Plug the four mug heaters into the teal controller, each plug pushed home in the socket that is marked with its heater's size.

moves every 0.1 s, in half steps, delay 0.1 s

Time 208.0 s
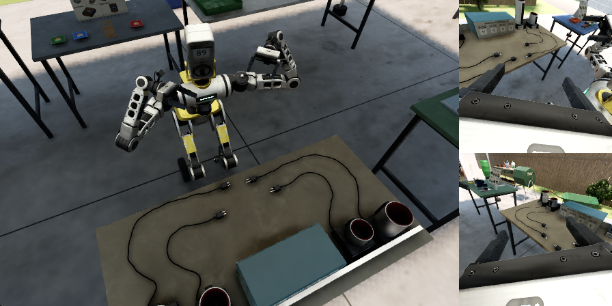C553 R461694466592518465471472408110e382742451 L538697518462537415409499541110e593741564

hold
E503510
E510535
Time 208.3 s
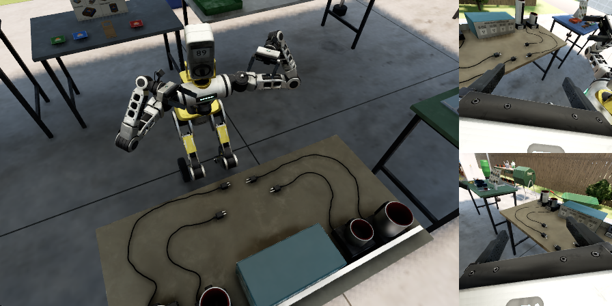C553 R461694466592518465471472408110e382742451 L538697518462537415409499541110e593741564

E520568
E527595
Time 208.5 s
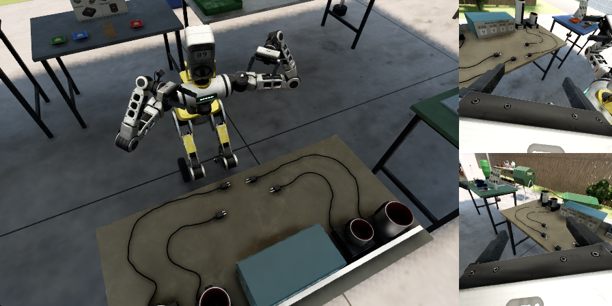C553 R461694466592518465471472408110e382742451 L538697518462537415409499541110e593741564

E530606
E528596
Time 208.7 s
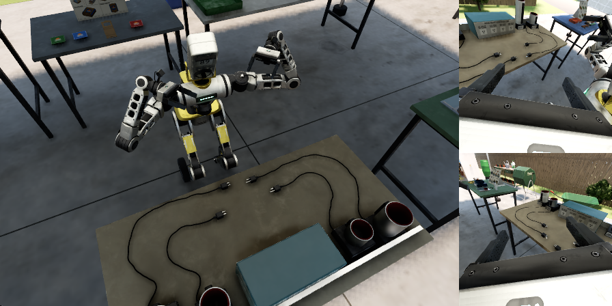C553 R461694466592518465471472408110e382742451 L538697518462537415409499541110e593741564

E520568
hold
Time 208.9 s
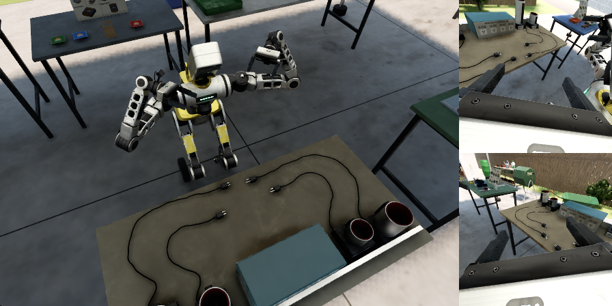C553 R461694466592518465471472408110e382742451 L538697518462537415409499541110e593741564

hold
hold
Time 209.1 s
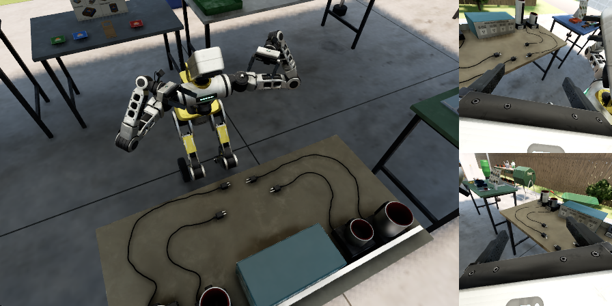C553 R461694466592518465471472408110e382742451 L538697518462537415409499541110e593741564

hold
hold
hold
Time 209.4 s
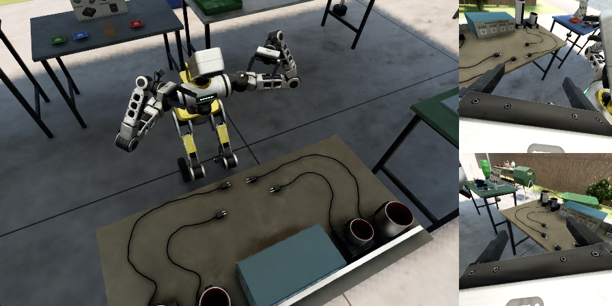C553 R461694466592518465471472408110e382742451 L538697518462537415409499541110e593741564

hold
R500498500 L500498500
R500490500e500490500 L500490500e500490500
R500480500e500480500 L500480500e501480498
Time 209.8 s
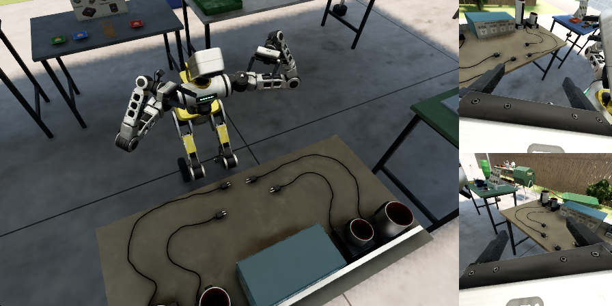C553 R461693466592518465471472408110e382741451 L538697518462537415409499541110e593740564

R500470500e500470500 L500470500e499470502
R500462500e500462500 L500462500e500462506
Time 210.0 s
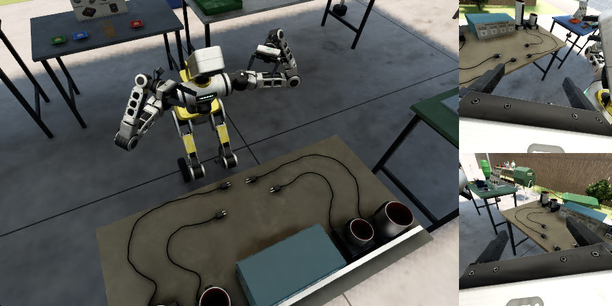C553 R461688466592518465471472408110e383737451 L538692518462537415409500541110e593737565

R500454500e503456499 L500454500e498454510
R500452500e503452499 L500450500e500450513
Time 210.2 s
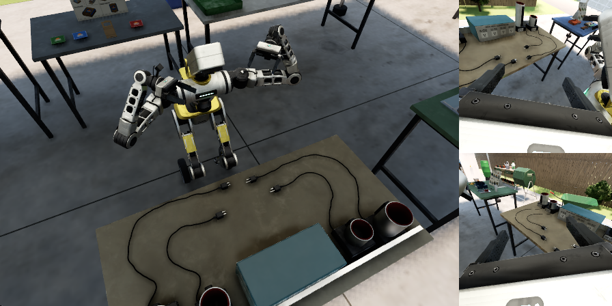C553 R461684466592518465471472408110e383732450 L538688518462537415409500541110e592732566

R500454500e500454500 L500452500e500454506
R500458500e500458500 L500458500e501458496
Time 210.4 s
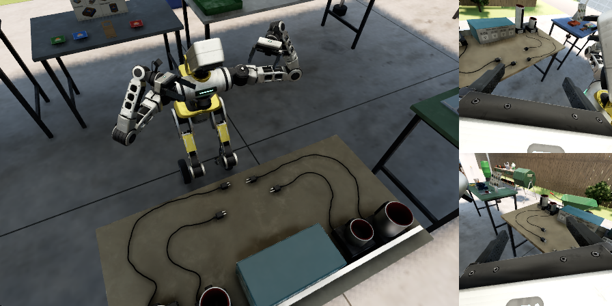C553 R461679466592518465471472408110e383727450 L538683518462537415409499541110e592727567

R500460500e500460500 L500462500e501460498
R500462500e500462500 L500464500e500464500
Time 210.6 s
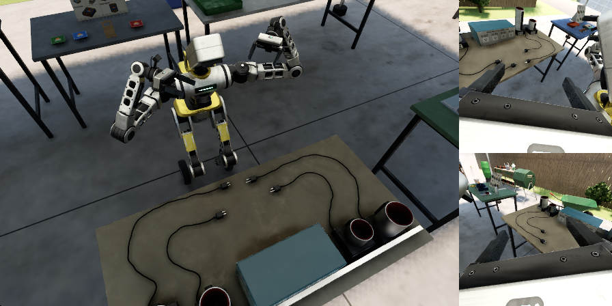C553 R461675466592518465471472408110e383722450 L538678518462537415409499541110e592722567

R500464500e500464500 L500464500e500464500
R500466500e500466500 L500464500e500464500
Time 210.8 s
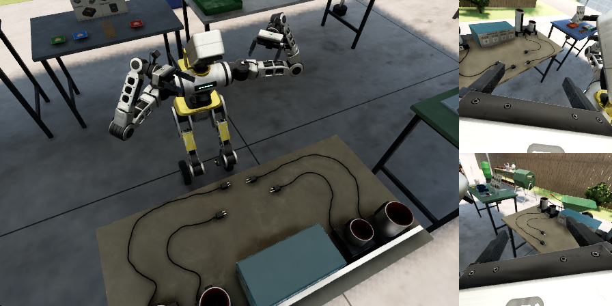C553 R461671466592518465471472408110e383718450 L538674518462537415409499541110e592718567

R500468500e500468500 L500468500e500466496
R500468500e500468500 L500468500e500468500
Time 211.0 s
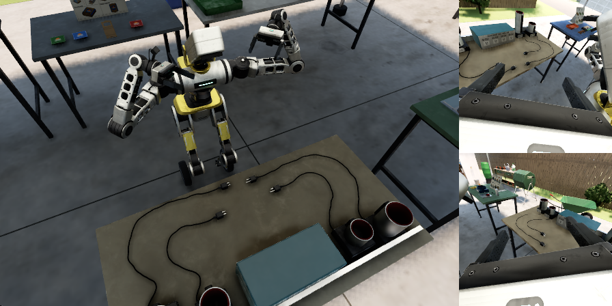C553 R461667466592518465471472408110e383714450 L538670518462537415409499541110e592714567

R500468500e500468500 L500468500e500468500
R500466500e500466500 L500466500e499466502
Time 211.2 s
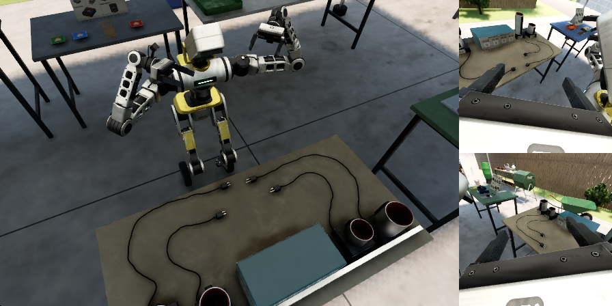C553 R461662466592518465471472408110e383711450 L538666518462537415409499541110e592711567

R500468500e500468500 L500468500e501468498
R500470500e500470500 L500470500e500470496
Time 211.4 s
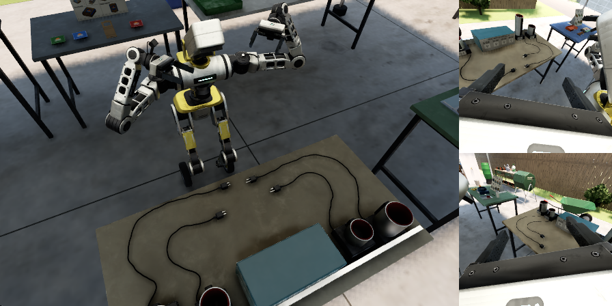C553 R461660466592518465471472408110e383707450 L538663518462537415409499541110e592707567

R500470500e500468500 L500468500e500468500
R500466500e500466500 L500466500e499466504
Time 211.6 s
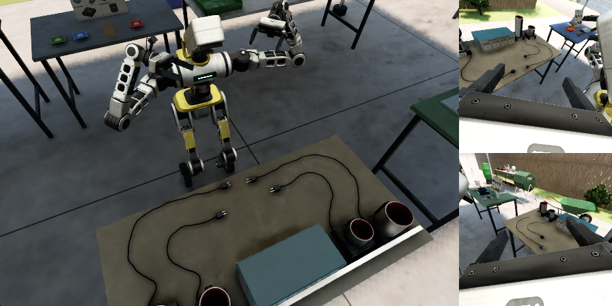C553 R461655466592518465471472408110e383704450 L538659518462537415409499541110e592704567

R500466500e500466500 L500466500e499466502
R500468500e500468500 L500468500e501468498
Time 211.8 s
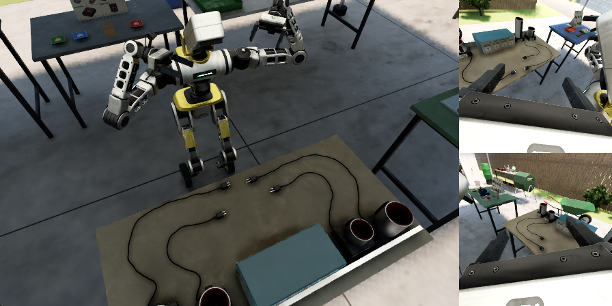C553 R461652466592518465471472408110e383700450 L538656518462537415409499541110e592700567

R500468500e500468500 L500468500e501468498
R500470500e500468500 L500470500e500468496
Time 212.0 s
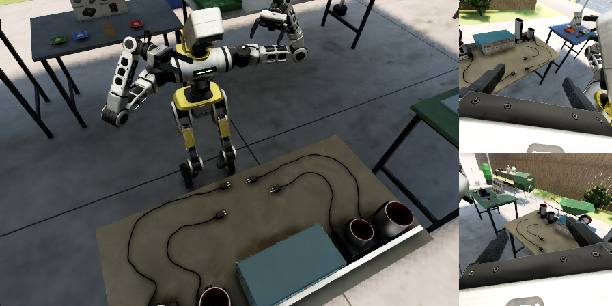C553 R461649466592518465471472408110e383696450 L538652518462537415409499541110e592696567

R500472500e500472500 L500472500e500470496
R500470500e500470500 L498470499e499470502
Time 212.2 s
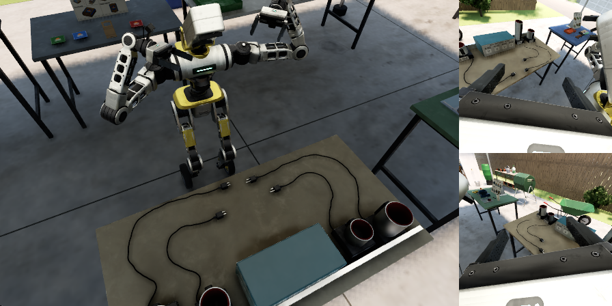C553 R461646466592518465471472408110e383693450 L538649518462537415409499541110e592693566

R500470500e500470500 L500470500e500468500
R500470500e500470500 L499470502e500472500
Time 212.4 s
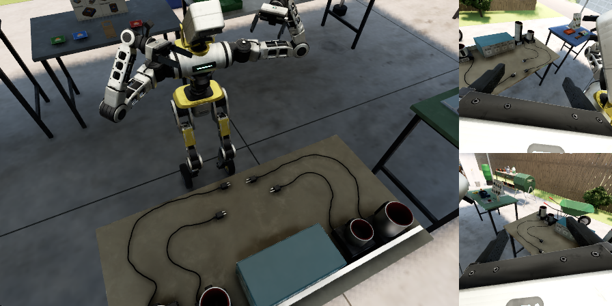C553 R461642466592518465471472408110e383690450 L538646518462537415409499541110e592690566

R500472500e500472500 L500472500e502470501
R500472500e500472500 L500472500e500472500
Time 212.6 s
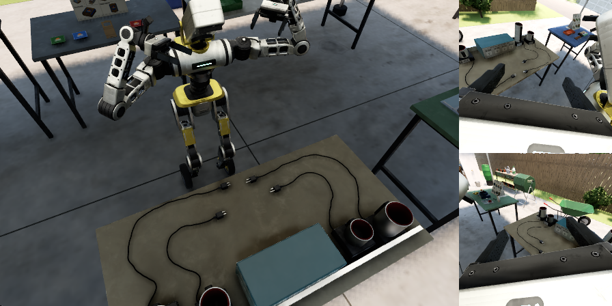C553 R461639466592518465471472408110e383687450 L538642518462537415409499541110e592686567

R500476500e499476502 L500476500e501476492
R500484500e497486503 L500486500e500486483
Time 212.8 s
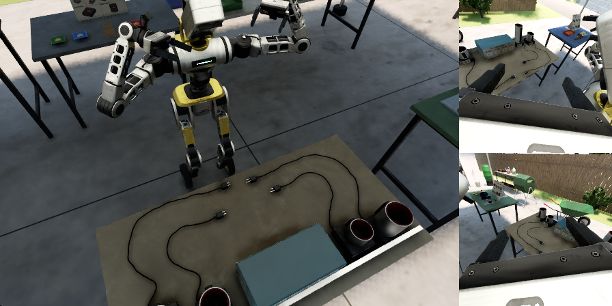C553 R461636466592518465471472408110e383684450 L538640519462537415409500541110e592684566

Le500496487
hold
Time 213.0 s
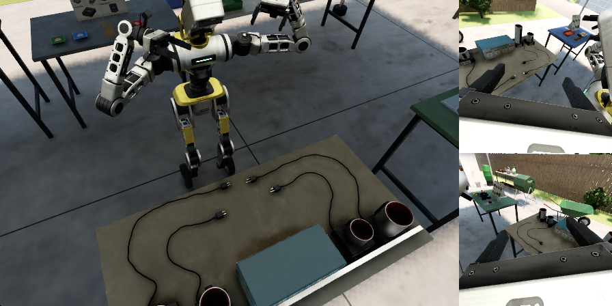C553 R461635466592518465471472408110e382683451 L538639518462536415409499541110e593683564

hold
L500498500
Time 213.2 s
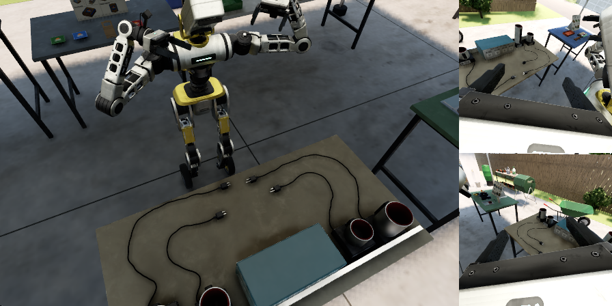C553 R461636466592518465471472408110e382683451 L538639518462537415409499541110e593683564

hold
B501500500
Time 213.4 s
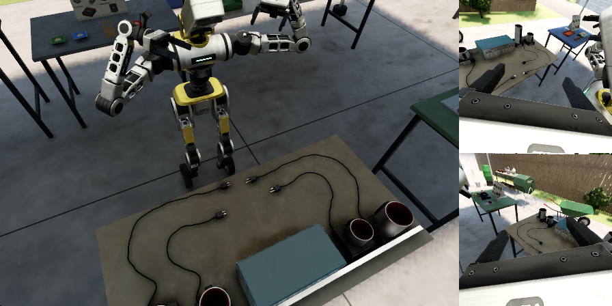C553 R461636466592518465471472408110e382683451 L538639518462537415409499541110e593683564

B507500500
B517500500
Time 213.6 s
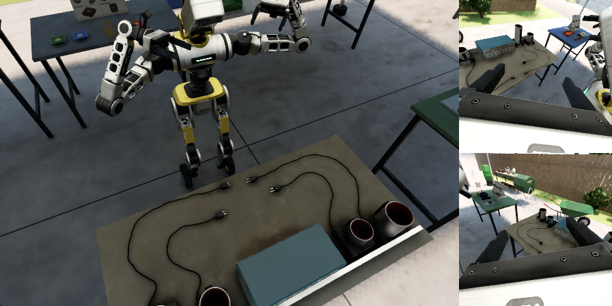C553 R461635465592517465471472408110e383683450 L538639518462536415409500541110e593683563

B529500500
B539500500
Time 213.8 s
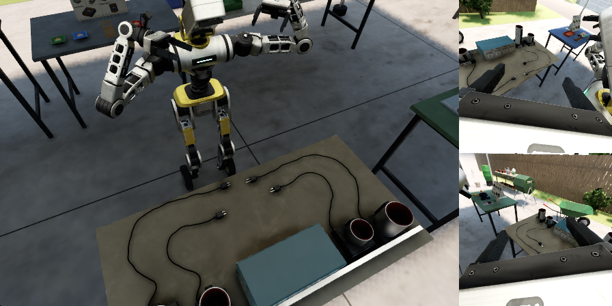C553 R463635460592517465471472409110e385683444 L541639513462536415409500541110e595683558

B547500499
B554500499
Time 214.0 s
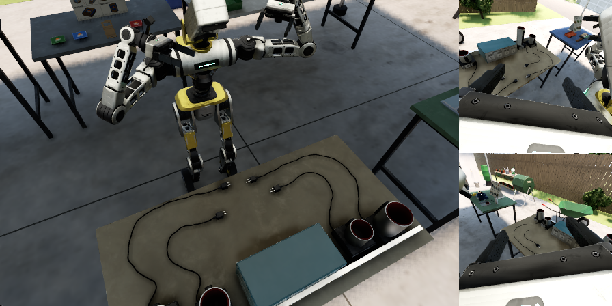C553 R467635450592518465471472409110e388683435 L544639503462536415409500541110e599683548

B560500499
B563500500
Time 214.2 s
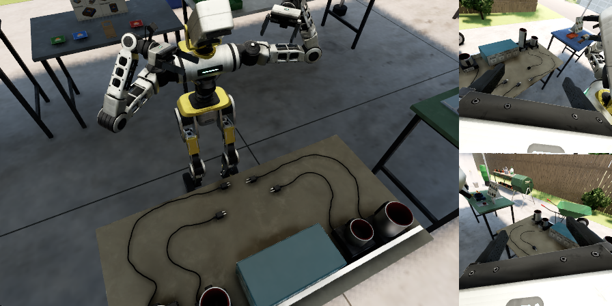C553 R471635438592518465471472409110e393683422 L549639490462536415409500541110e604683536

B565500500
B565500499
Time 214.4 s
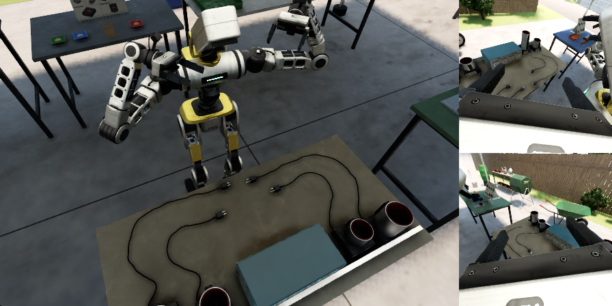C553 R477635424592518465471472409110e398683409 L554639476462537415409499541110e609683522

B563500499
B559500500
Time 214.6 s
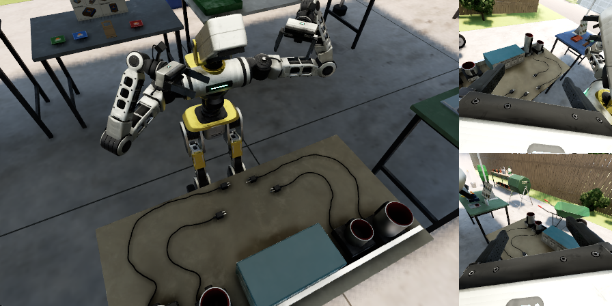C553 R482636410592518465471472409110e403683396 L560639463461537415409499541110e614683509

B553500500
B546500499
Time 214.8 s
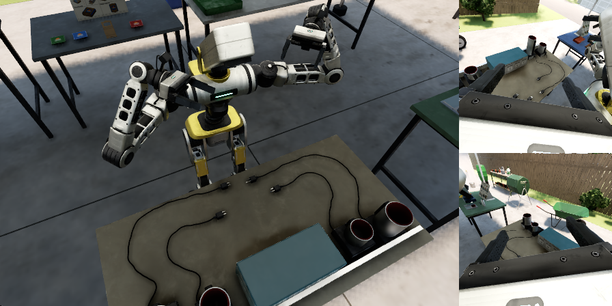C553 R486636399592518465471472409110e408683384 L564639451461537415409499541110e618683497

B538500499
B529500500
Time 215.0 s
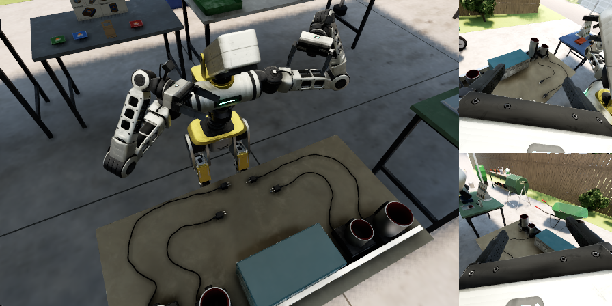C553 R489636390592518465470472409110e411683376 L567639443461537415409499541110e622683489

B518500500
B507500500
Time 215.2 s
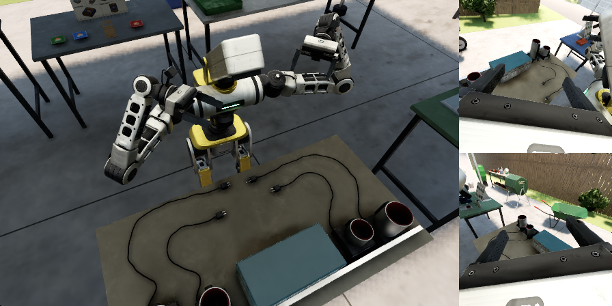C553 R491636386592518465470472409110e412683372 L569639438461537415409499541110e623683484

hold
hold
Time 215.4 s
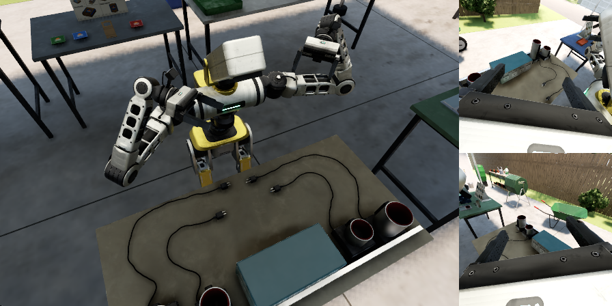C553 R491635386592518465470472409110e412683372 L569639439461537415409499541110e623683484

hold
hold
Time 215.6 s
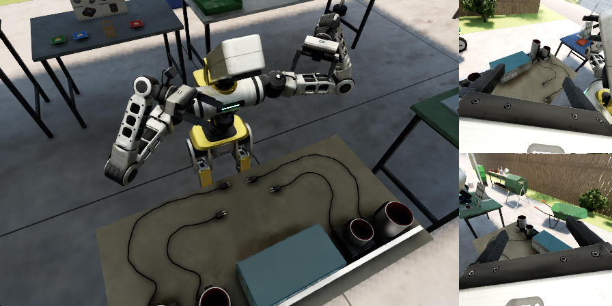C553 R491635387592518465470472409110e412683372 L569639439461537415409499541110e623683484

hold
hold
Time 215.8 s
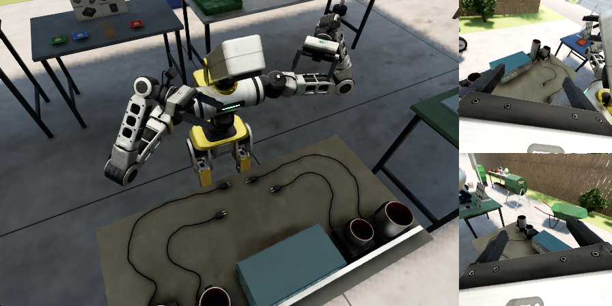C553 R491635387592518465470472409110e412683372 L569639439461537415409499541110e623683484

L498522493503504497460
L497548486507508492460
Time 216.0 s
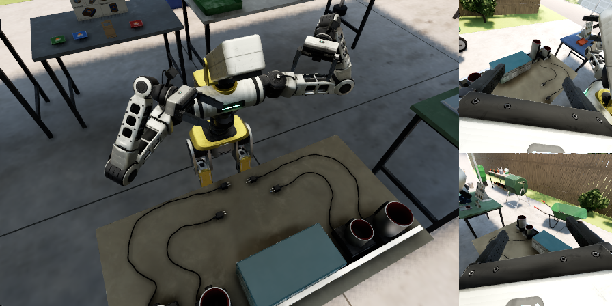C553 R491635387592518465470472409110e412683372 L568642438460539417410500543092e623684482

L496572477510512489460e496552458
L494588475514516486473e491564478
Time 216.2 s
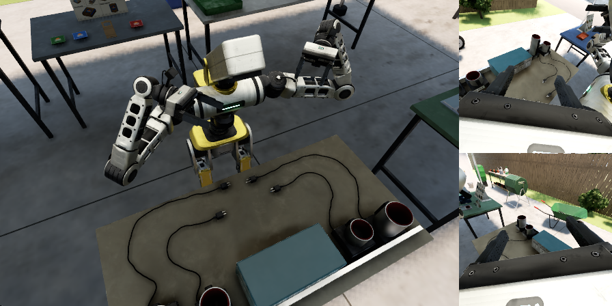C553 R491635386592518465470472409110e412683372 L568651435458544421412502548054e623690477

L495596473516518485500e488568504
L495600473516518485500e483568506
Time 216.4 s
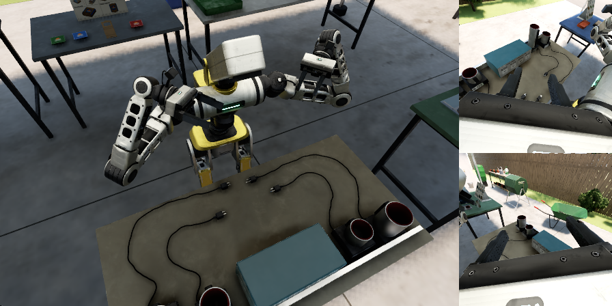C553 R491635386592518465470472409110e412683372 L567662432455551427416504554050e622698477

L495600473514516484500e481568516
L495600473514516484500e479558528
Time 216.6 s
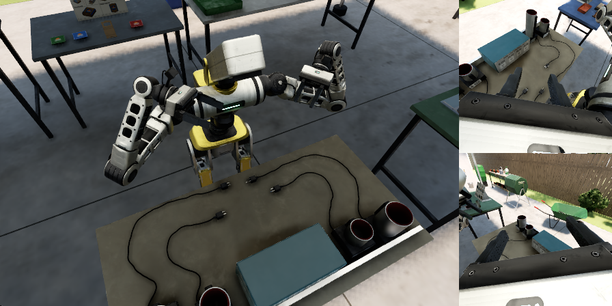C553 R491635386592518465470472409110e412683372 L567671429454556431419506558050e619706478

L496598475514516484500e479550535
L496598475514516484500e481542535
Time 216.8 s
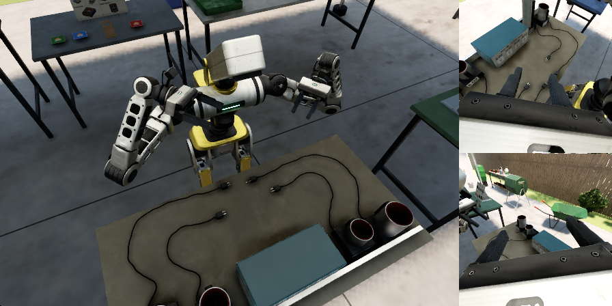C553 R491635386592518465470472409110e412683372 L566682426454563437423507564050e617712482

L496600475516516485500e482528542
L499598474516516487500e483524534
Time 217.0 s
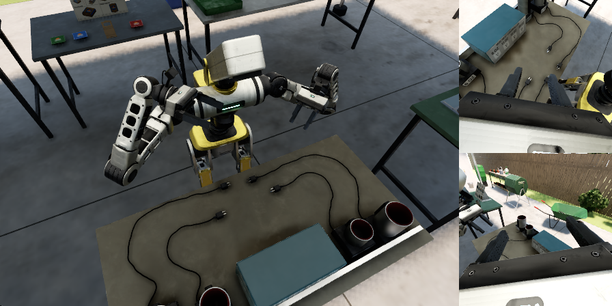C553 R491635386592518465470472409110e412683372 L566693423453569444428507569050e615715486

L500598477514514486500e482526519
L498600478512514485500
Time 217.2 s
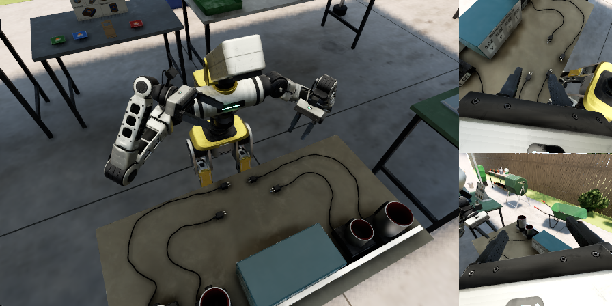C553 R491635386592518465470472409110e412683372 L566704421454574451433507574050e612719489

L496600477512514485500
L498598478512514485500
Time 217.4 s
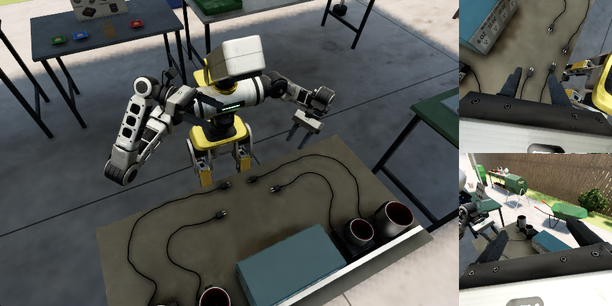C553 R491635386592518465470472409110e412683372 L565715418455579457438507578050e610721490

L499598478512514485500
L499598478513512488500
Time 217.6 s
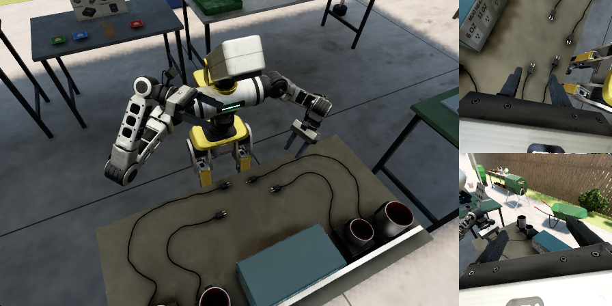C553 R491635386592518465470472409110e412683372 L565726416457583464443506582050e609723491

L499598478513512488500
L499598478511512487500
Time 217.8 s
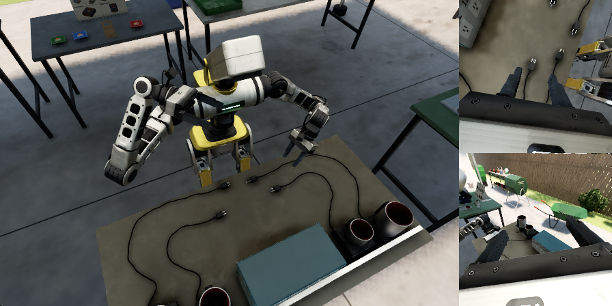C553 R491635386592518465470472409110e412683372 L565737414459586470447504585050e608725489

L499598478509512488500e480528484
L499596480509512488500e477530483
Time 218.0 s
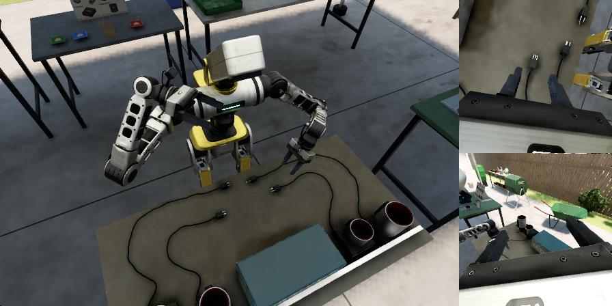C553 R491635386592518465470472409110e412683372 L565749411462589476451503587050e606728488

L500592483510510489500e479526482
L501584485508508490500
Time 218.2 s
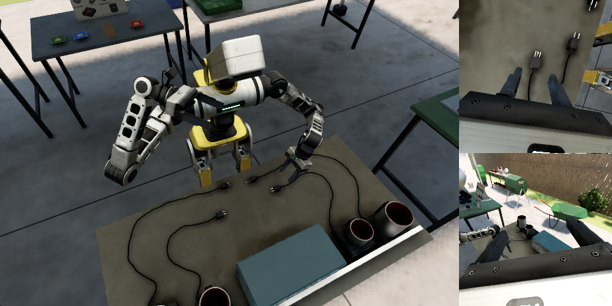C553 R491635386592518465470472409110e412683372 L565759409465592481455501589050e604731486

L500568489505506493500
L499548491504506495500
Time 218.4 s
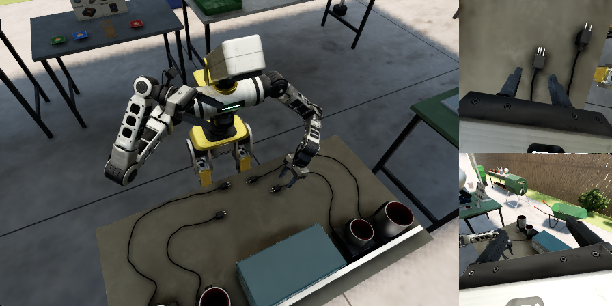C553 R491635386592518465470472409110e412683372 L565767408467593484458501591050e602732484

L500524496
L501506498501500498500
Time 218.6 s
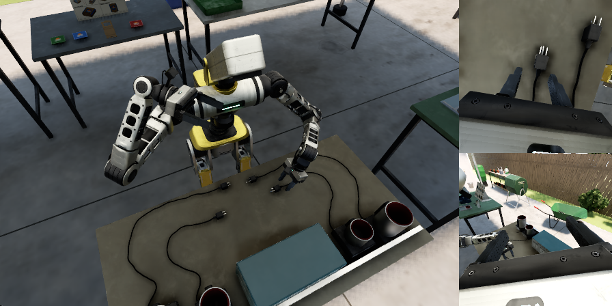C553 R491635386592518465470472409110e412683372 L565770407468593485460500591050e602733483

hold
hold
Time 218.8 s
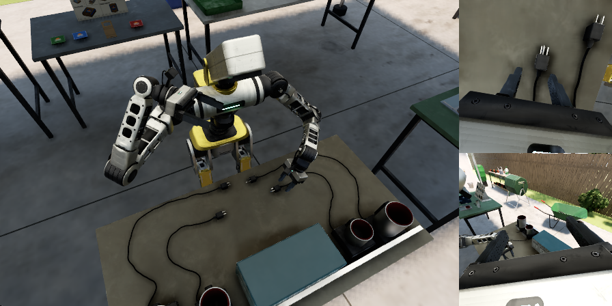C553 R491635386592518465470472409110e412683372 L565770407468594485459500591050e602733483

L495490502
L490480503
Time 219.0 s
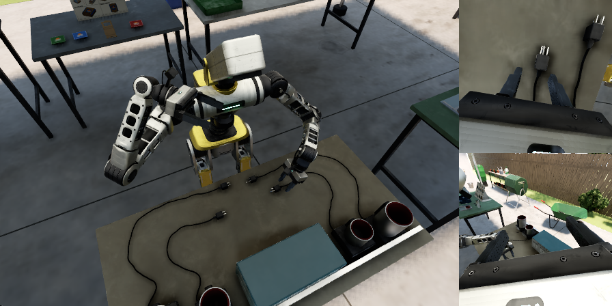C553 R491635386592518465470472409110e412683372 L564769407468594485459500591050e602733483

L487478501
L484484503
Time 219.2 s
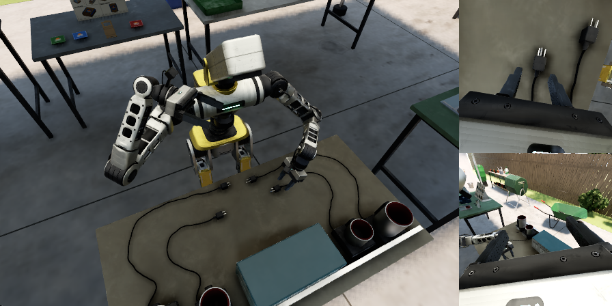C553 R491635386592518465470472409110e412683372 L563767408468594485459500591050e602733482

L489492502
hold
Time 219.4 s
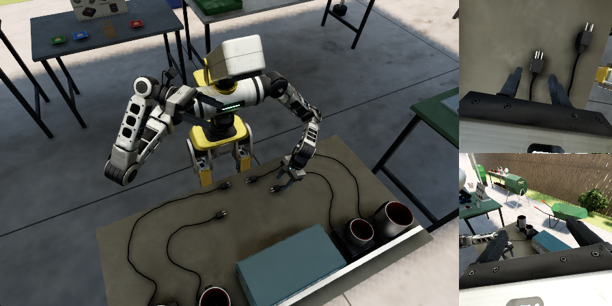C553 R491635386592518465470472409110e412683372 L561766408468594485459500591050e602733482

hold
hold
L494516498
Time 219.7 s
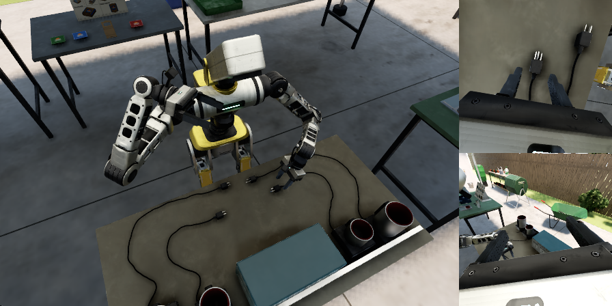C553 R491635386592518465470472409110e412683372 L561766408468594485459500591050e602733482

L489532496
L487540495
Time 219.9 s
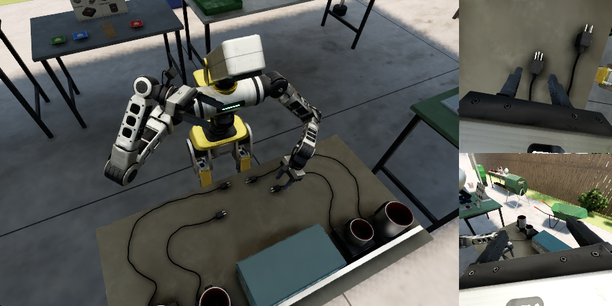C553 R491635386592518465470472409110e412683372 L560768407468594485459500591050e601734482

L487540495500498500500
L489532496
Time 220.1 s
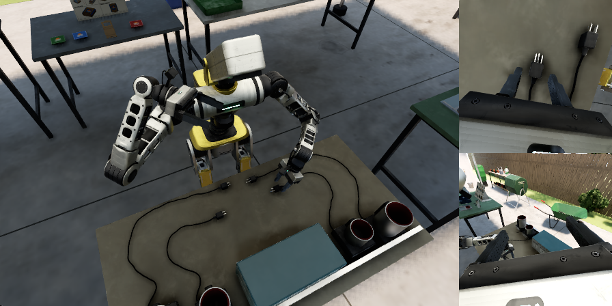C553 R491635386592518465470472409110e412683372 L559773407468594485459500591050e599736482

L492522497
L496512499
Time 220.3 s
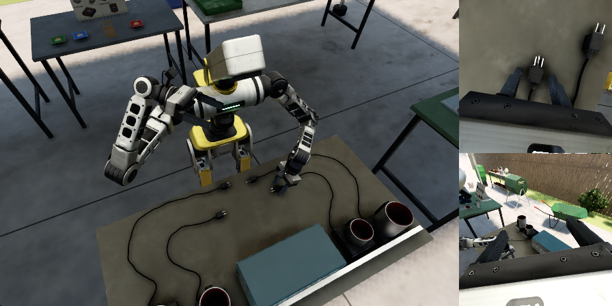C553 R491635386592518465470472409110e412683372 L558776406468594485458500591050e598737482

hold
hold
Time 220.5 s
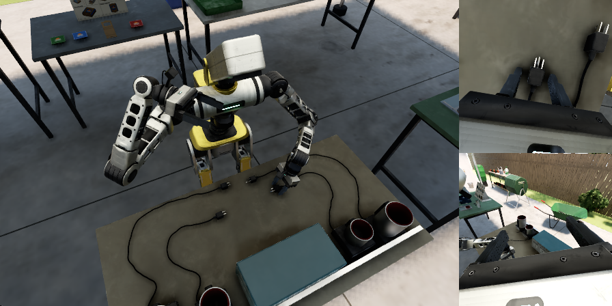C553 R491635386592518465470472409110e412683372 L558777406468594485458500591050e598737482

L500500500500500500460
L500500500500500500460
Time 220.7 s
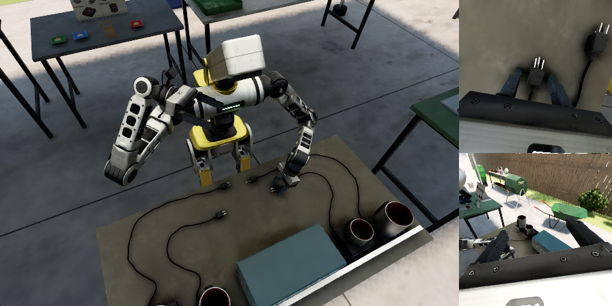C553 R491635386592518465470472409110e412683372 L558777406468594485458500591050e598737482

L500500500500500500460
L500500500500500500476
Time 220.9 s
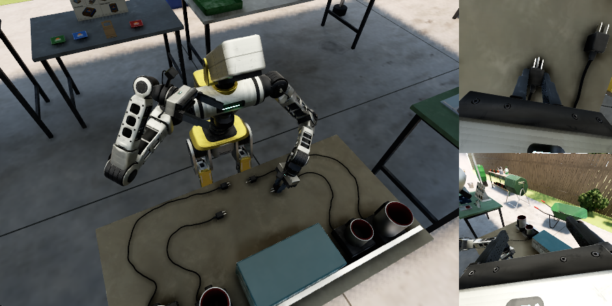C553 R491635386592518465470472409110e412683372 L558777406468594485458500591024e598737482

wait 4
R499526497502496507460 L501484496500492500500e494504498
R500554494501494513460 L503466491500484500500
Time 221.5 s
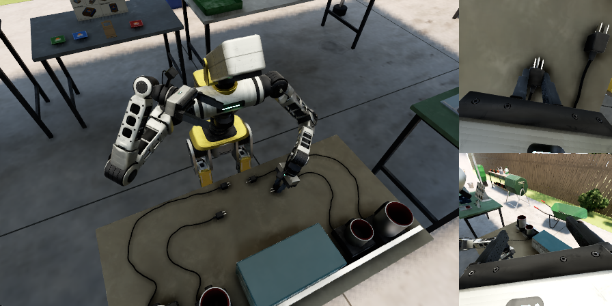C553 R491636386592518465471472408105e412685372 L558777406468594485458500591024e597737482

R500580489504490518461 L503456486500476500500
R500598487504488523500 L502452484500470500500
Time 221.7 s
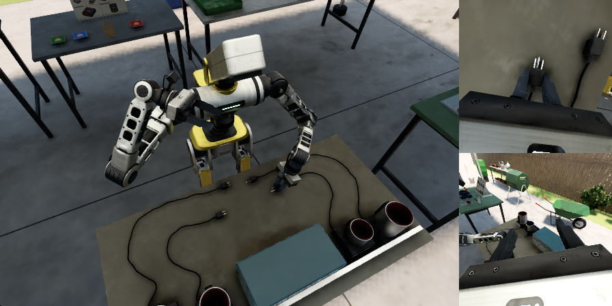C553 R491643386592524468475471407067e410691373 L558772405469594483451500587024e597737481

R499606487506488525500e487576523 L504460478500468500500
R497608486506486525500e491574529 L505472474500468500500
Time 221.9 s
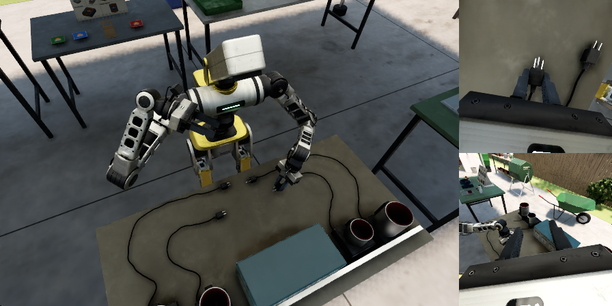C553 R491655384591533473483471406050e409699376 L558767403472594479441500581024e597738479

R499608487505486527500e493568530 L505486470500466500500
R499610487505486527500 L504494467500464500500
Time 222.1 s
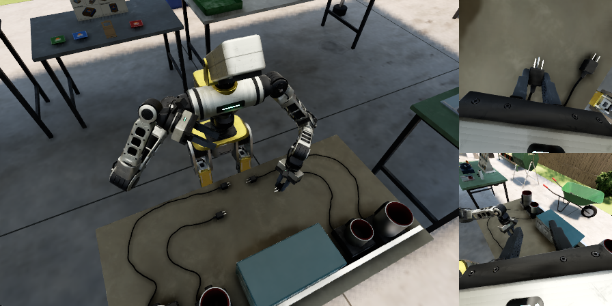C553 R491670382587545480493472404050e408707380 L559764399475593475428500570024e595739476

R497608486506488525500 L504500467500464500500
R494608487506488525500 L504500467500466500500
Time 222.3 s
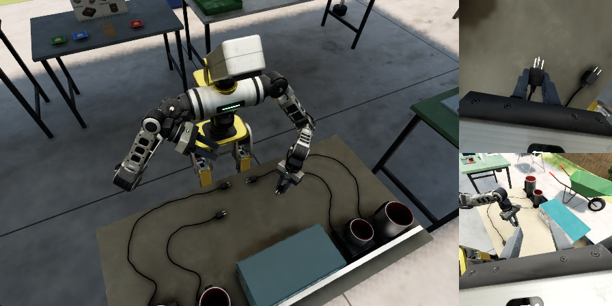C553 R490679381584551485499473404050e407714384 L559764396478594472421500562024e593741474

R496608488505486527500 L504498465500466500500
R497608486505488527500 L506498466500464500500
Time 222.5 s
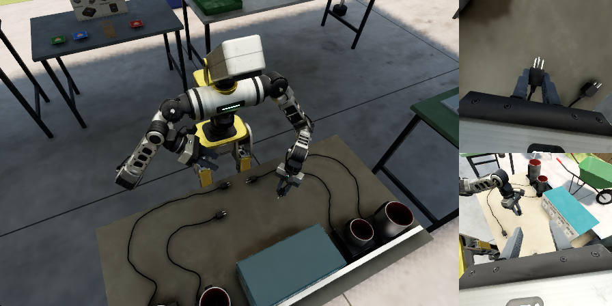C553 R490691380580559490506475403050e405719389 L560764393482594470414500551024e591742471

R495608485504488525500e492532533 L505498468501464498500e496498471
R494606487504488525500e495528530 L504498467501464498500e507490470
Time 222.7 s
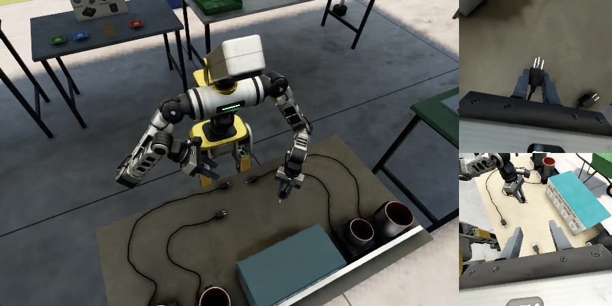C553 R490703378574567495513478403050e404723393 L561764389486594468408500538024e590742468

R494606487506488525500e495520524 L506498466498464499500e507488470
R494606487506488525500 L505500468500464500500e505490470
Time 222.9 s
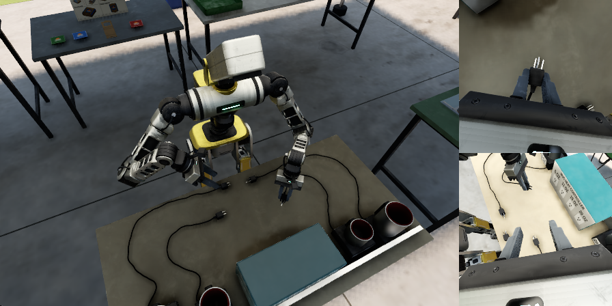C553 R489715377567574499520481404050e403725396 L561764385491594466403500525024e591741464

R494606487504488525500 L505498470500466500500e504490467
R494606487504488525500 L505498468500466500500e502488467
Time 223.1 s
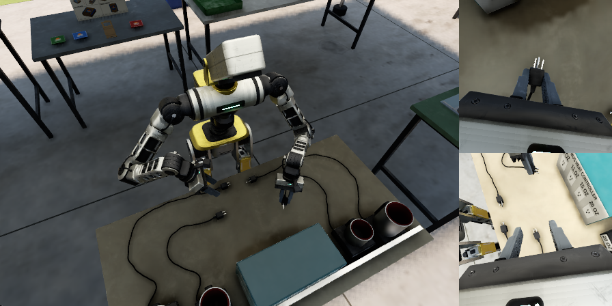C553 R488730375558582505528486405050e403727397 L562764381497594465400500508024e591740460

R494606487504488523500 L505498468500464500500e500488466
R494604487504488523500 L506498466500464500500e498486465
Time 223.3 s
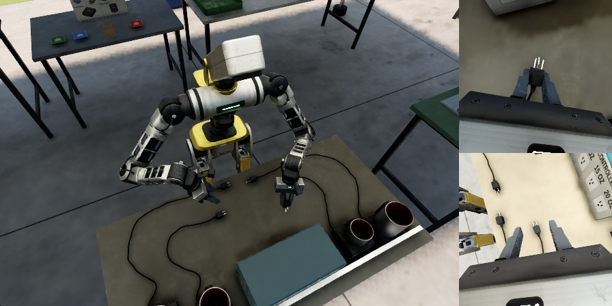C553 R488739374552585508533489406050e404729399 L562763378501594465400500498024e591738456

R494600487502490522500 L511502466500466500500e501484464
R496592488503490520500 L515506461500470500500e502482465
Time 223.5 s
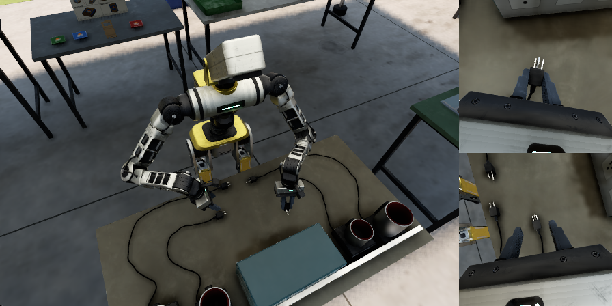C553 R487751372543589512538494408050e406730399 L563763374506594466401500484024e591736452

R496574492503492516500 L518508458498472499500e501482464
R496552494500494511500 L520510456498472499500e501480464
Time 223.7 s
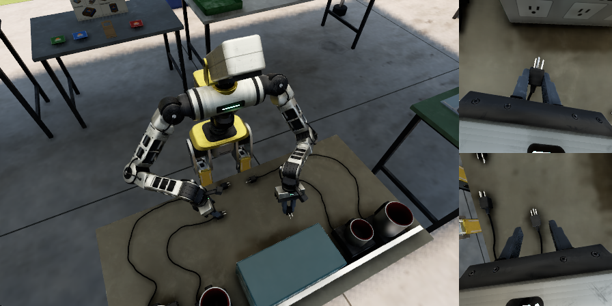C553 R487761371536592515542498409050e408732399 L565764370509594467404500473024e591734448

R497526497500498506500 L518508462500478500500e503478469
L515506471500484500500e505478474
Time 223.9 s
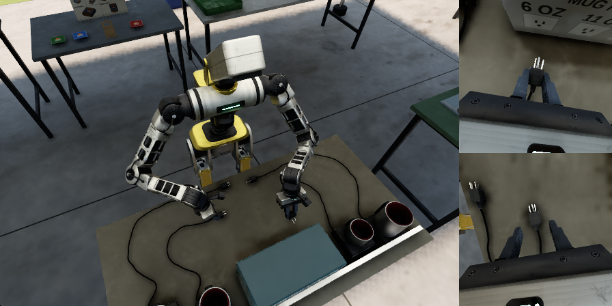C553 R486766371533593516543500410050e409732399 L568766365513594468407500463024e592732444

R500500500 L508504484499490502500e505486487
hold
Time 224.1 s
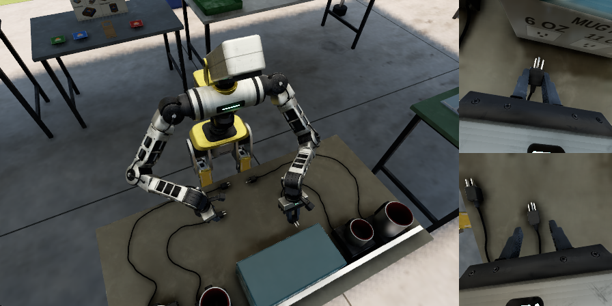C553 R486766371532593515543500410050e409732399 L569766362515594468409500458024e592730443

hold
hold
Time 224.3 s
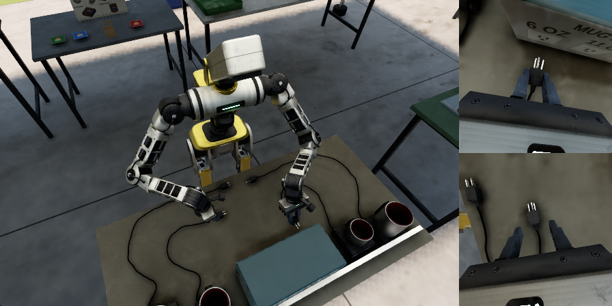C553 R486766371533593515543500410050e409732399 L569766362514594468409499458024e592730443

hold
R507514505 L509500488499502497500
R514532509500502500500 L515500476
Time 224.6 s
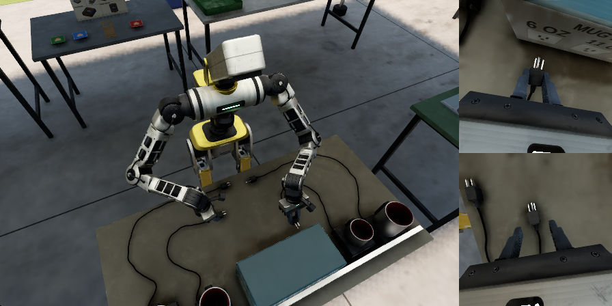C553 R487766371533593515543500410050e409733399 L569766362514594468409500458024e592730442

R517540511 L513500475
R516540508500502500500 L510500478
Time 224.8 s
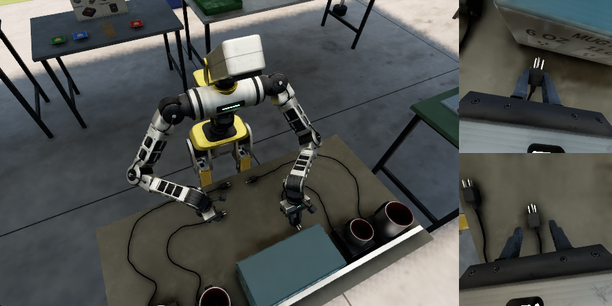C553 R488771372533593515542500409050e410734400 L571766359515594468409500459024e592729441

R512532507 L509500482
R507522505500500500460 L506498485
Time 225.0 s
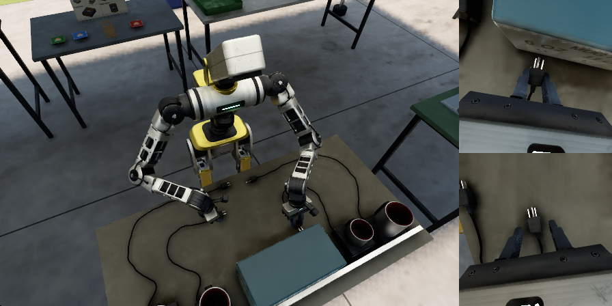C553 R490775373533593515542500409050e411736401 L572767356515593468409500459024e591728439

R504512501500500500460 L505498487
R502504501500500500460 L505500487
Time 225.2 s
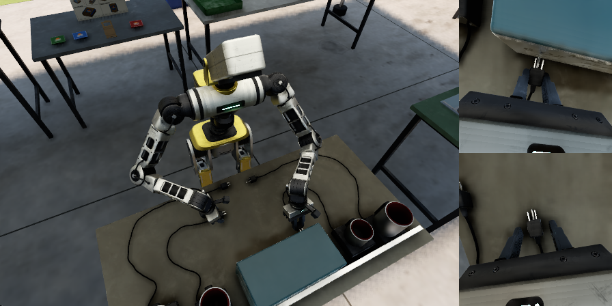C553 R491777373532593515542500409033e411736402 L573766355515593468409500459024e591728438

R500500500500500500476 L507500486
L509498482498500499500
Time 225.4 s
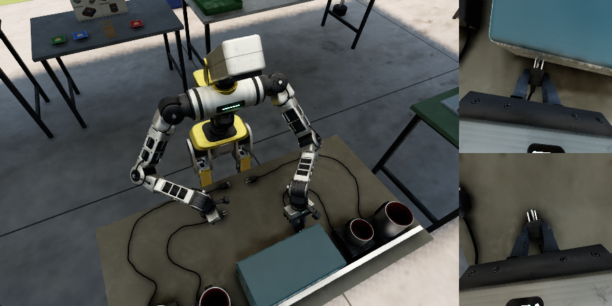C553 R491777373533593515542500409024e411736401 L573766354515594468409500459024e591727437

L509498480
L510498478
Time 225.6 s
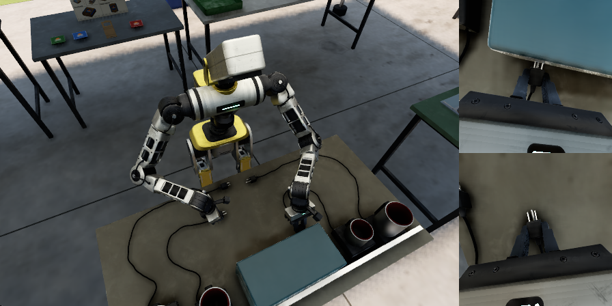C553 R491777373533593515542500409024e411736402 L574766352515594468409500459024e590727436

L510498478
L511498476
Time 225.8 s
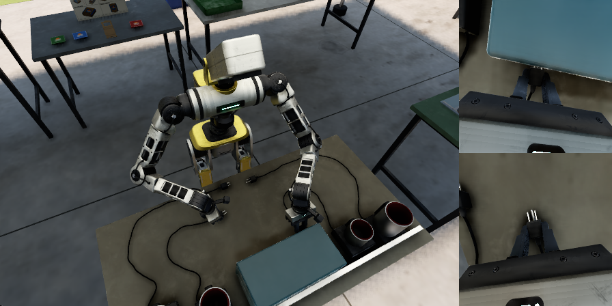C553 R491777373533593515542500409024e411736402 L575766351514594469409500459024e590726435

hold
L507498486
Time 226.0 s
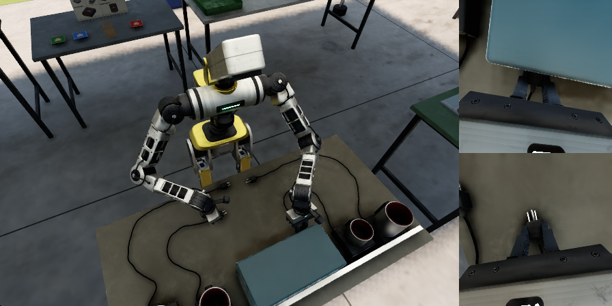C553 R491777374533593515542500409024e411736402 L575766350514594469409500459024e589726435

L504498495
L499498504
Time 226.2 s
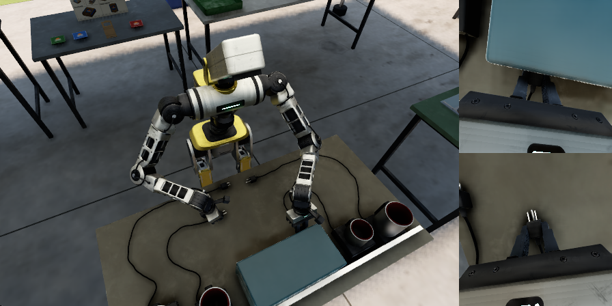C553 R491777373533593515542500409024e411736402 L575767350515594468409500459024e590726435

L498498506
hold
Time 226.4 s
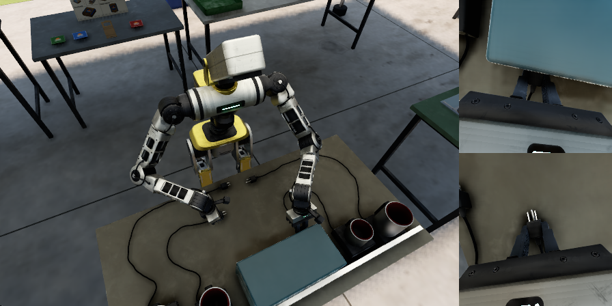C553 R491777373533593515542500409024e411736401 L575767350515593468409500459024e590726436

hold
hold
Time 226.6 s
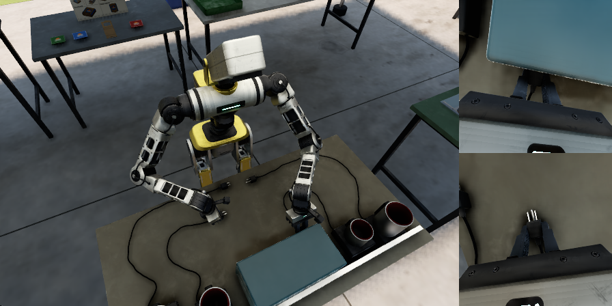C553 R491777373533593515542500409024e411736401 L575767350515593467409500459024e590726436

hold
R500500504
hold
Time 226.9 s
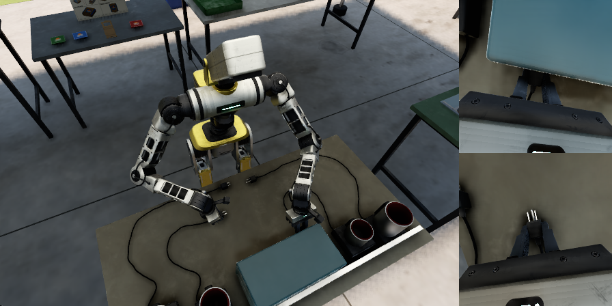C553 R491777373533593515542500409024e411736402 L575767350515593467409500459024e590726436

hold
hold
L498498506500500500526
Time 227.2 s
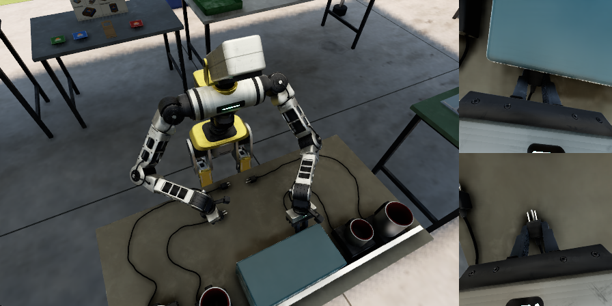C553 R491777373533593515542500409024e411736402 L575767350515593467409500459024e590726436

hold
hold
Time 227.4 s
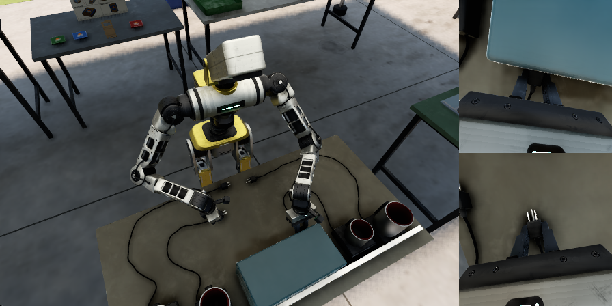C553 R491777374532593515542500409024e411736402 L575766351515593467409500459050e590727436

hold
R501492498500504500500 L499490502500502500500
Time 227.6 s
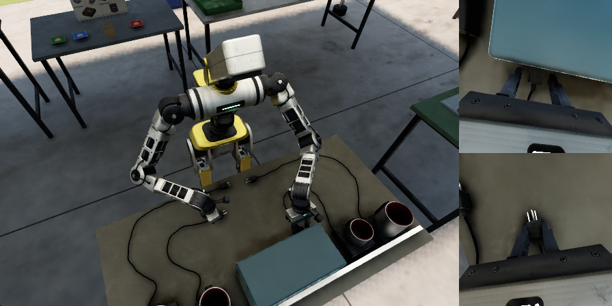C553 R491777374533593515542500409024e411736402 L575766351515593467409500459050e590727436

R502476494500512500500 L496466505500506500500
R505460491500520500500 L493448514500514500500
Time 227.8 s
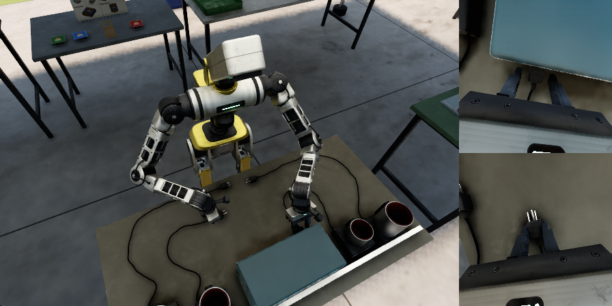C553 R491775373533593514538500407024e411736401 L574763352514593467408500461050e591726436

R507452488500526500500 L487442525500522500500
R510454484500530500500 L481454535500528500500
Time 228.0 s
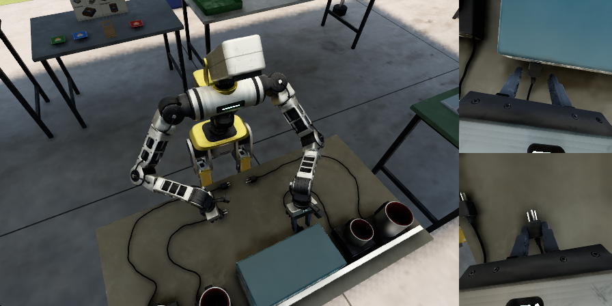C553 R492769372534593510528500404024e412735400 L573756354511593465405500468050e594724437

R513466481500532500500e517508495 L473478545500532500500
R515480478500534500500e520512499 L468498552502534501500
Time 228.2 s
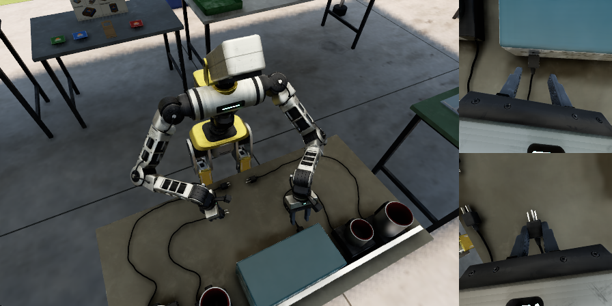C553 R493765369536593505513500401024e413736400 L569753361506593464401500483050e597724441

R515490476500534500500e522510499 L467504554502536501500
R517496472500536500500 L467506556499536502500
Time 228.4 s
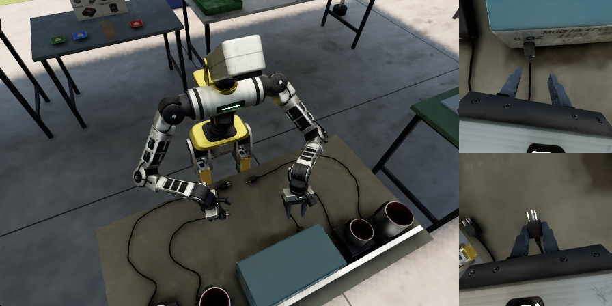C553 R495764367536593501503500400024e416737400 L566754365502593464400500494050e599725445

R517498472498536499500 L467506556499536502500
R516498474498536499500 L467506556500536500500
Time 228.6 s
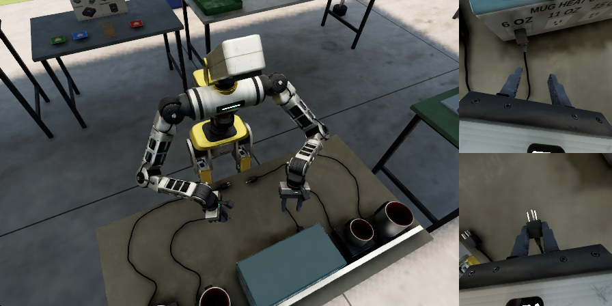C553 R497764364536593496489500401024e418738399 L562754372497593463400500508050e602725449

R516498474500534500500 L467508554500534500500e512508536
R516500474500534500500 L469510555500534500500
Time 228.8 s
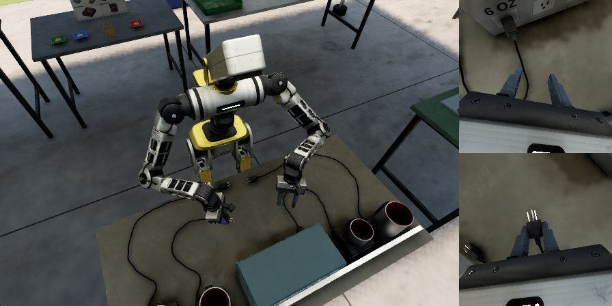C553 R499764360535593490473500404024e421739399 L558756379491593464403500524050e603726454

R516500474500536500500 L468510557499536502500
R516498474500536500500 L467512556499536502500
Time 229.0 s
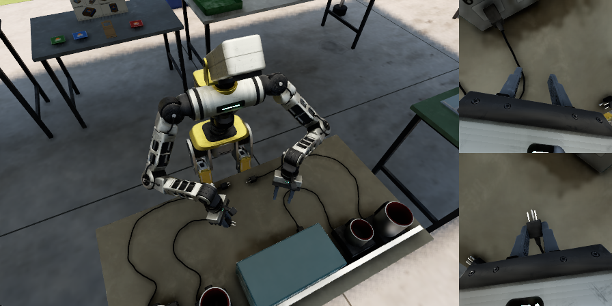C553 R500764358533593487463500407024e424740399 L555756384487593465406500534050e605726458

R516498474500534500500 L467514556502536501500
R516498474500534500500e523498485 L467514556500536500500
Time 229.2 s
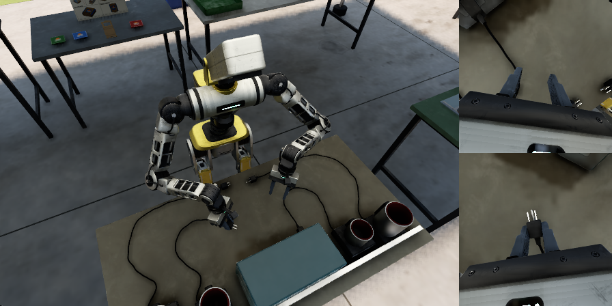C553 R502764355531593483451500413024e428741398 L551758390482593467412500547050e606726461

R516498474499536502500e517490478 L468514557500534500500
R514498473499536502500e515486476 L468514558500534500500
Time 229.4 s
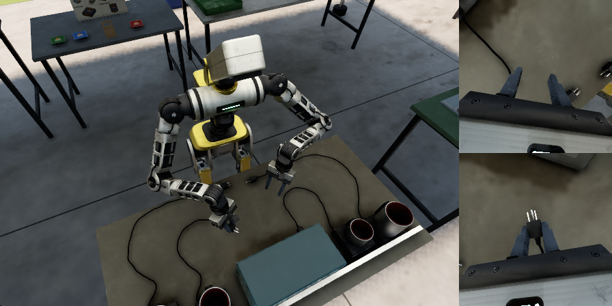C553 R504763352528593478439500421024e430740396 L547759396478593469419500559050e607725465

R514500473500534500500e515486476 L468514557499536502500
R515500471501534498500e518486475 L468516557499536502500
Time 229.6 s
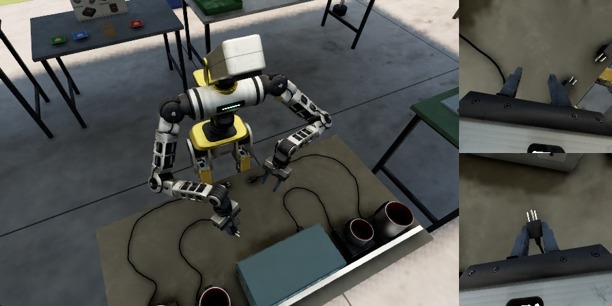C553 R506764349525594475429500430024e432738393 L544761403474592472428500569050e608725468

R517502466500532500500e520484473 L468516557500536500500
R518506462500530500500e525480473 L468516557500536500500
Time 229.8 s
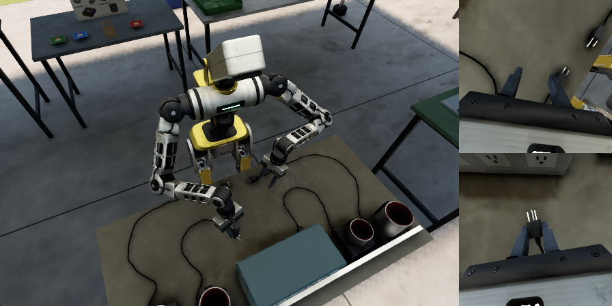C553 R507764346522594472421500439024e434736390 L540763409470592476438500579050e609725470

R518510456500528500500e525478473 L469514555499534502500
R518510458498524499500e523478472 L475514550502528501500
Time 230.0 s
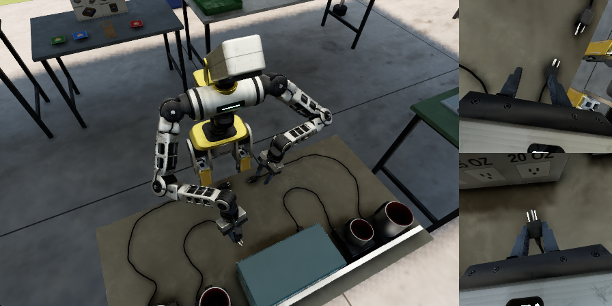C553 R510765341518594470414500449024e437734387 L537764415467592480449501586050e609724473

R515508465498520499500e518478475 L482510538502522501500
R509504476500514500500e511482483 L488506521500514500500
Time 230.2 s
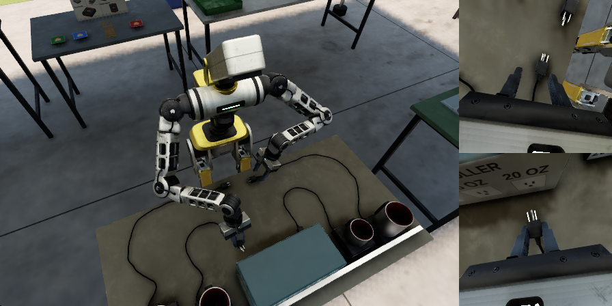C553 R512766336515593468410500457024e439732384 L534766420465592484458500591050e609725474

hold
hold
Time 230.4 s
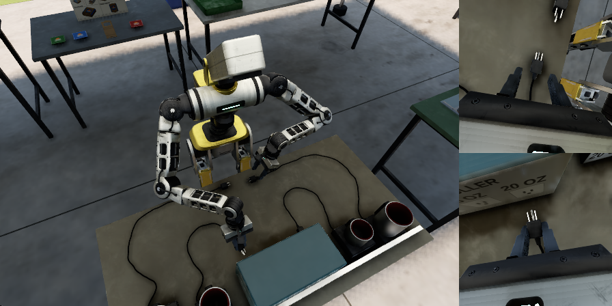C553 R512766335515593468409500458024e440730383 L534766421465592484459500591050e609725474

L500500500
hold
hold
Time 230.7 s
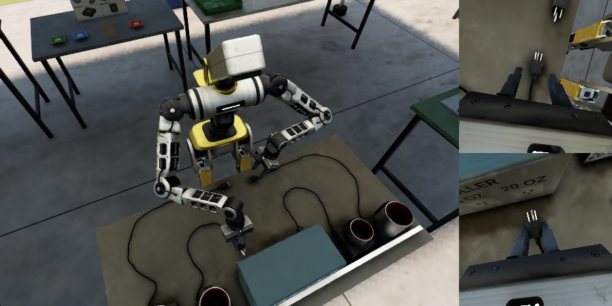C553 R512766335515593468409500458024e440730383 L534766421465592484459500591050e609725474

R500500500
R501500498
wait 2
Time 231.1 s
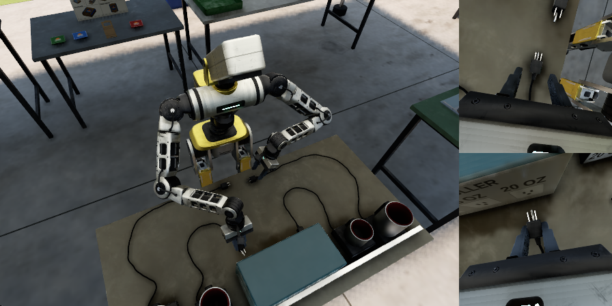C553 R512766335515593468409500458024e440730383 L534766421465592484459500591050e609725474

hold
R502502490498502499500 L494516498
R506504479 L489532496
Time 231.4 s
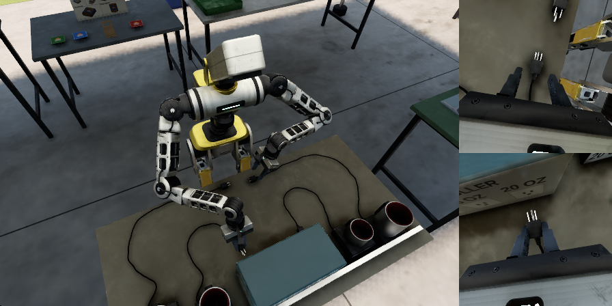C553 R512766335515593468409500458024e440730383 L534766421465592484459500591050e609725474

R509502476499502497500 L487540495
R509500480 L487538495
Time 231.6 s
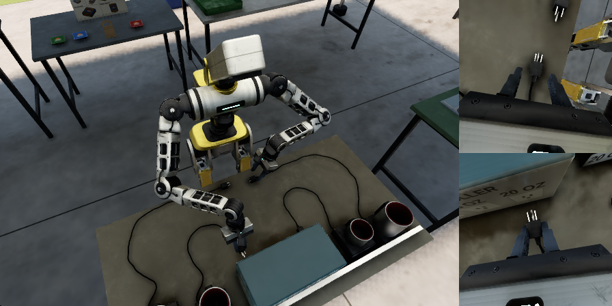C553 R513767332515593467409500459024e442730382 L532771420465592484459500591050e607727474

R508498484 L489530496
R507498486 L492520497500500500460
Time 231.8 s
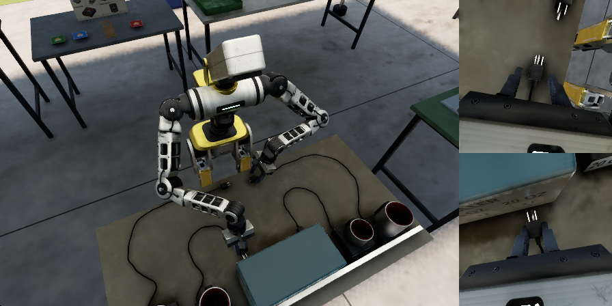C553 R514767330516593467409501459024e443729382 L531775420465592484459500591050e605729474

R507500486 L496510499500500500460
R505500487 L498504499500500500460
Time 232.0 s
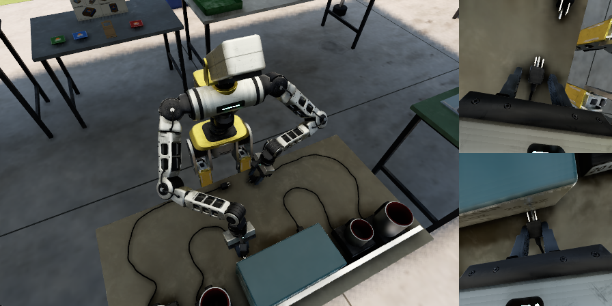C553 R515766329516593467409501459024e444728381 L530777419465592484459500591032e605730474

R506500485 L500502500500500500476
R507498481
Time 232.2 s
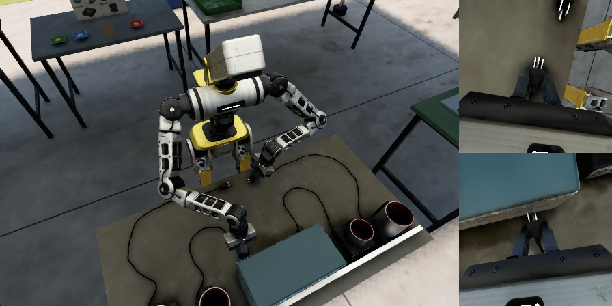C553 R515767327516593467409501459024e445728381 L530777419465592484459500591024e605730474

R508498479
R508500477
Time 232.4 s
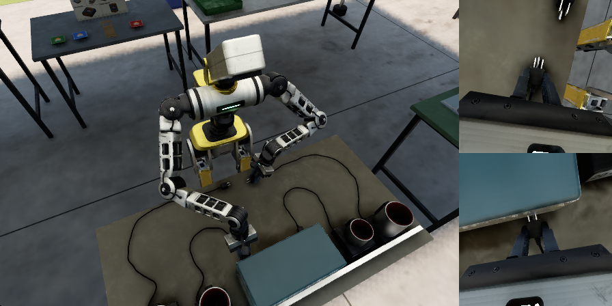C553 R516766326515593467409501459024e447727380 L530777419465592484459500591024e605730474

R508500477
R509500476496500499500 L501502498
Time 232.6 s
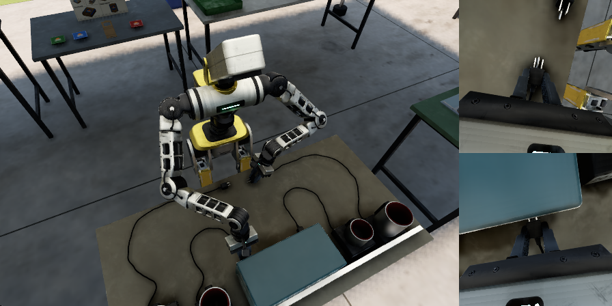C553 R516766325515594468409500459024e448726380 L530777419465592484459501591024e605730474

hold
hold
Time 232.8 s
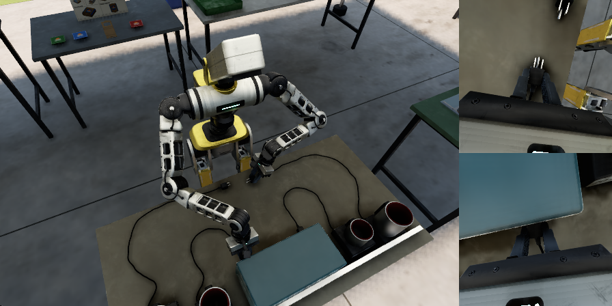C553 R517767324515594468409500459024e448726379 L530777419465592484459501591024e605730474

R502500494
R497500503
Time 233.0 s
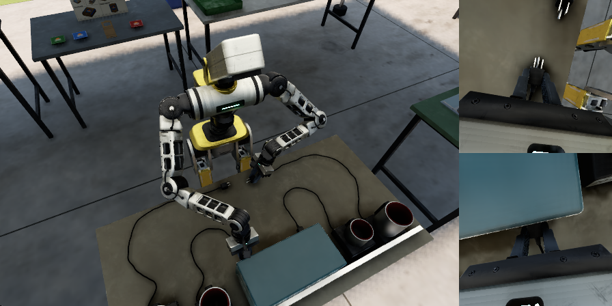C553 R517767324515594468409500459024e448726380 L530777419465592484459500591024e605730474

R496498505
hold
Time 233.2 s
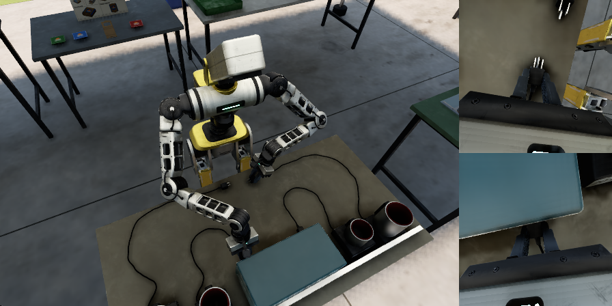C553 R517767324515593467409500459024e447727380 L530777419465592484459500591024e605730474

hold
R499498504500500500526
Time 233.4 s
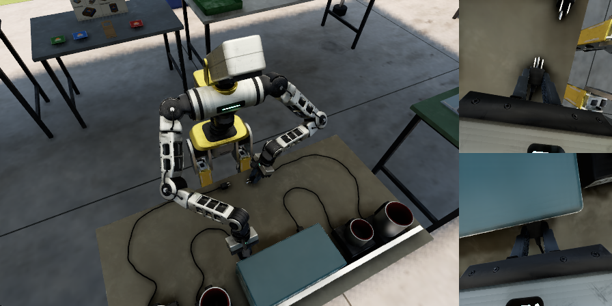C553 R517767324516593466409500459024e447727380 L530777419465592484459500591024e605730474

hold
hold
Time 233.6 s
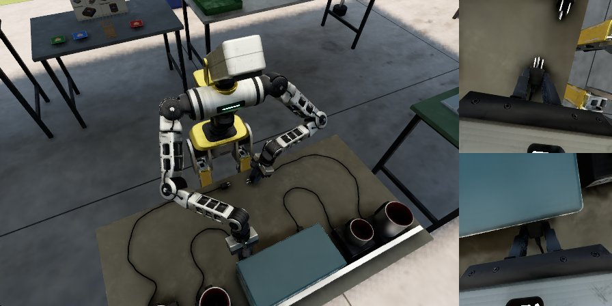C553 R516766325516593466409500459050e447727380 L530777419465592484459500591024e605730474

hold
R499498502 L500500500500498500500
R498480506500496500500 L500486494500492500500
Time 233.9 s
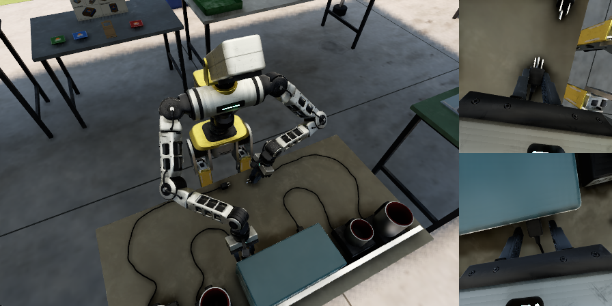C553 R516766325516593466409500459050e447727380 L530777419465592484459500591024e605730474

R497458509500490500500 L499470487500484500500
R489444517500484500500 L499456478500476500500
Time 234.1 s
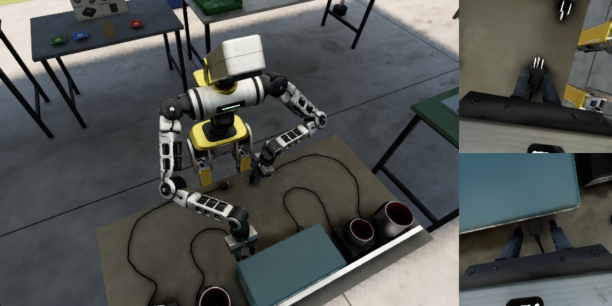C553 R516763326516593467410500457050e445726379 L530775418466592483455500589024e604730473

R479442528500478500500 L500454472500470500500
R466460541500472500500 L497460463500468500500
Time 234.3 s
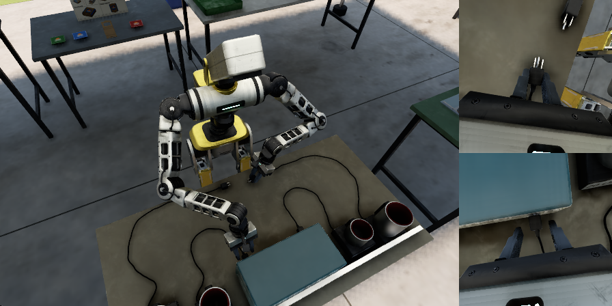C553 R515757328519593468413500450050e441724378 L530769416468592479446500584024e603731470

R457484548500468500500 L496472452500468500500
R453498553500464500500 L494486442500466500500
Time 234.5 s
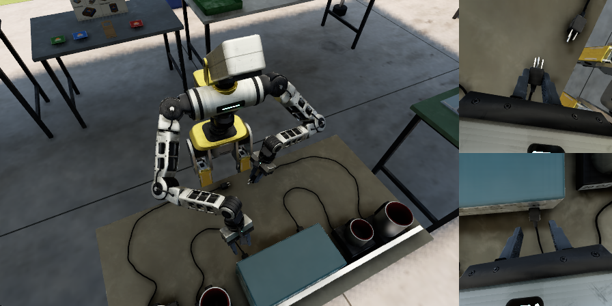C553 R510753333522593470419500441050e434724379 L530766411470592475436500577024e601733466

R452500555503464499500e432506524 L493496438500464500500
R456500556503466499500 L494498436498464499500
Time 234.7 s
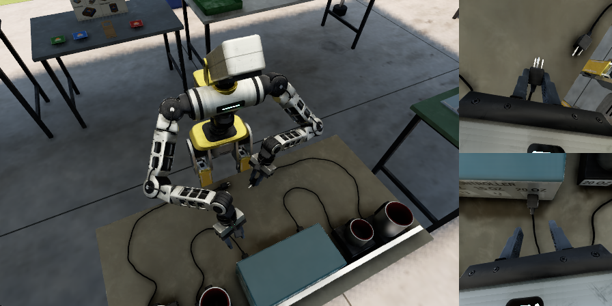C553 R505753339526593473428500430050e426725382 L529765404474592472426500568024e597736461

R460502558500466500500 L494498434498466499500
R465506562500464500500 L494498436500466500500
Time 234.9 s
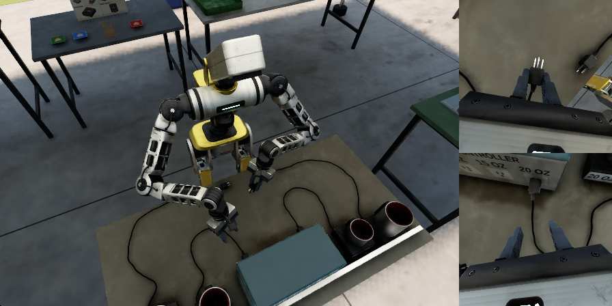C553 R500752345530592477438501422050e419725384 L529764397478592468418500557024e592737457

R470508564500464500500 L494498436500464500500
R476510566500466500500 L494498436498464499500
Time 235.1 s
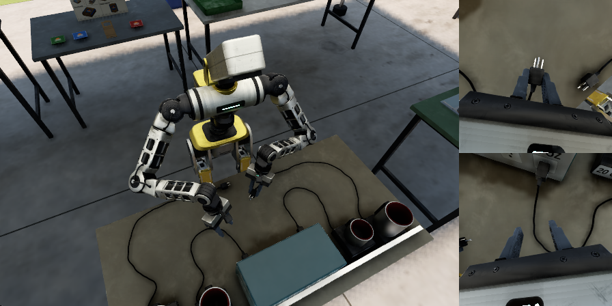C553 R495753354534592482452500412050e412724387 L528764388484592465409500542024e588739452

R481512568502466501500 L494498436498464499500e465496451
R485514569503464499500 L494498436500464500500e478480443
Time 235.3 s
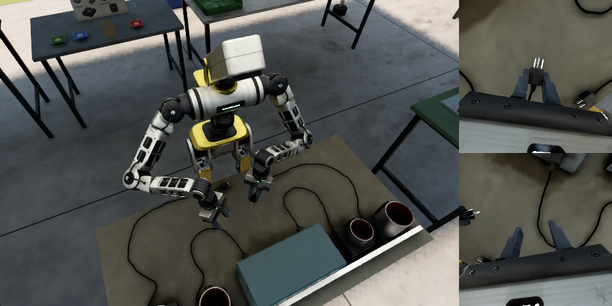C553 R493754361536592486464500407050e408723390 L527764381489592463404500529024e584738446

R487514570501464498500 L493498438500466500500e484470439
R490516573500466500500 L493498438498466499500e484466439
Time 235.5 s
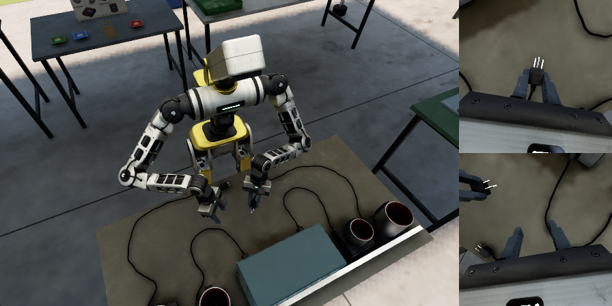C553 R492756367537592491474500403050e403722393 L527764376493592462402500519024e582735439

R494518574500466500500 L495498438500464500500e482462440
R496518575500466500500 L495498438500464500500e480460444
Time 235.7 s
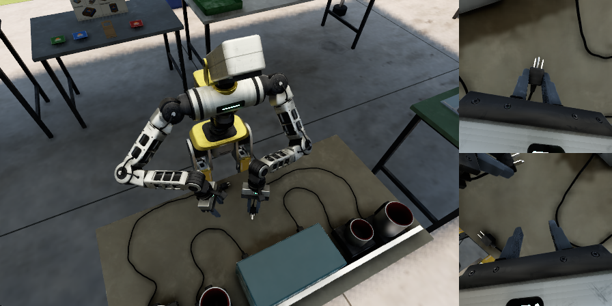C553 R491758375538592495487500401050e401722395 L526764369498592461400500506024e580731433

R498518576500466500500 L497498439500466500500e477460447
R499520577500466500500 L503500441498468499500e475466457
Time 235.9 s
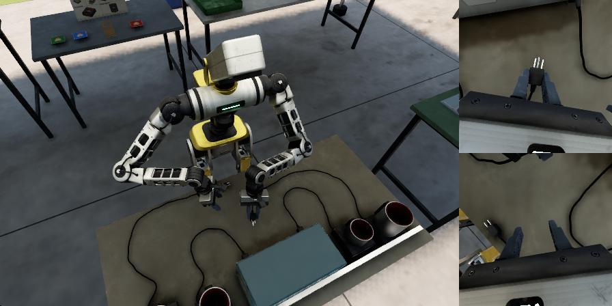C553 R490759384539592500500500400050e399722397 L525764362503592462400500492024e577727426

R501522577503466499500 L508504443497468501500e477466464
R502520575501466498500 L515508448499470502500e476476472
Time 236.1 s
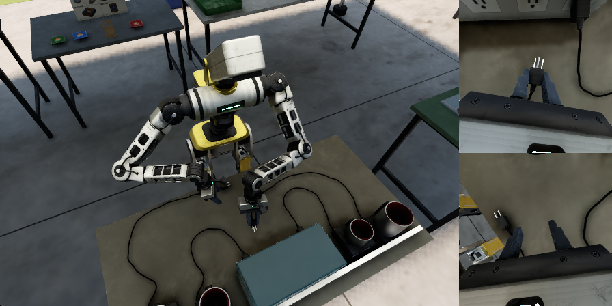C553 R490762392538592505514500401050e398723398 L526764355508592462402500479024e575723422

R502518571500468500500 L520510452500474500500e476484478
R503516556500476500500 L518510462500478500500e482482480
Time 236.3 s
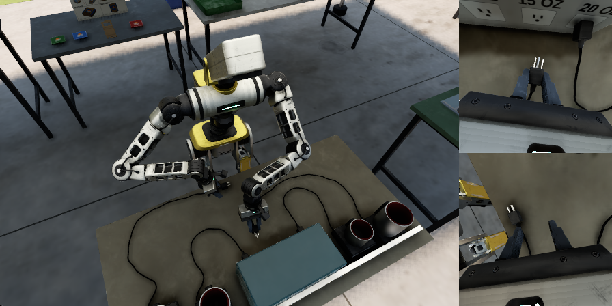C553 R490764401538592510526500404050e399724400 L528765350512592464405500468024e572721420

R501512539500482500500 L515506471498482499500e490478481
R501506522 L508502484
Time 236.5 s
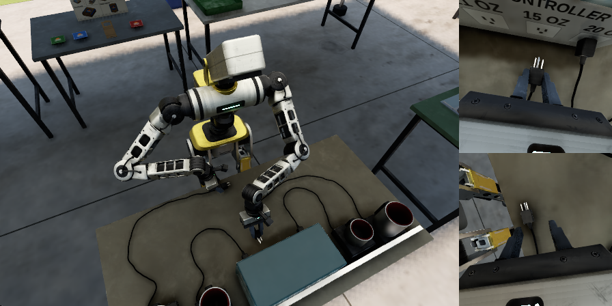C553 R491766406537592513534499406050e399725400 L530766346515592465408500461024e571718417

L502500494500498500500
L500500500
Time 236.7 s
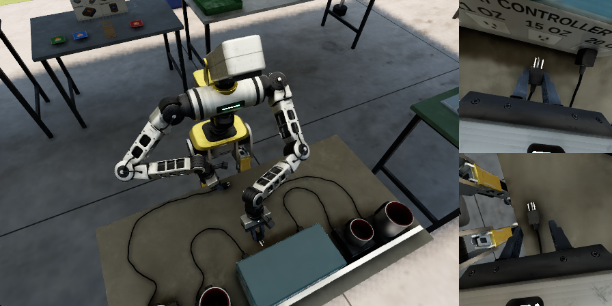C553 R491766408537592514537500407050e399726400 L531766344516592465409500459024e570718417

hold
hold
hold
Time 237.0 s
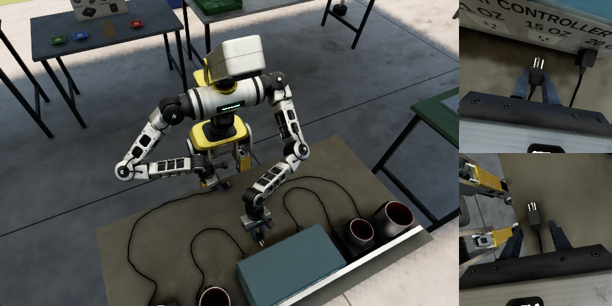C553 R491766408537592514537500407050e399726400 L531766344516592465409500459024e570718417

R508514503 L506498489
R516530508 L513498477
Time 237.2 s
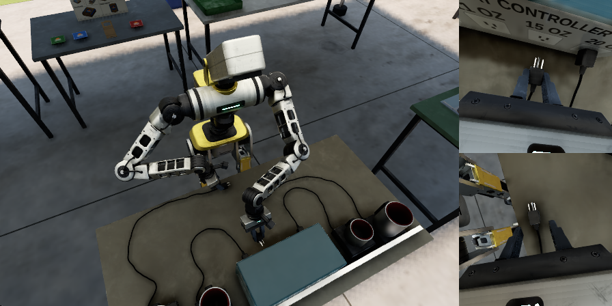C553 R491767408537592514537500407050e400726401 L531766343516592465409500459024e570718417

R518540509 L512498474
R517540506 L508498477
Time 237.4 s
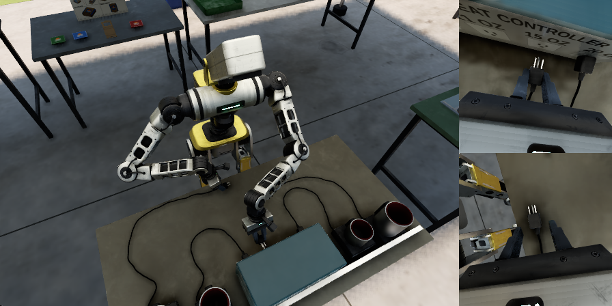C553 R493772409536592514537500407050e402729402 L533766340516592465409500459024e569717416

R512530507 L509498482
R509520505501500498460 L507500486
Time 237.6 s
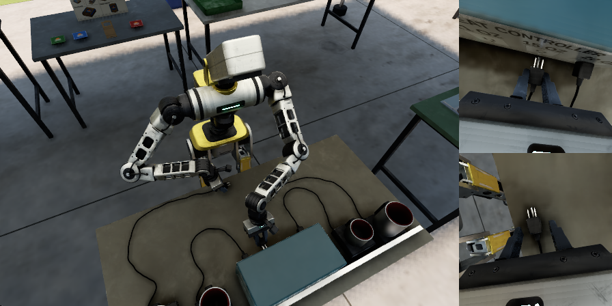C553 R495775410536592514537500407050e403731403 L534766338516592465409500459024e569716415

R506512502500502500460 L505500487
R502504501500502500468 L505498487
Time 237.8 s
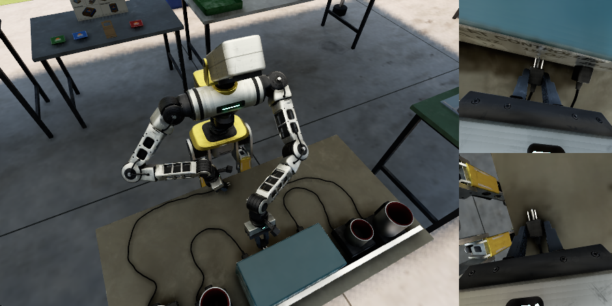C553 R496777410537592514536500407024e403732403 L534766337516592465409500459024e568715415

R500502500500500500500 L506498485
L509500482
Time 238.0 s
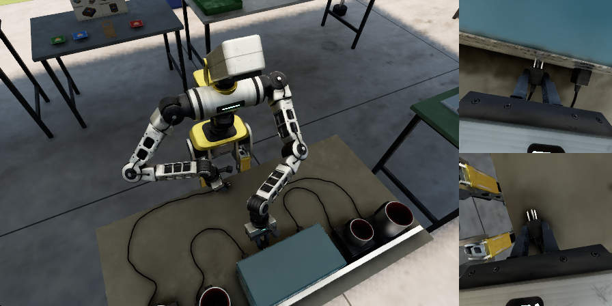C553 R496777410537592514536500407024e403732403 L535766336516592465409500459024e567715414

L509500480
L510498478
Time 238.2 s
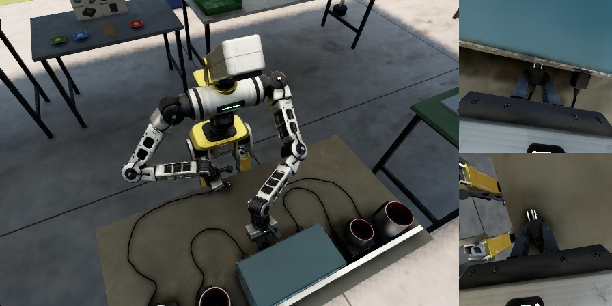C553 R496777410537592514536499407024e403732403 L536766334516593466409500459024e566714413

L510498478
L511500476
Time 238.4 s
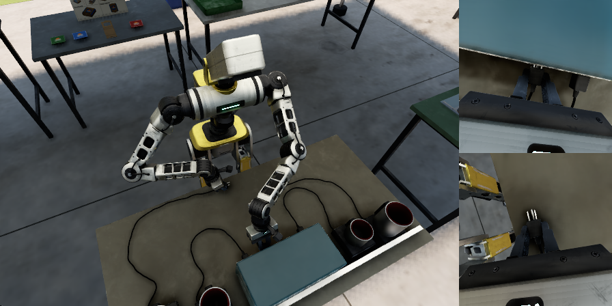C553 R496777410537592514536499407024e403732403 L536766333516593466409500458024e565713413

hold
L507500486
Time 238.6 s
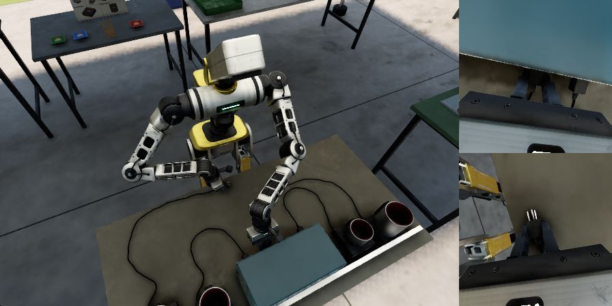C553 R496777410537592514536500407024e403732403 L536766333516593466409500458024e565713413

L504500495
L499500504
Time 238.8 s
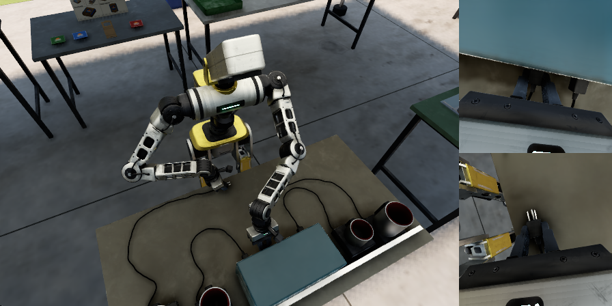C553 R496777410537592514536500407024e403732403 L536766333516593466409500459024e565713413

L498498506
L498498506
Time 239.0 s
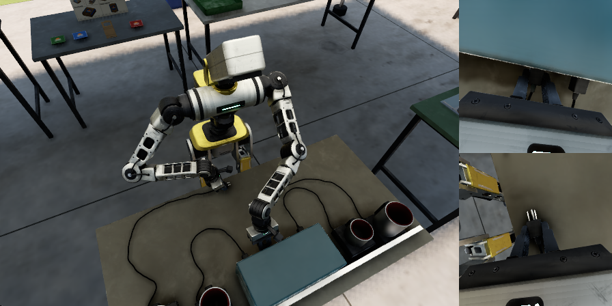C553 R496777410537592515536500407024e403732403 L536766333516592465409500459024e566714413

hold
hold
L498498506500500500526
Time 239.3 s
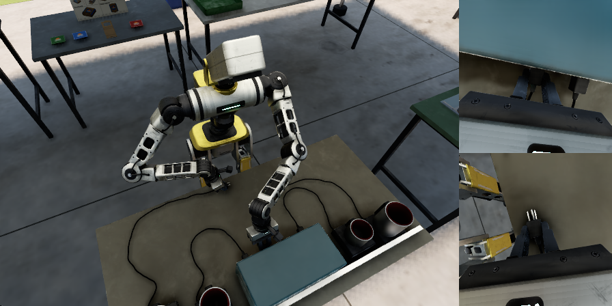C553 R496777410537592515536500407024e403732403 L536766333516592465409500459024e566714413

hold
hold
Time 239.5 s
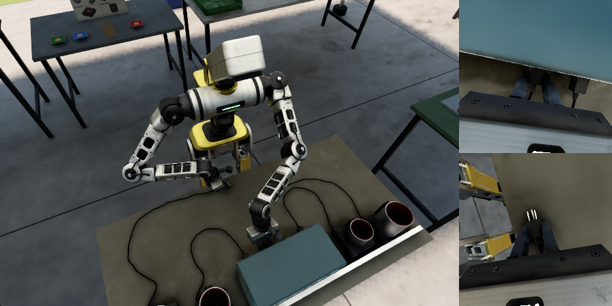C553 R496777410537592514536500407024e403732403 L536766333516592465409500459050e566714413

hold
R501494496500504500500 L499490502
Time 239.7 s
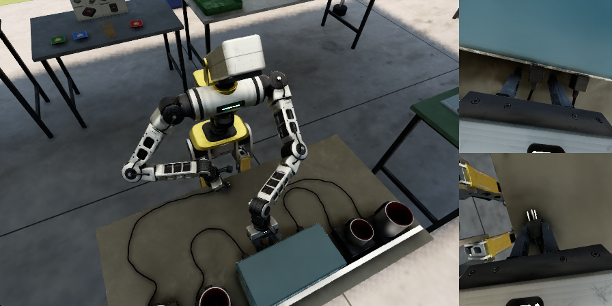C553 R496777410537592514536500407024e403732403 L536766334516592465409500459050e566714414

R505476491500512500500 L498468506
R514458486500522500500 L501448515502502501500
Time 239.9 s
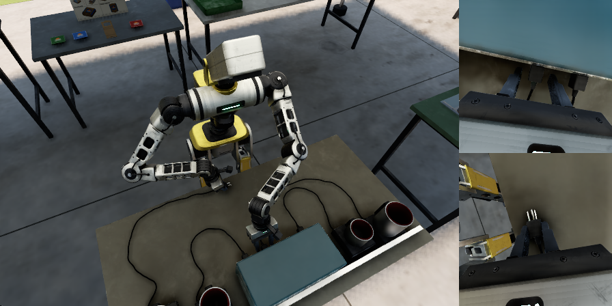C553 R496774409538592513532500405024e404732403 L536762334516592464409500459050e567713413

R523448479500528500500 L510438529502504501500
R532454471500532500500 L528446546502504501540
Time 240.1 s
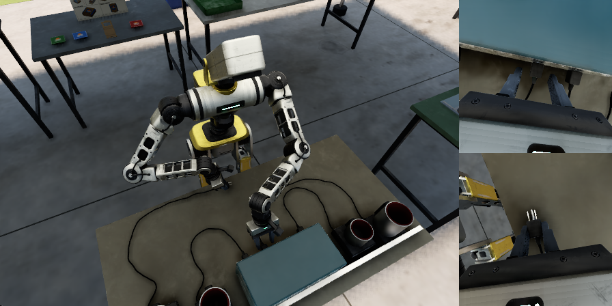C553 R498769407539592509522500402024e407733402 L536756337515592465408500460050e572711414

R538468465500534500500 L547464562502506501540
R546482457500536500500 L558480573504508501540
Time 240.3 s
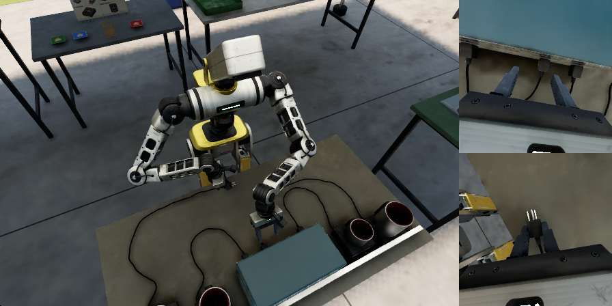C553 R503765403540592504509500400024e412736400 L541751344514592465407500462090e580711418

R552492451500536500500 L563486577504508501520
R555498450500536500500 L565492577504506501500
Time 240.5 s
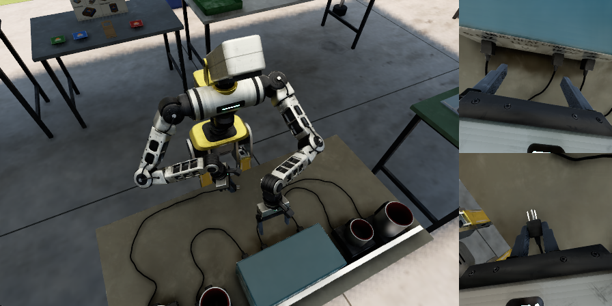C553 R508764398540592498495501400024e419738399 L548749352513593465406500465110e589712424

R557498451498538499500 L566496580504506501500
R557498451498538499500 L567498578504508501500
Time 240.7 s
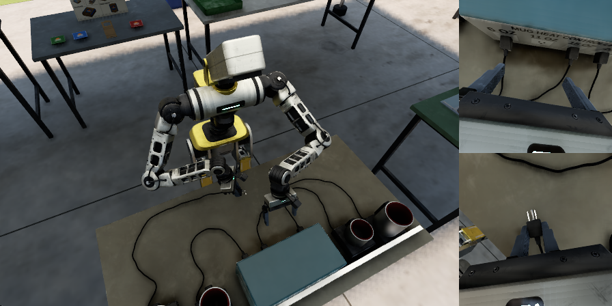C553 R515764392539592493480500402024e426741398 L555749361511593465406499467110e597713431

R554498452499536502500 L567500578504508500500
R552498451500536500500e563496479 L565502577504508500500
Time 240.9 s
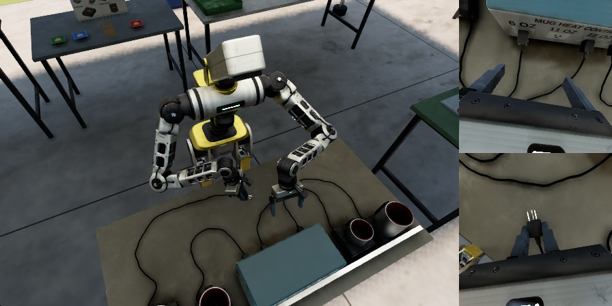C553 R521764387537592487467500406024e434742397 L563748370510593466405500470110e605712440

R554498452498538499500e556480463 L565502579504508501500
R555498450498538499500e556470459 L563504577504506501500
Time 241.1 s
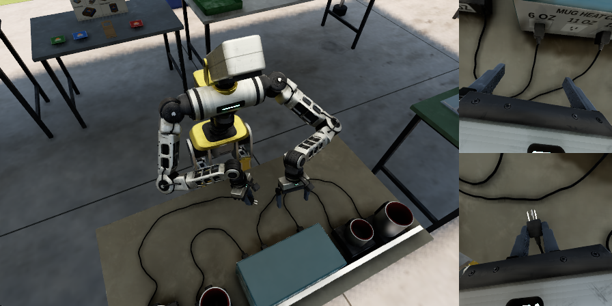C553 R527764382535592481453500412024e441740393 L570748379509594467404500473110e611711450

R555498450500536500500e556466459 L562504574502506501500
R552498451500536500500e557464461 L554504562502506501500
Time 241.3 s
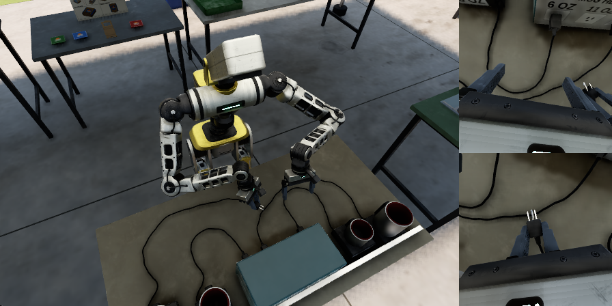C553 R535764375531592476438500421024e447736389 L578749389508594467403500476110e616708461

R551496453501536498500e557462466 L540504549
R550498450501536498500e556458470 L524502528502502501500
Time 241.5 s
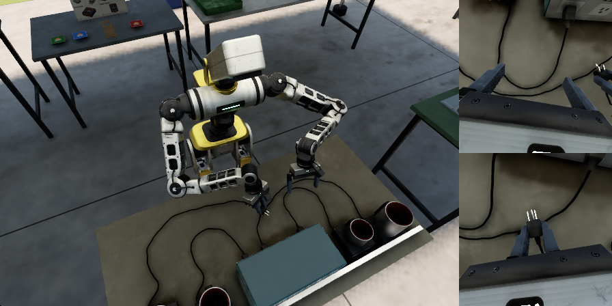C553 R539763371528592473430500428024e454732385 L581749393507594467403500477110e619705469

R545502448500534500500e553454473 L510500512
R536506447498532499500e546456479
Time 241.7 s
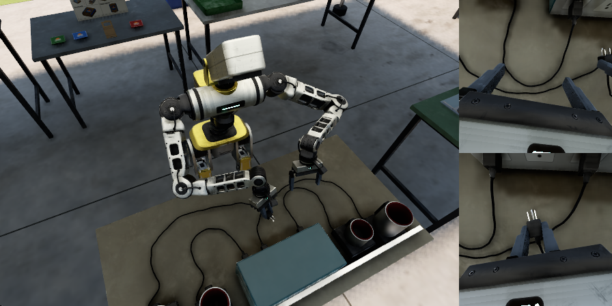C553 R544764365524592469421500438024e460727382 L582749394507594468403500478110e619704471

R530508447498530499500e540468489
R522510453501526498500e536480496
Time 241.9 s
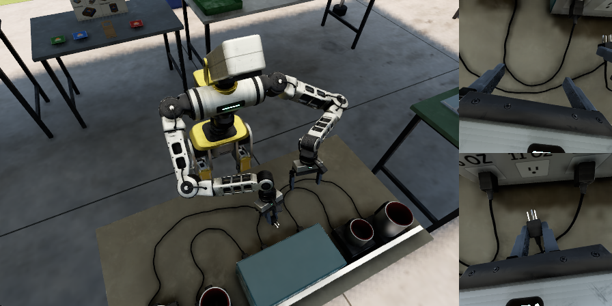C553 R548765358519592466413500450024e465723380 L582749394507594468403500478110e619704471

R516510463500522500500e528478493
R510506474498514499500e518480492
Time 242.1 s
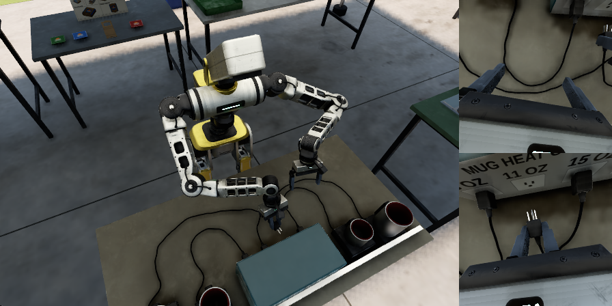C553 R550766355517592465410500456024e468720380 L582749394507594468403500477110e619704471

hold
hold
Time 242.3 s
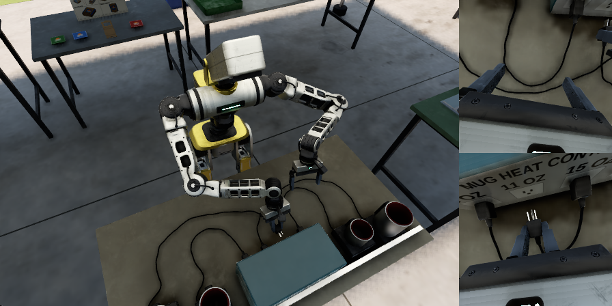C553 R550766353517592464409500458024e469719379 L582749394507594468403500477110e619704471

hold
R500500500
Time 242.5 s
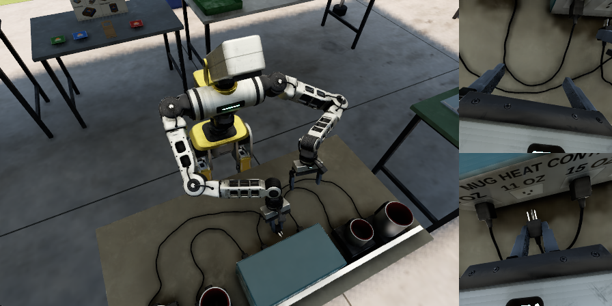C553 R550766353517592464409500458024e469719379 L582749394507594468403500477110e619704471

R502500494500502500500
R506500485
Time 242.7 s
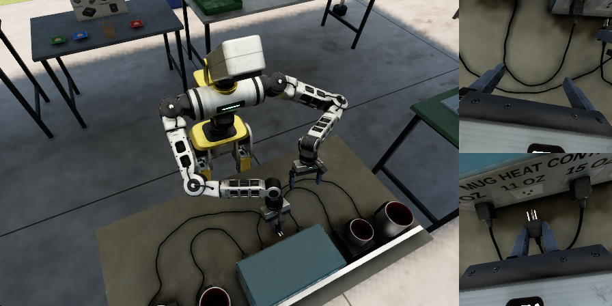C553 R550766353517592464409500458024e470719379 L582749394507594468403500477110e619704471

R508500477500502500500
R510500478
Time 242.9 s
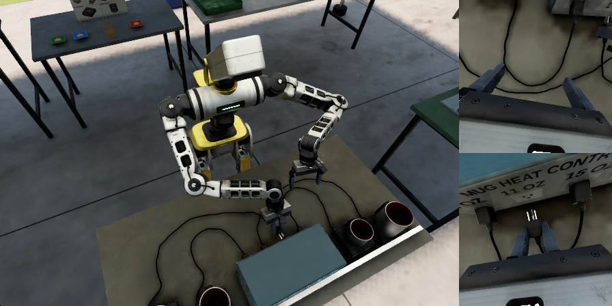C553 R551766350516592464409500459024e471718379 L582749394507594468403500477110e619704471

R509498480499502497500
R508498484
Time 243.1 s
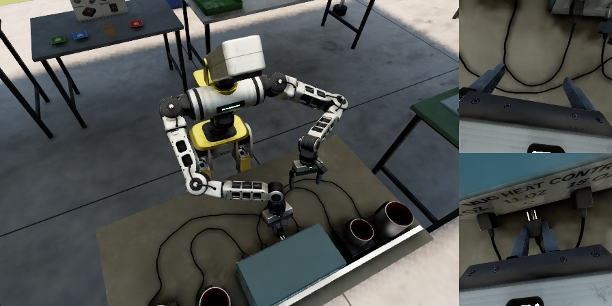C553 R552766348516592463408500460024e472718379 L582749394507594468403500477110e619704471

R507500486
R507500488
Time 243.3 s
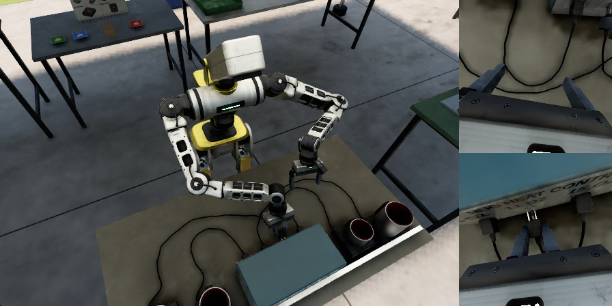C553 R553766346517591463408501460024e473717380 L582749394507594468403500477110e619704471

R505500487
R506500483
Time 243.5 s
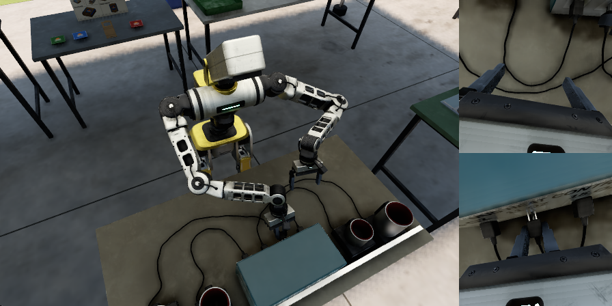C553 R554766345517591463408501460024e474716380 L582749394507594468403500477110e619704471

R508500479
R508500477
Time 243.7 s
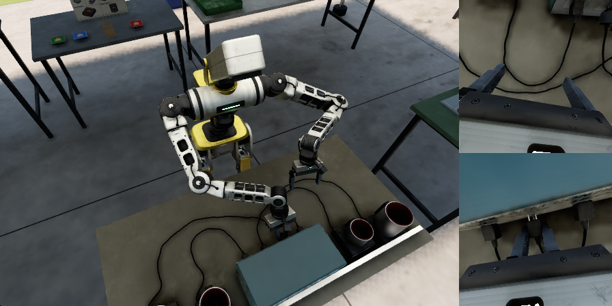C553 R555766343516592464408500460024e475716380 L582749394507594468403500477110e619704471

R508500477 L501502498
R509500476
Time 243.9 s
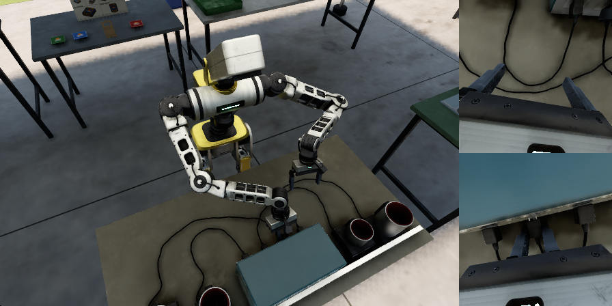C553 R555766343516592464408500460024e477715380 L582749394507594468403500477110e619704471

R508500477
hold
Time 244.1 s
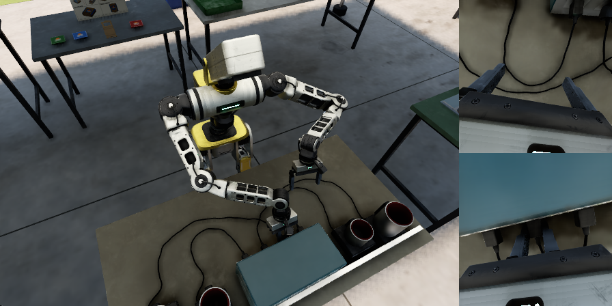C553 R555766342516592464408500460024e477714380 L582749394507594468403500477110e619704471

R504500489
R501500498
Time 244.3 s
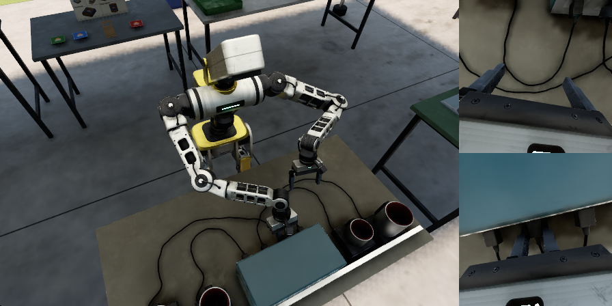C553 R555766342516592464408500460024e477714380 L582749394507594468403500477110e619704471

R497500503
R499500504498500499500
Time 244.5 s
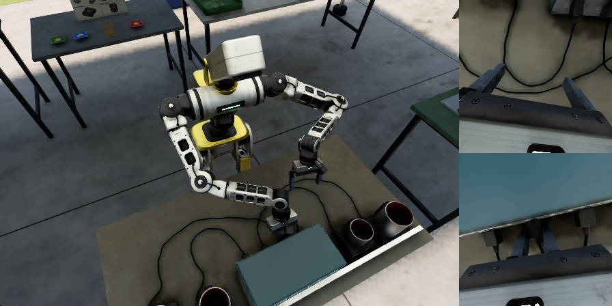C553 R555766342517591463409501460024e476715380 L582749394507594468403500477110e619704471

R499500504
hold
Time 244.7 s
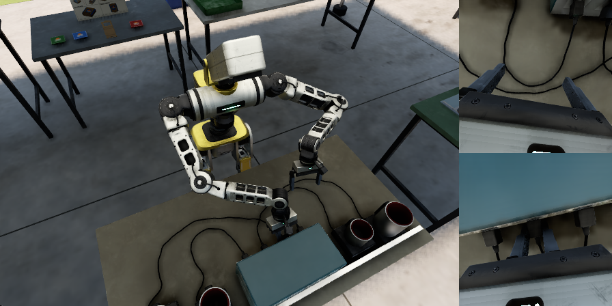C553 R555766342517591463409500459024e476715380 L582749394507594468403500477110e619704471

hold
R499500504500500500526
hold
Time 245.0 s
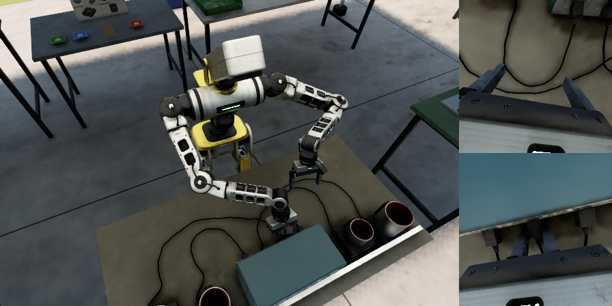C553 R555766342517591463409500459026e476715380 L582749394507594468403500477110e619704471

hold
hold
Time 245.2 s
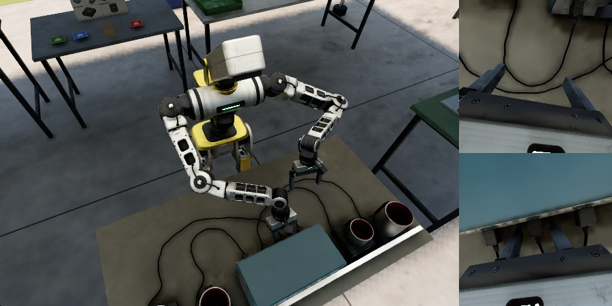C553 R555766343517591463409500459050e476715380 L582749394507594468403500477110e619704471

R499488504
R495468509
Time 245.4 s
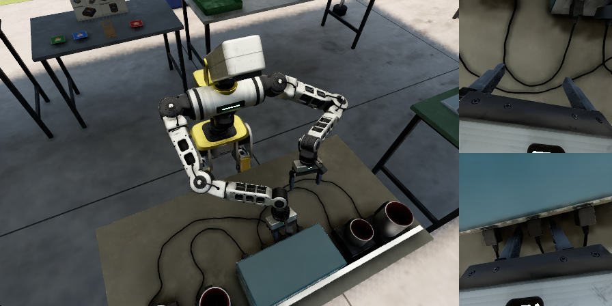C553 R555766343517591463409500459050e475715380 L582749394507594468403500477110e619704471

R486448510502498501500
R472438511502496501500
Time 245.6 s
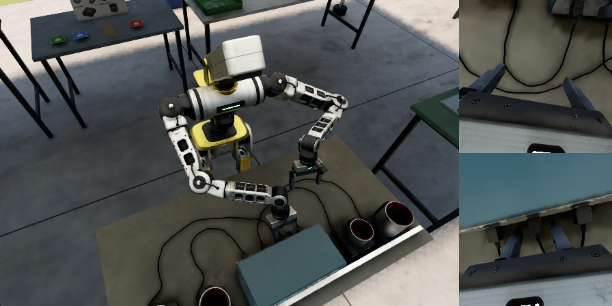C553 R554761344517591463409500459050e473714378 L582749394507594468403500477110e619704471

R449444511502494501540
R423464508503494503540
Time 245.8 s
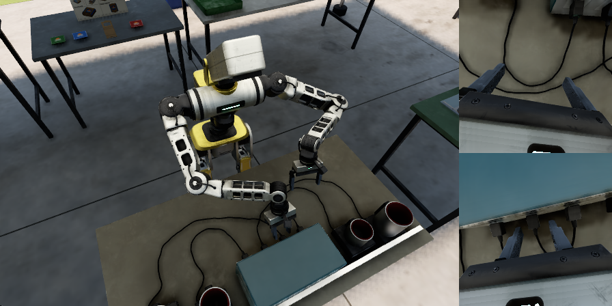C553 R550754345518592464410501457050e468712375 L582749394507594468403500477110e619704471

R405480503503494503540
R399488503504492501530
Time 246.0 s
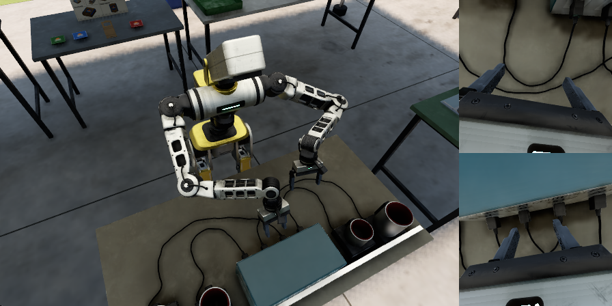C553 R541751346518592465411500455090e458713372 L582749394507594468403500477110e619704471

R399492503504492501500
R399494503503492503500
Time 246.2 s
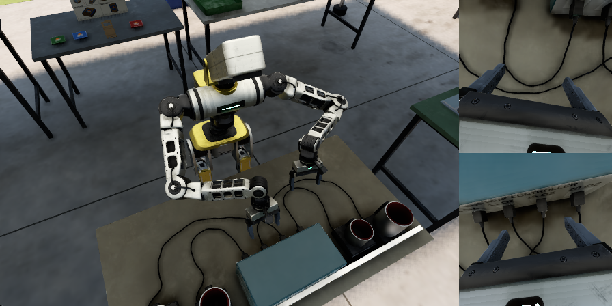C553 R530749346519592467412500452110e447714371 L582749394507594468403500477110e619704471

R397498502503492503500
R397500501503492503500
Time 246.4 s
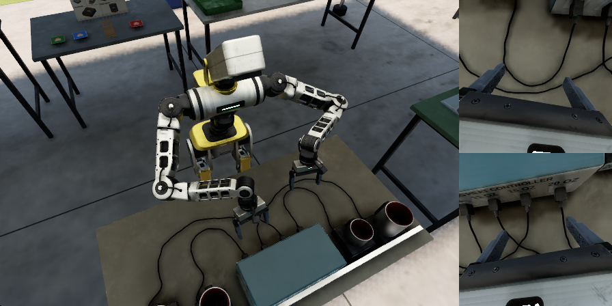C553 R519749346519593468414500450110e435713372 L582749394507594468403499477110e619704471

R397502502503492503500
R399502503504492501500
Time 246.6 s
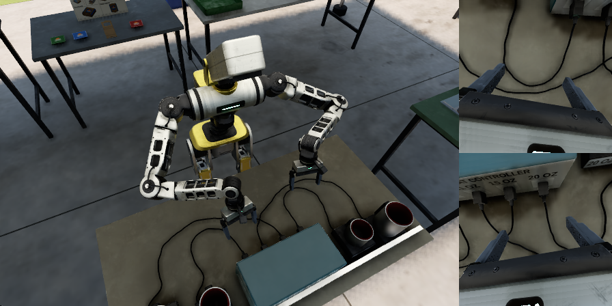C553 R507749346519593469415500447110e424712374 L582749394507594468403499477110e619704471

R401504504504492501500
R406504501503492503500
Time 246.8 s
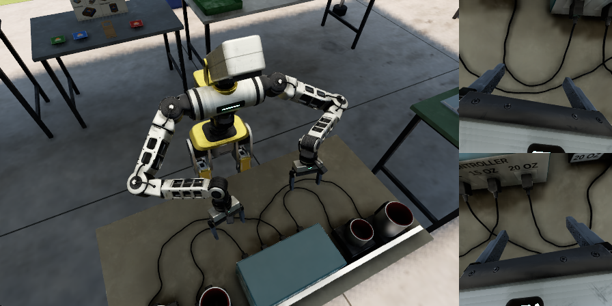C553 R496749346520594471417500444110e413710378 L582749394507594468403499477110e619704471

R418502502503494503500
R437502502504496501500
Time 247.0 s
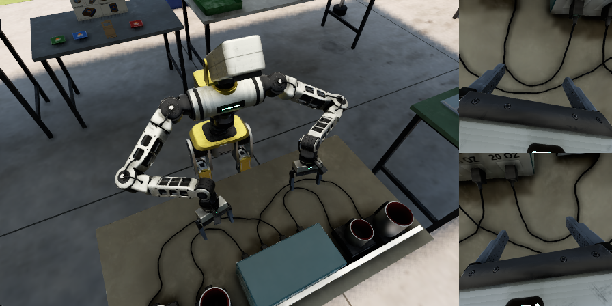C553 R486749347519594472419500442110e405707382 L582749394507594468403500477110e619704471

R461502501502496501500
hold
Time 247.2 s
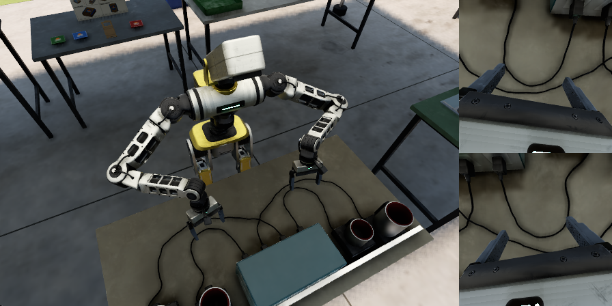C553 R480749347520594474419500441110e400706384 L582749394507594468403500477110e619704471

R498500499
hold
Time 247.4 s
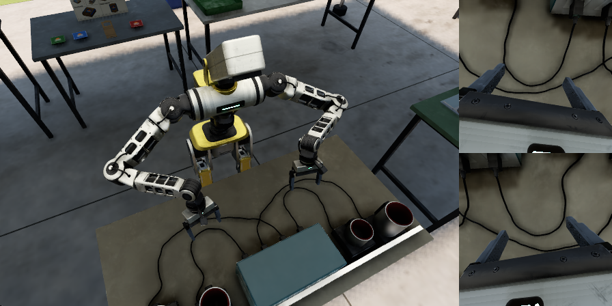C553 R479750347520594474420500440110e400705384 L582749394507594468403500477110e619704471

hold
hold
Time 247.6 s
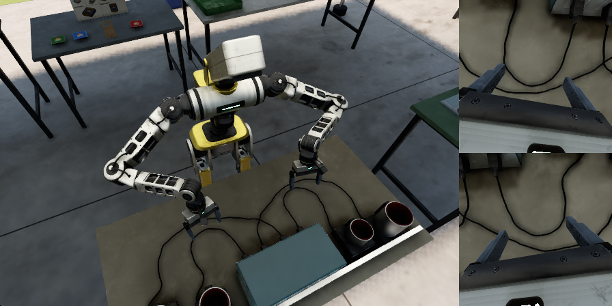C553 R479749347520595474420500440110e400705384 L582749394507594468403500477110e619704471

hold
hold
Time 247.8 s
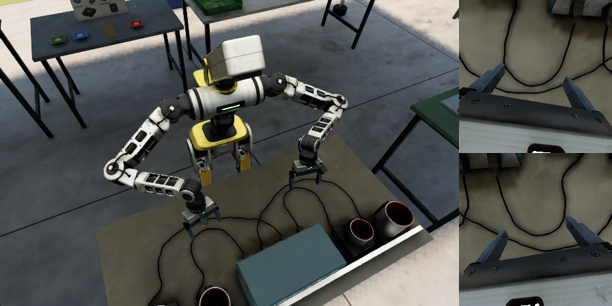C553 R479749347519595474420500440110e400705384 L582749394507594468403500477110e619704471

hold
hold
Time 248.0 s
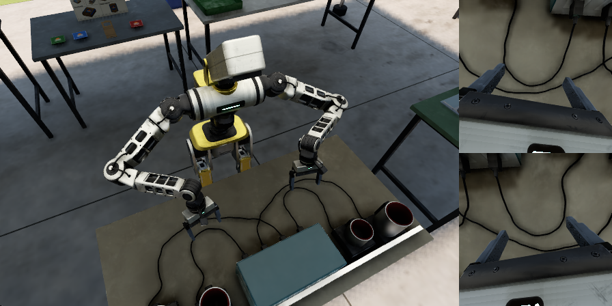C553 R479749347519595474420500440110e400705384 L582749394507594468403500477110e619704471

hold
hold
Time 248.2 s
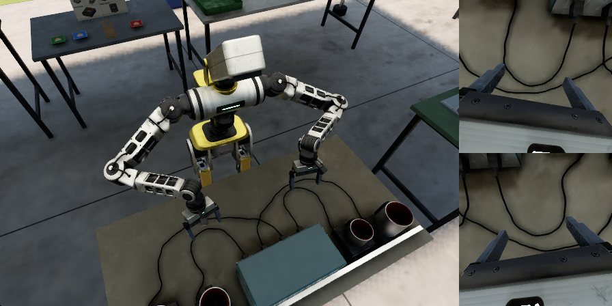C553 R479749347519595474420500440110e400705384 L582749394507594468403500477110e619704471

done
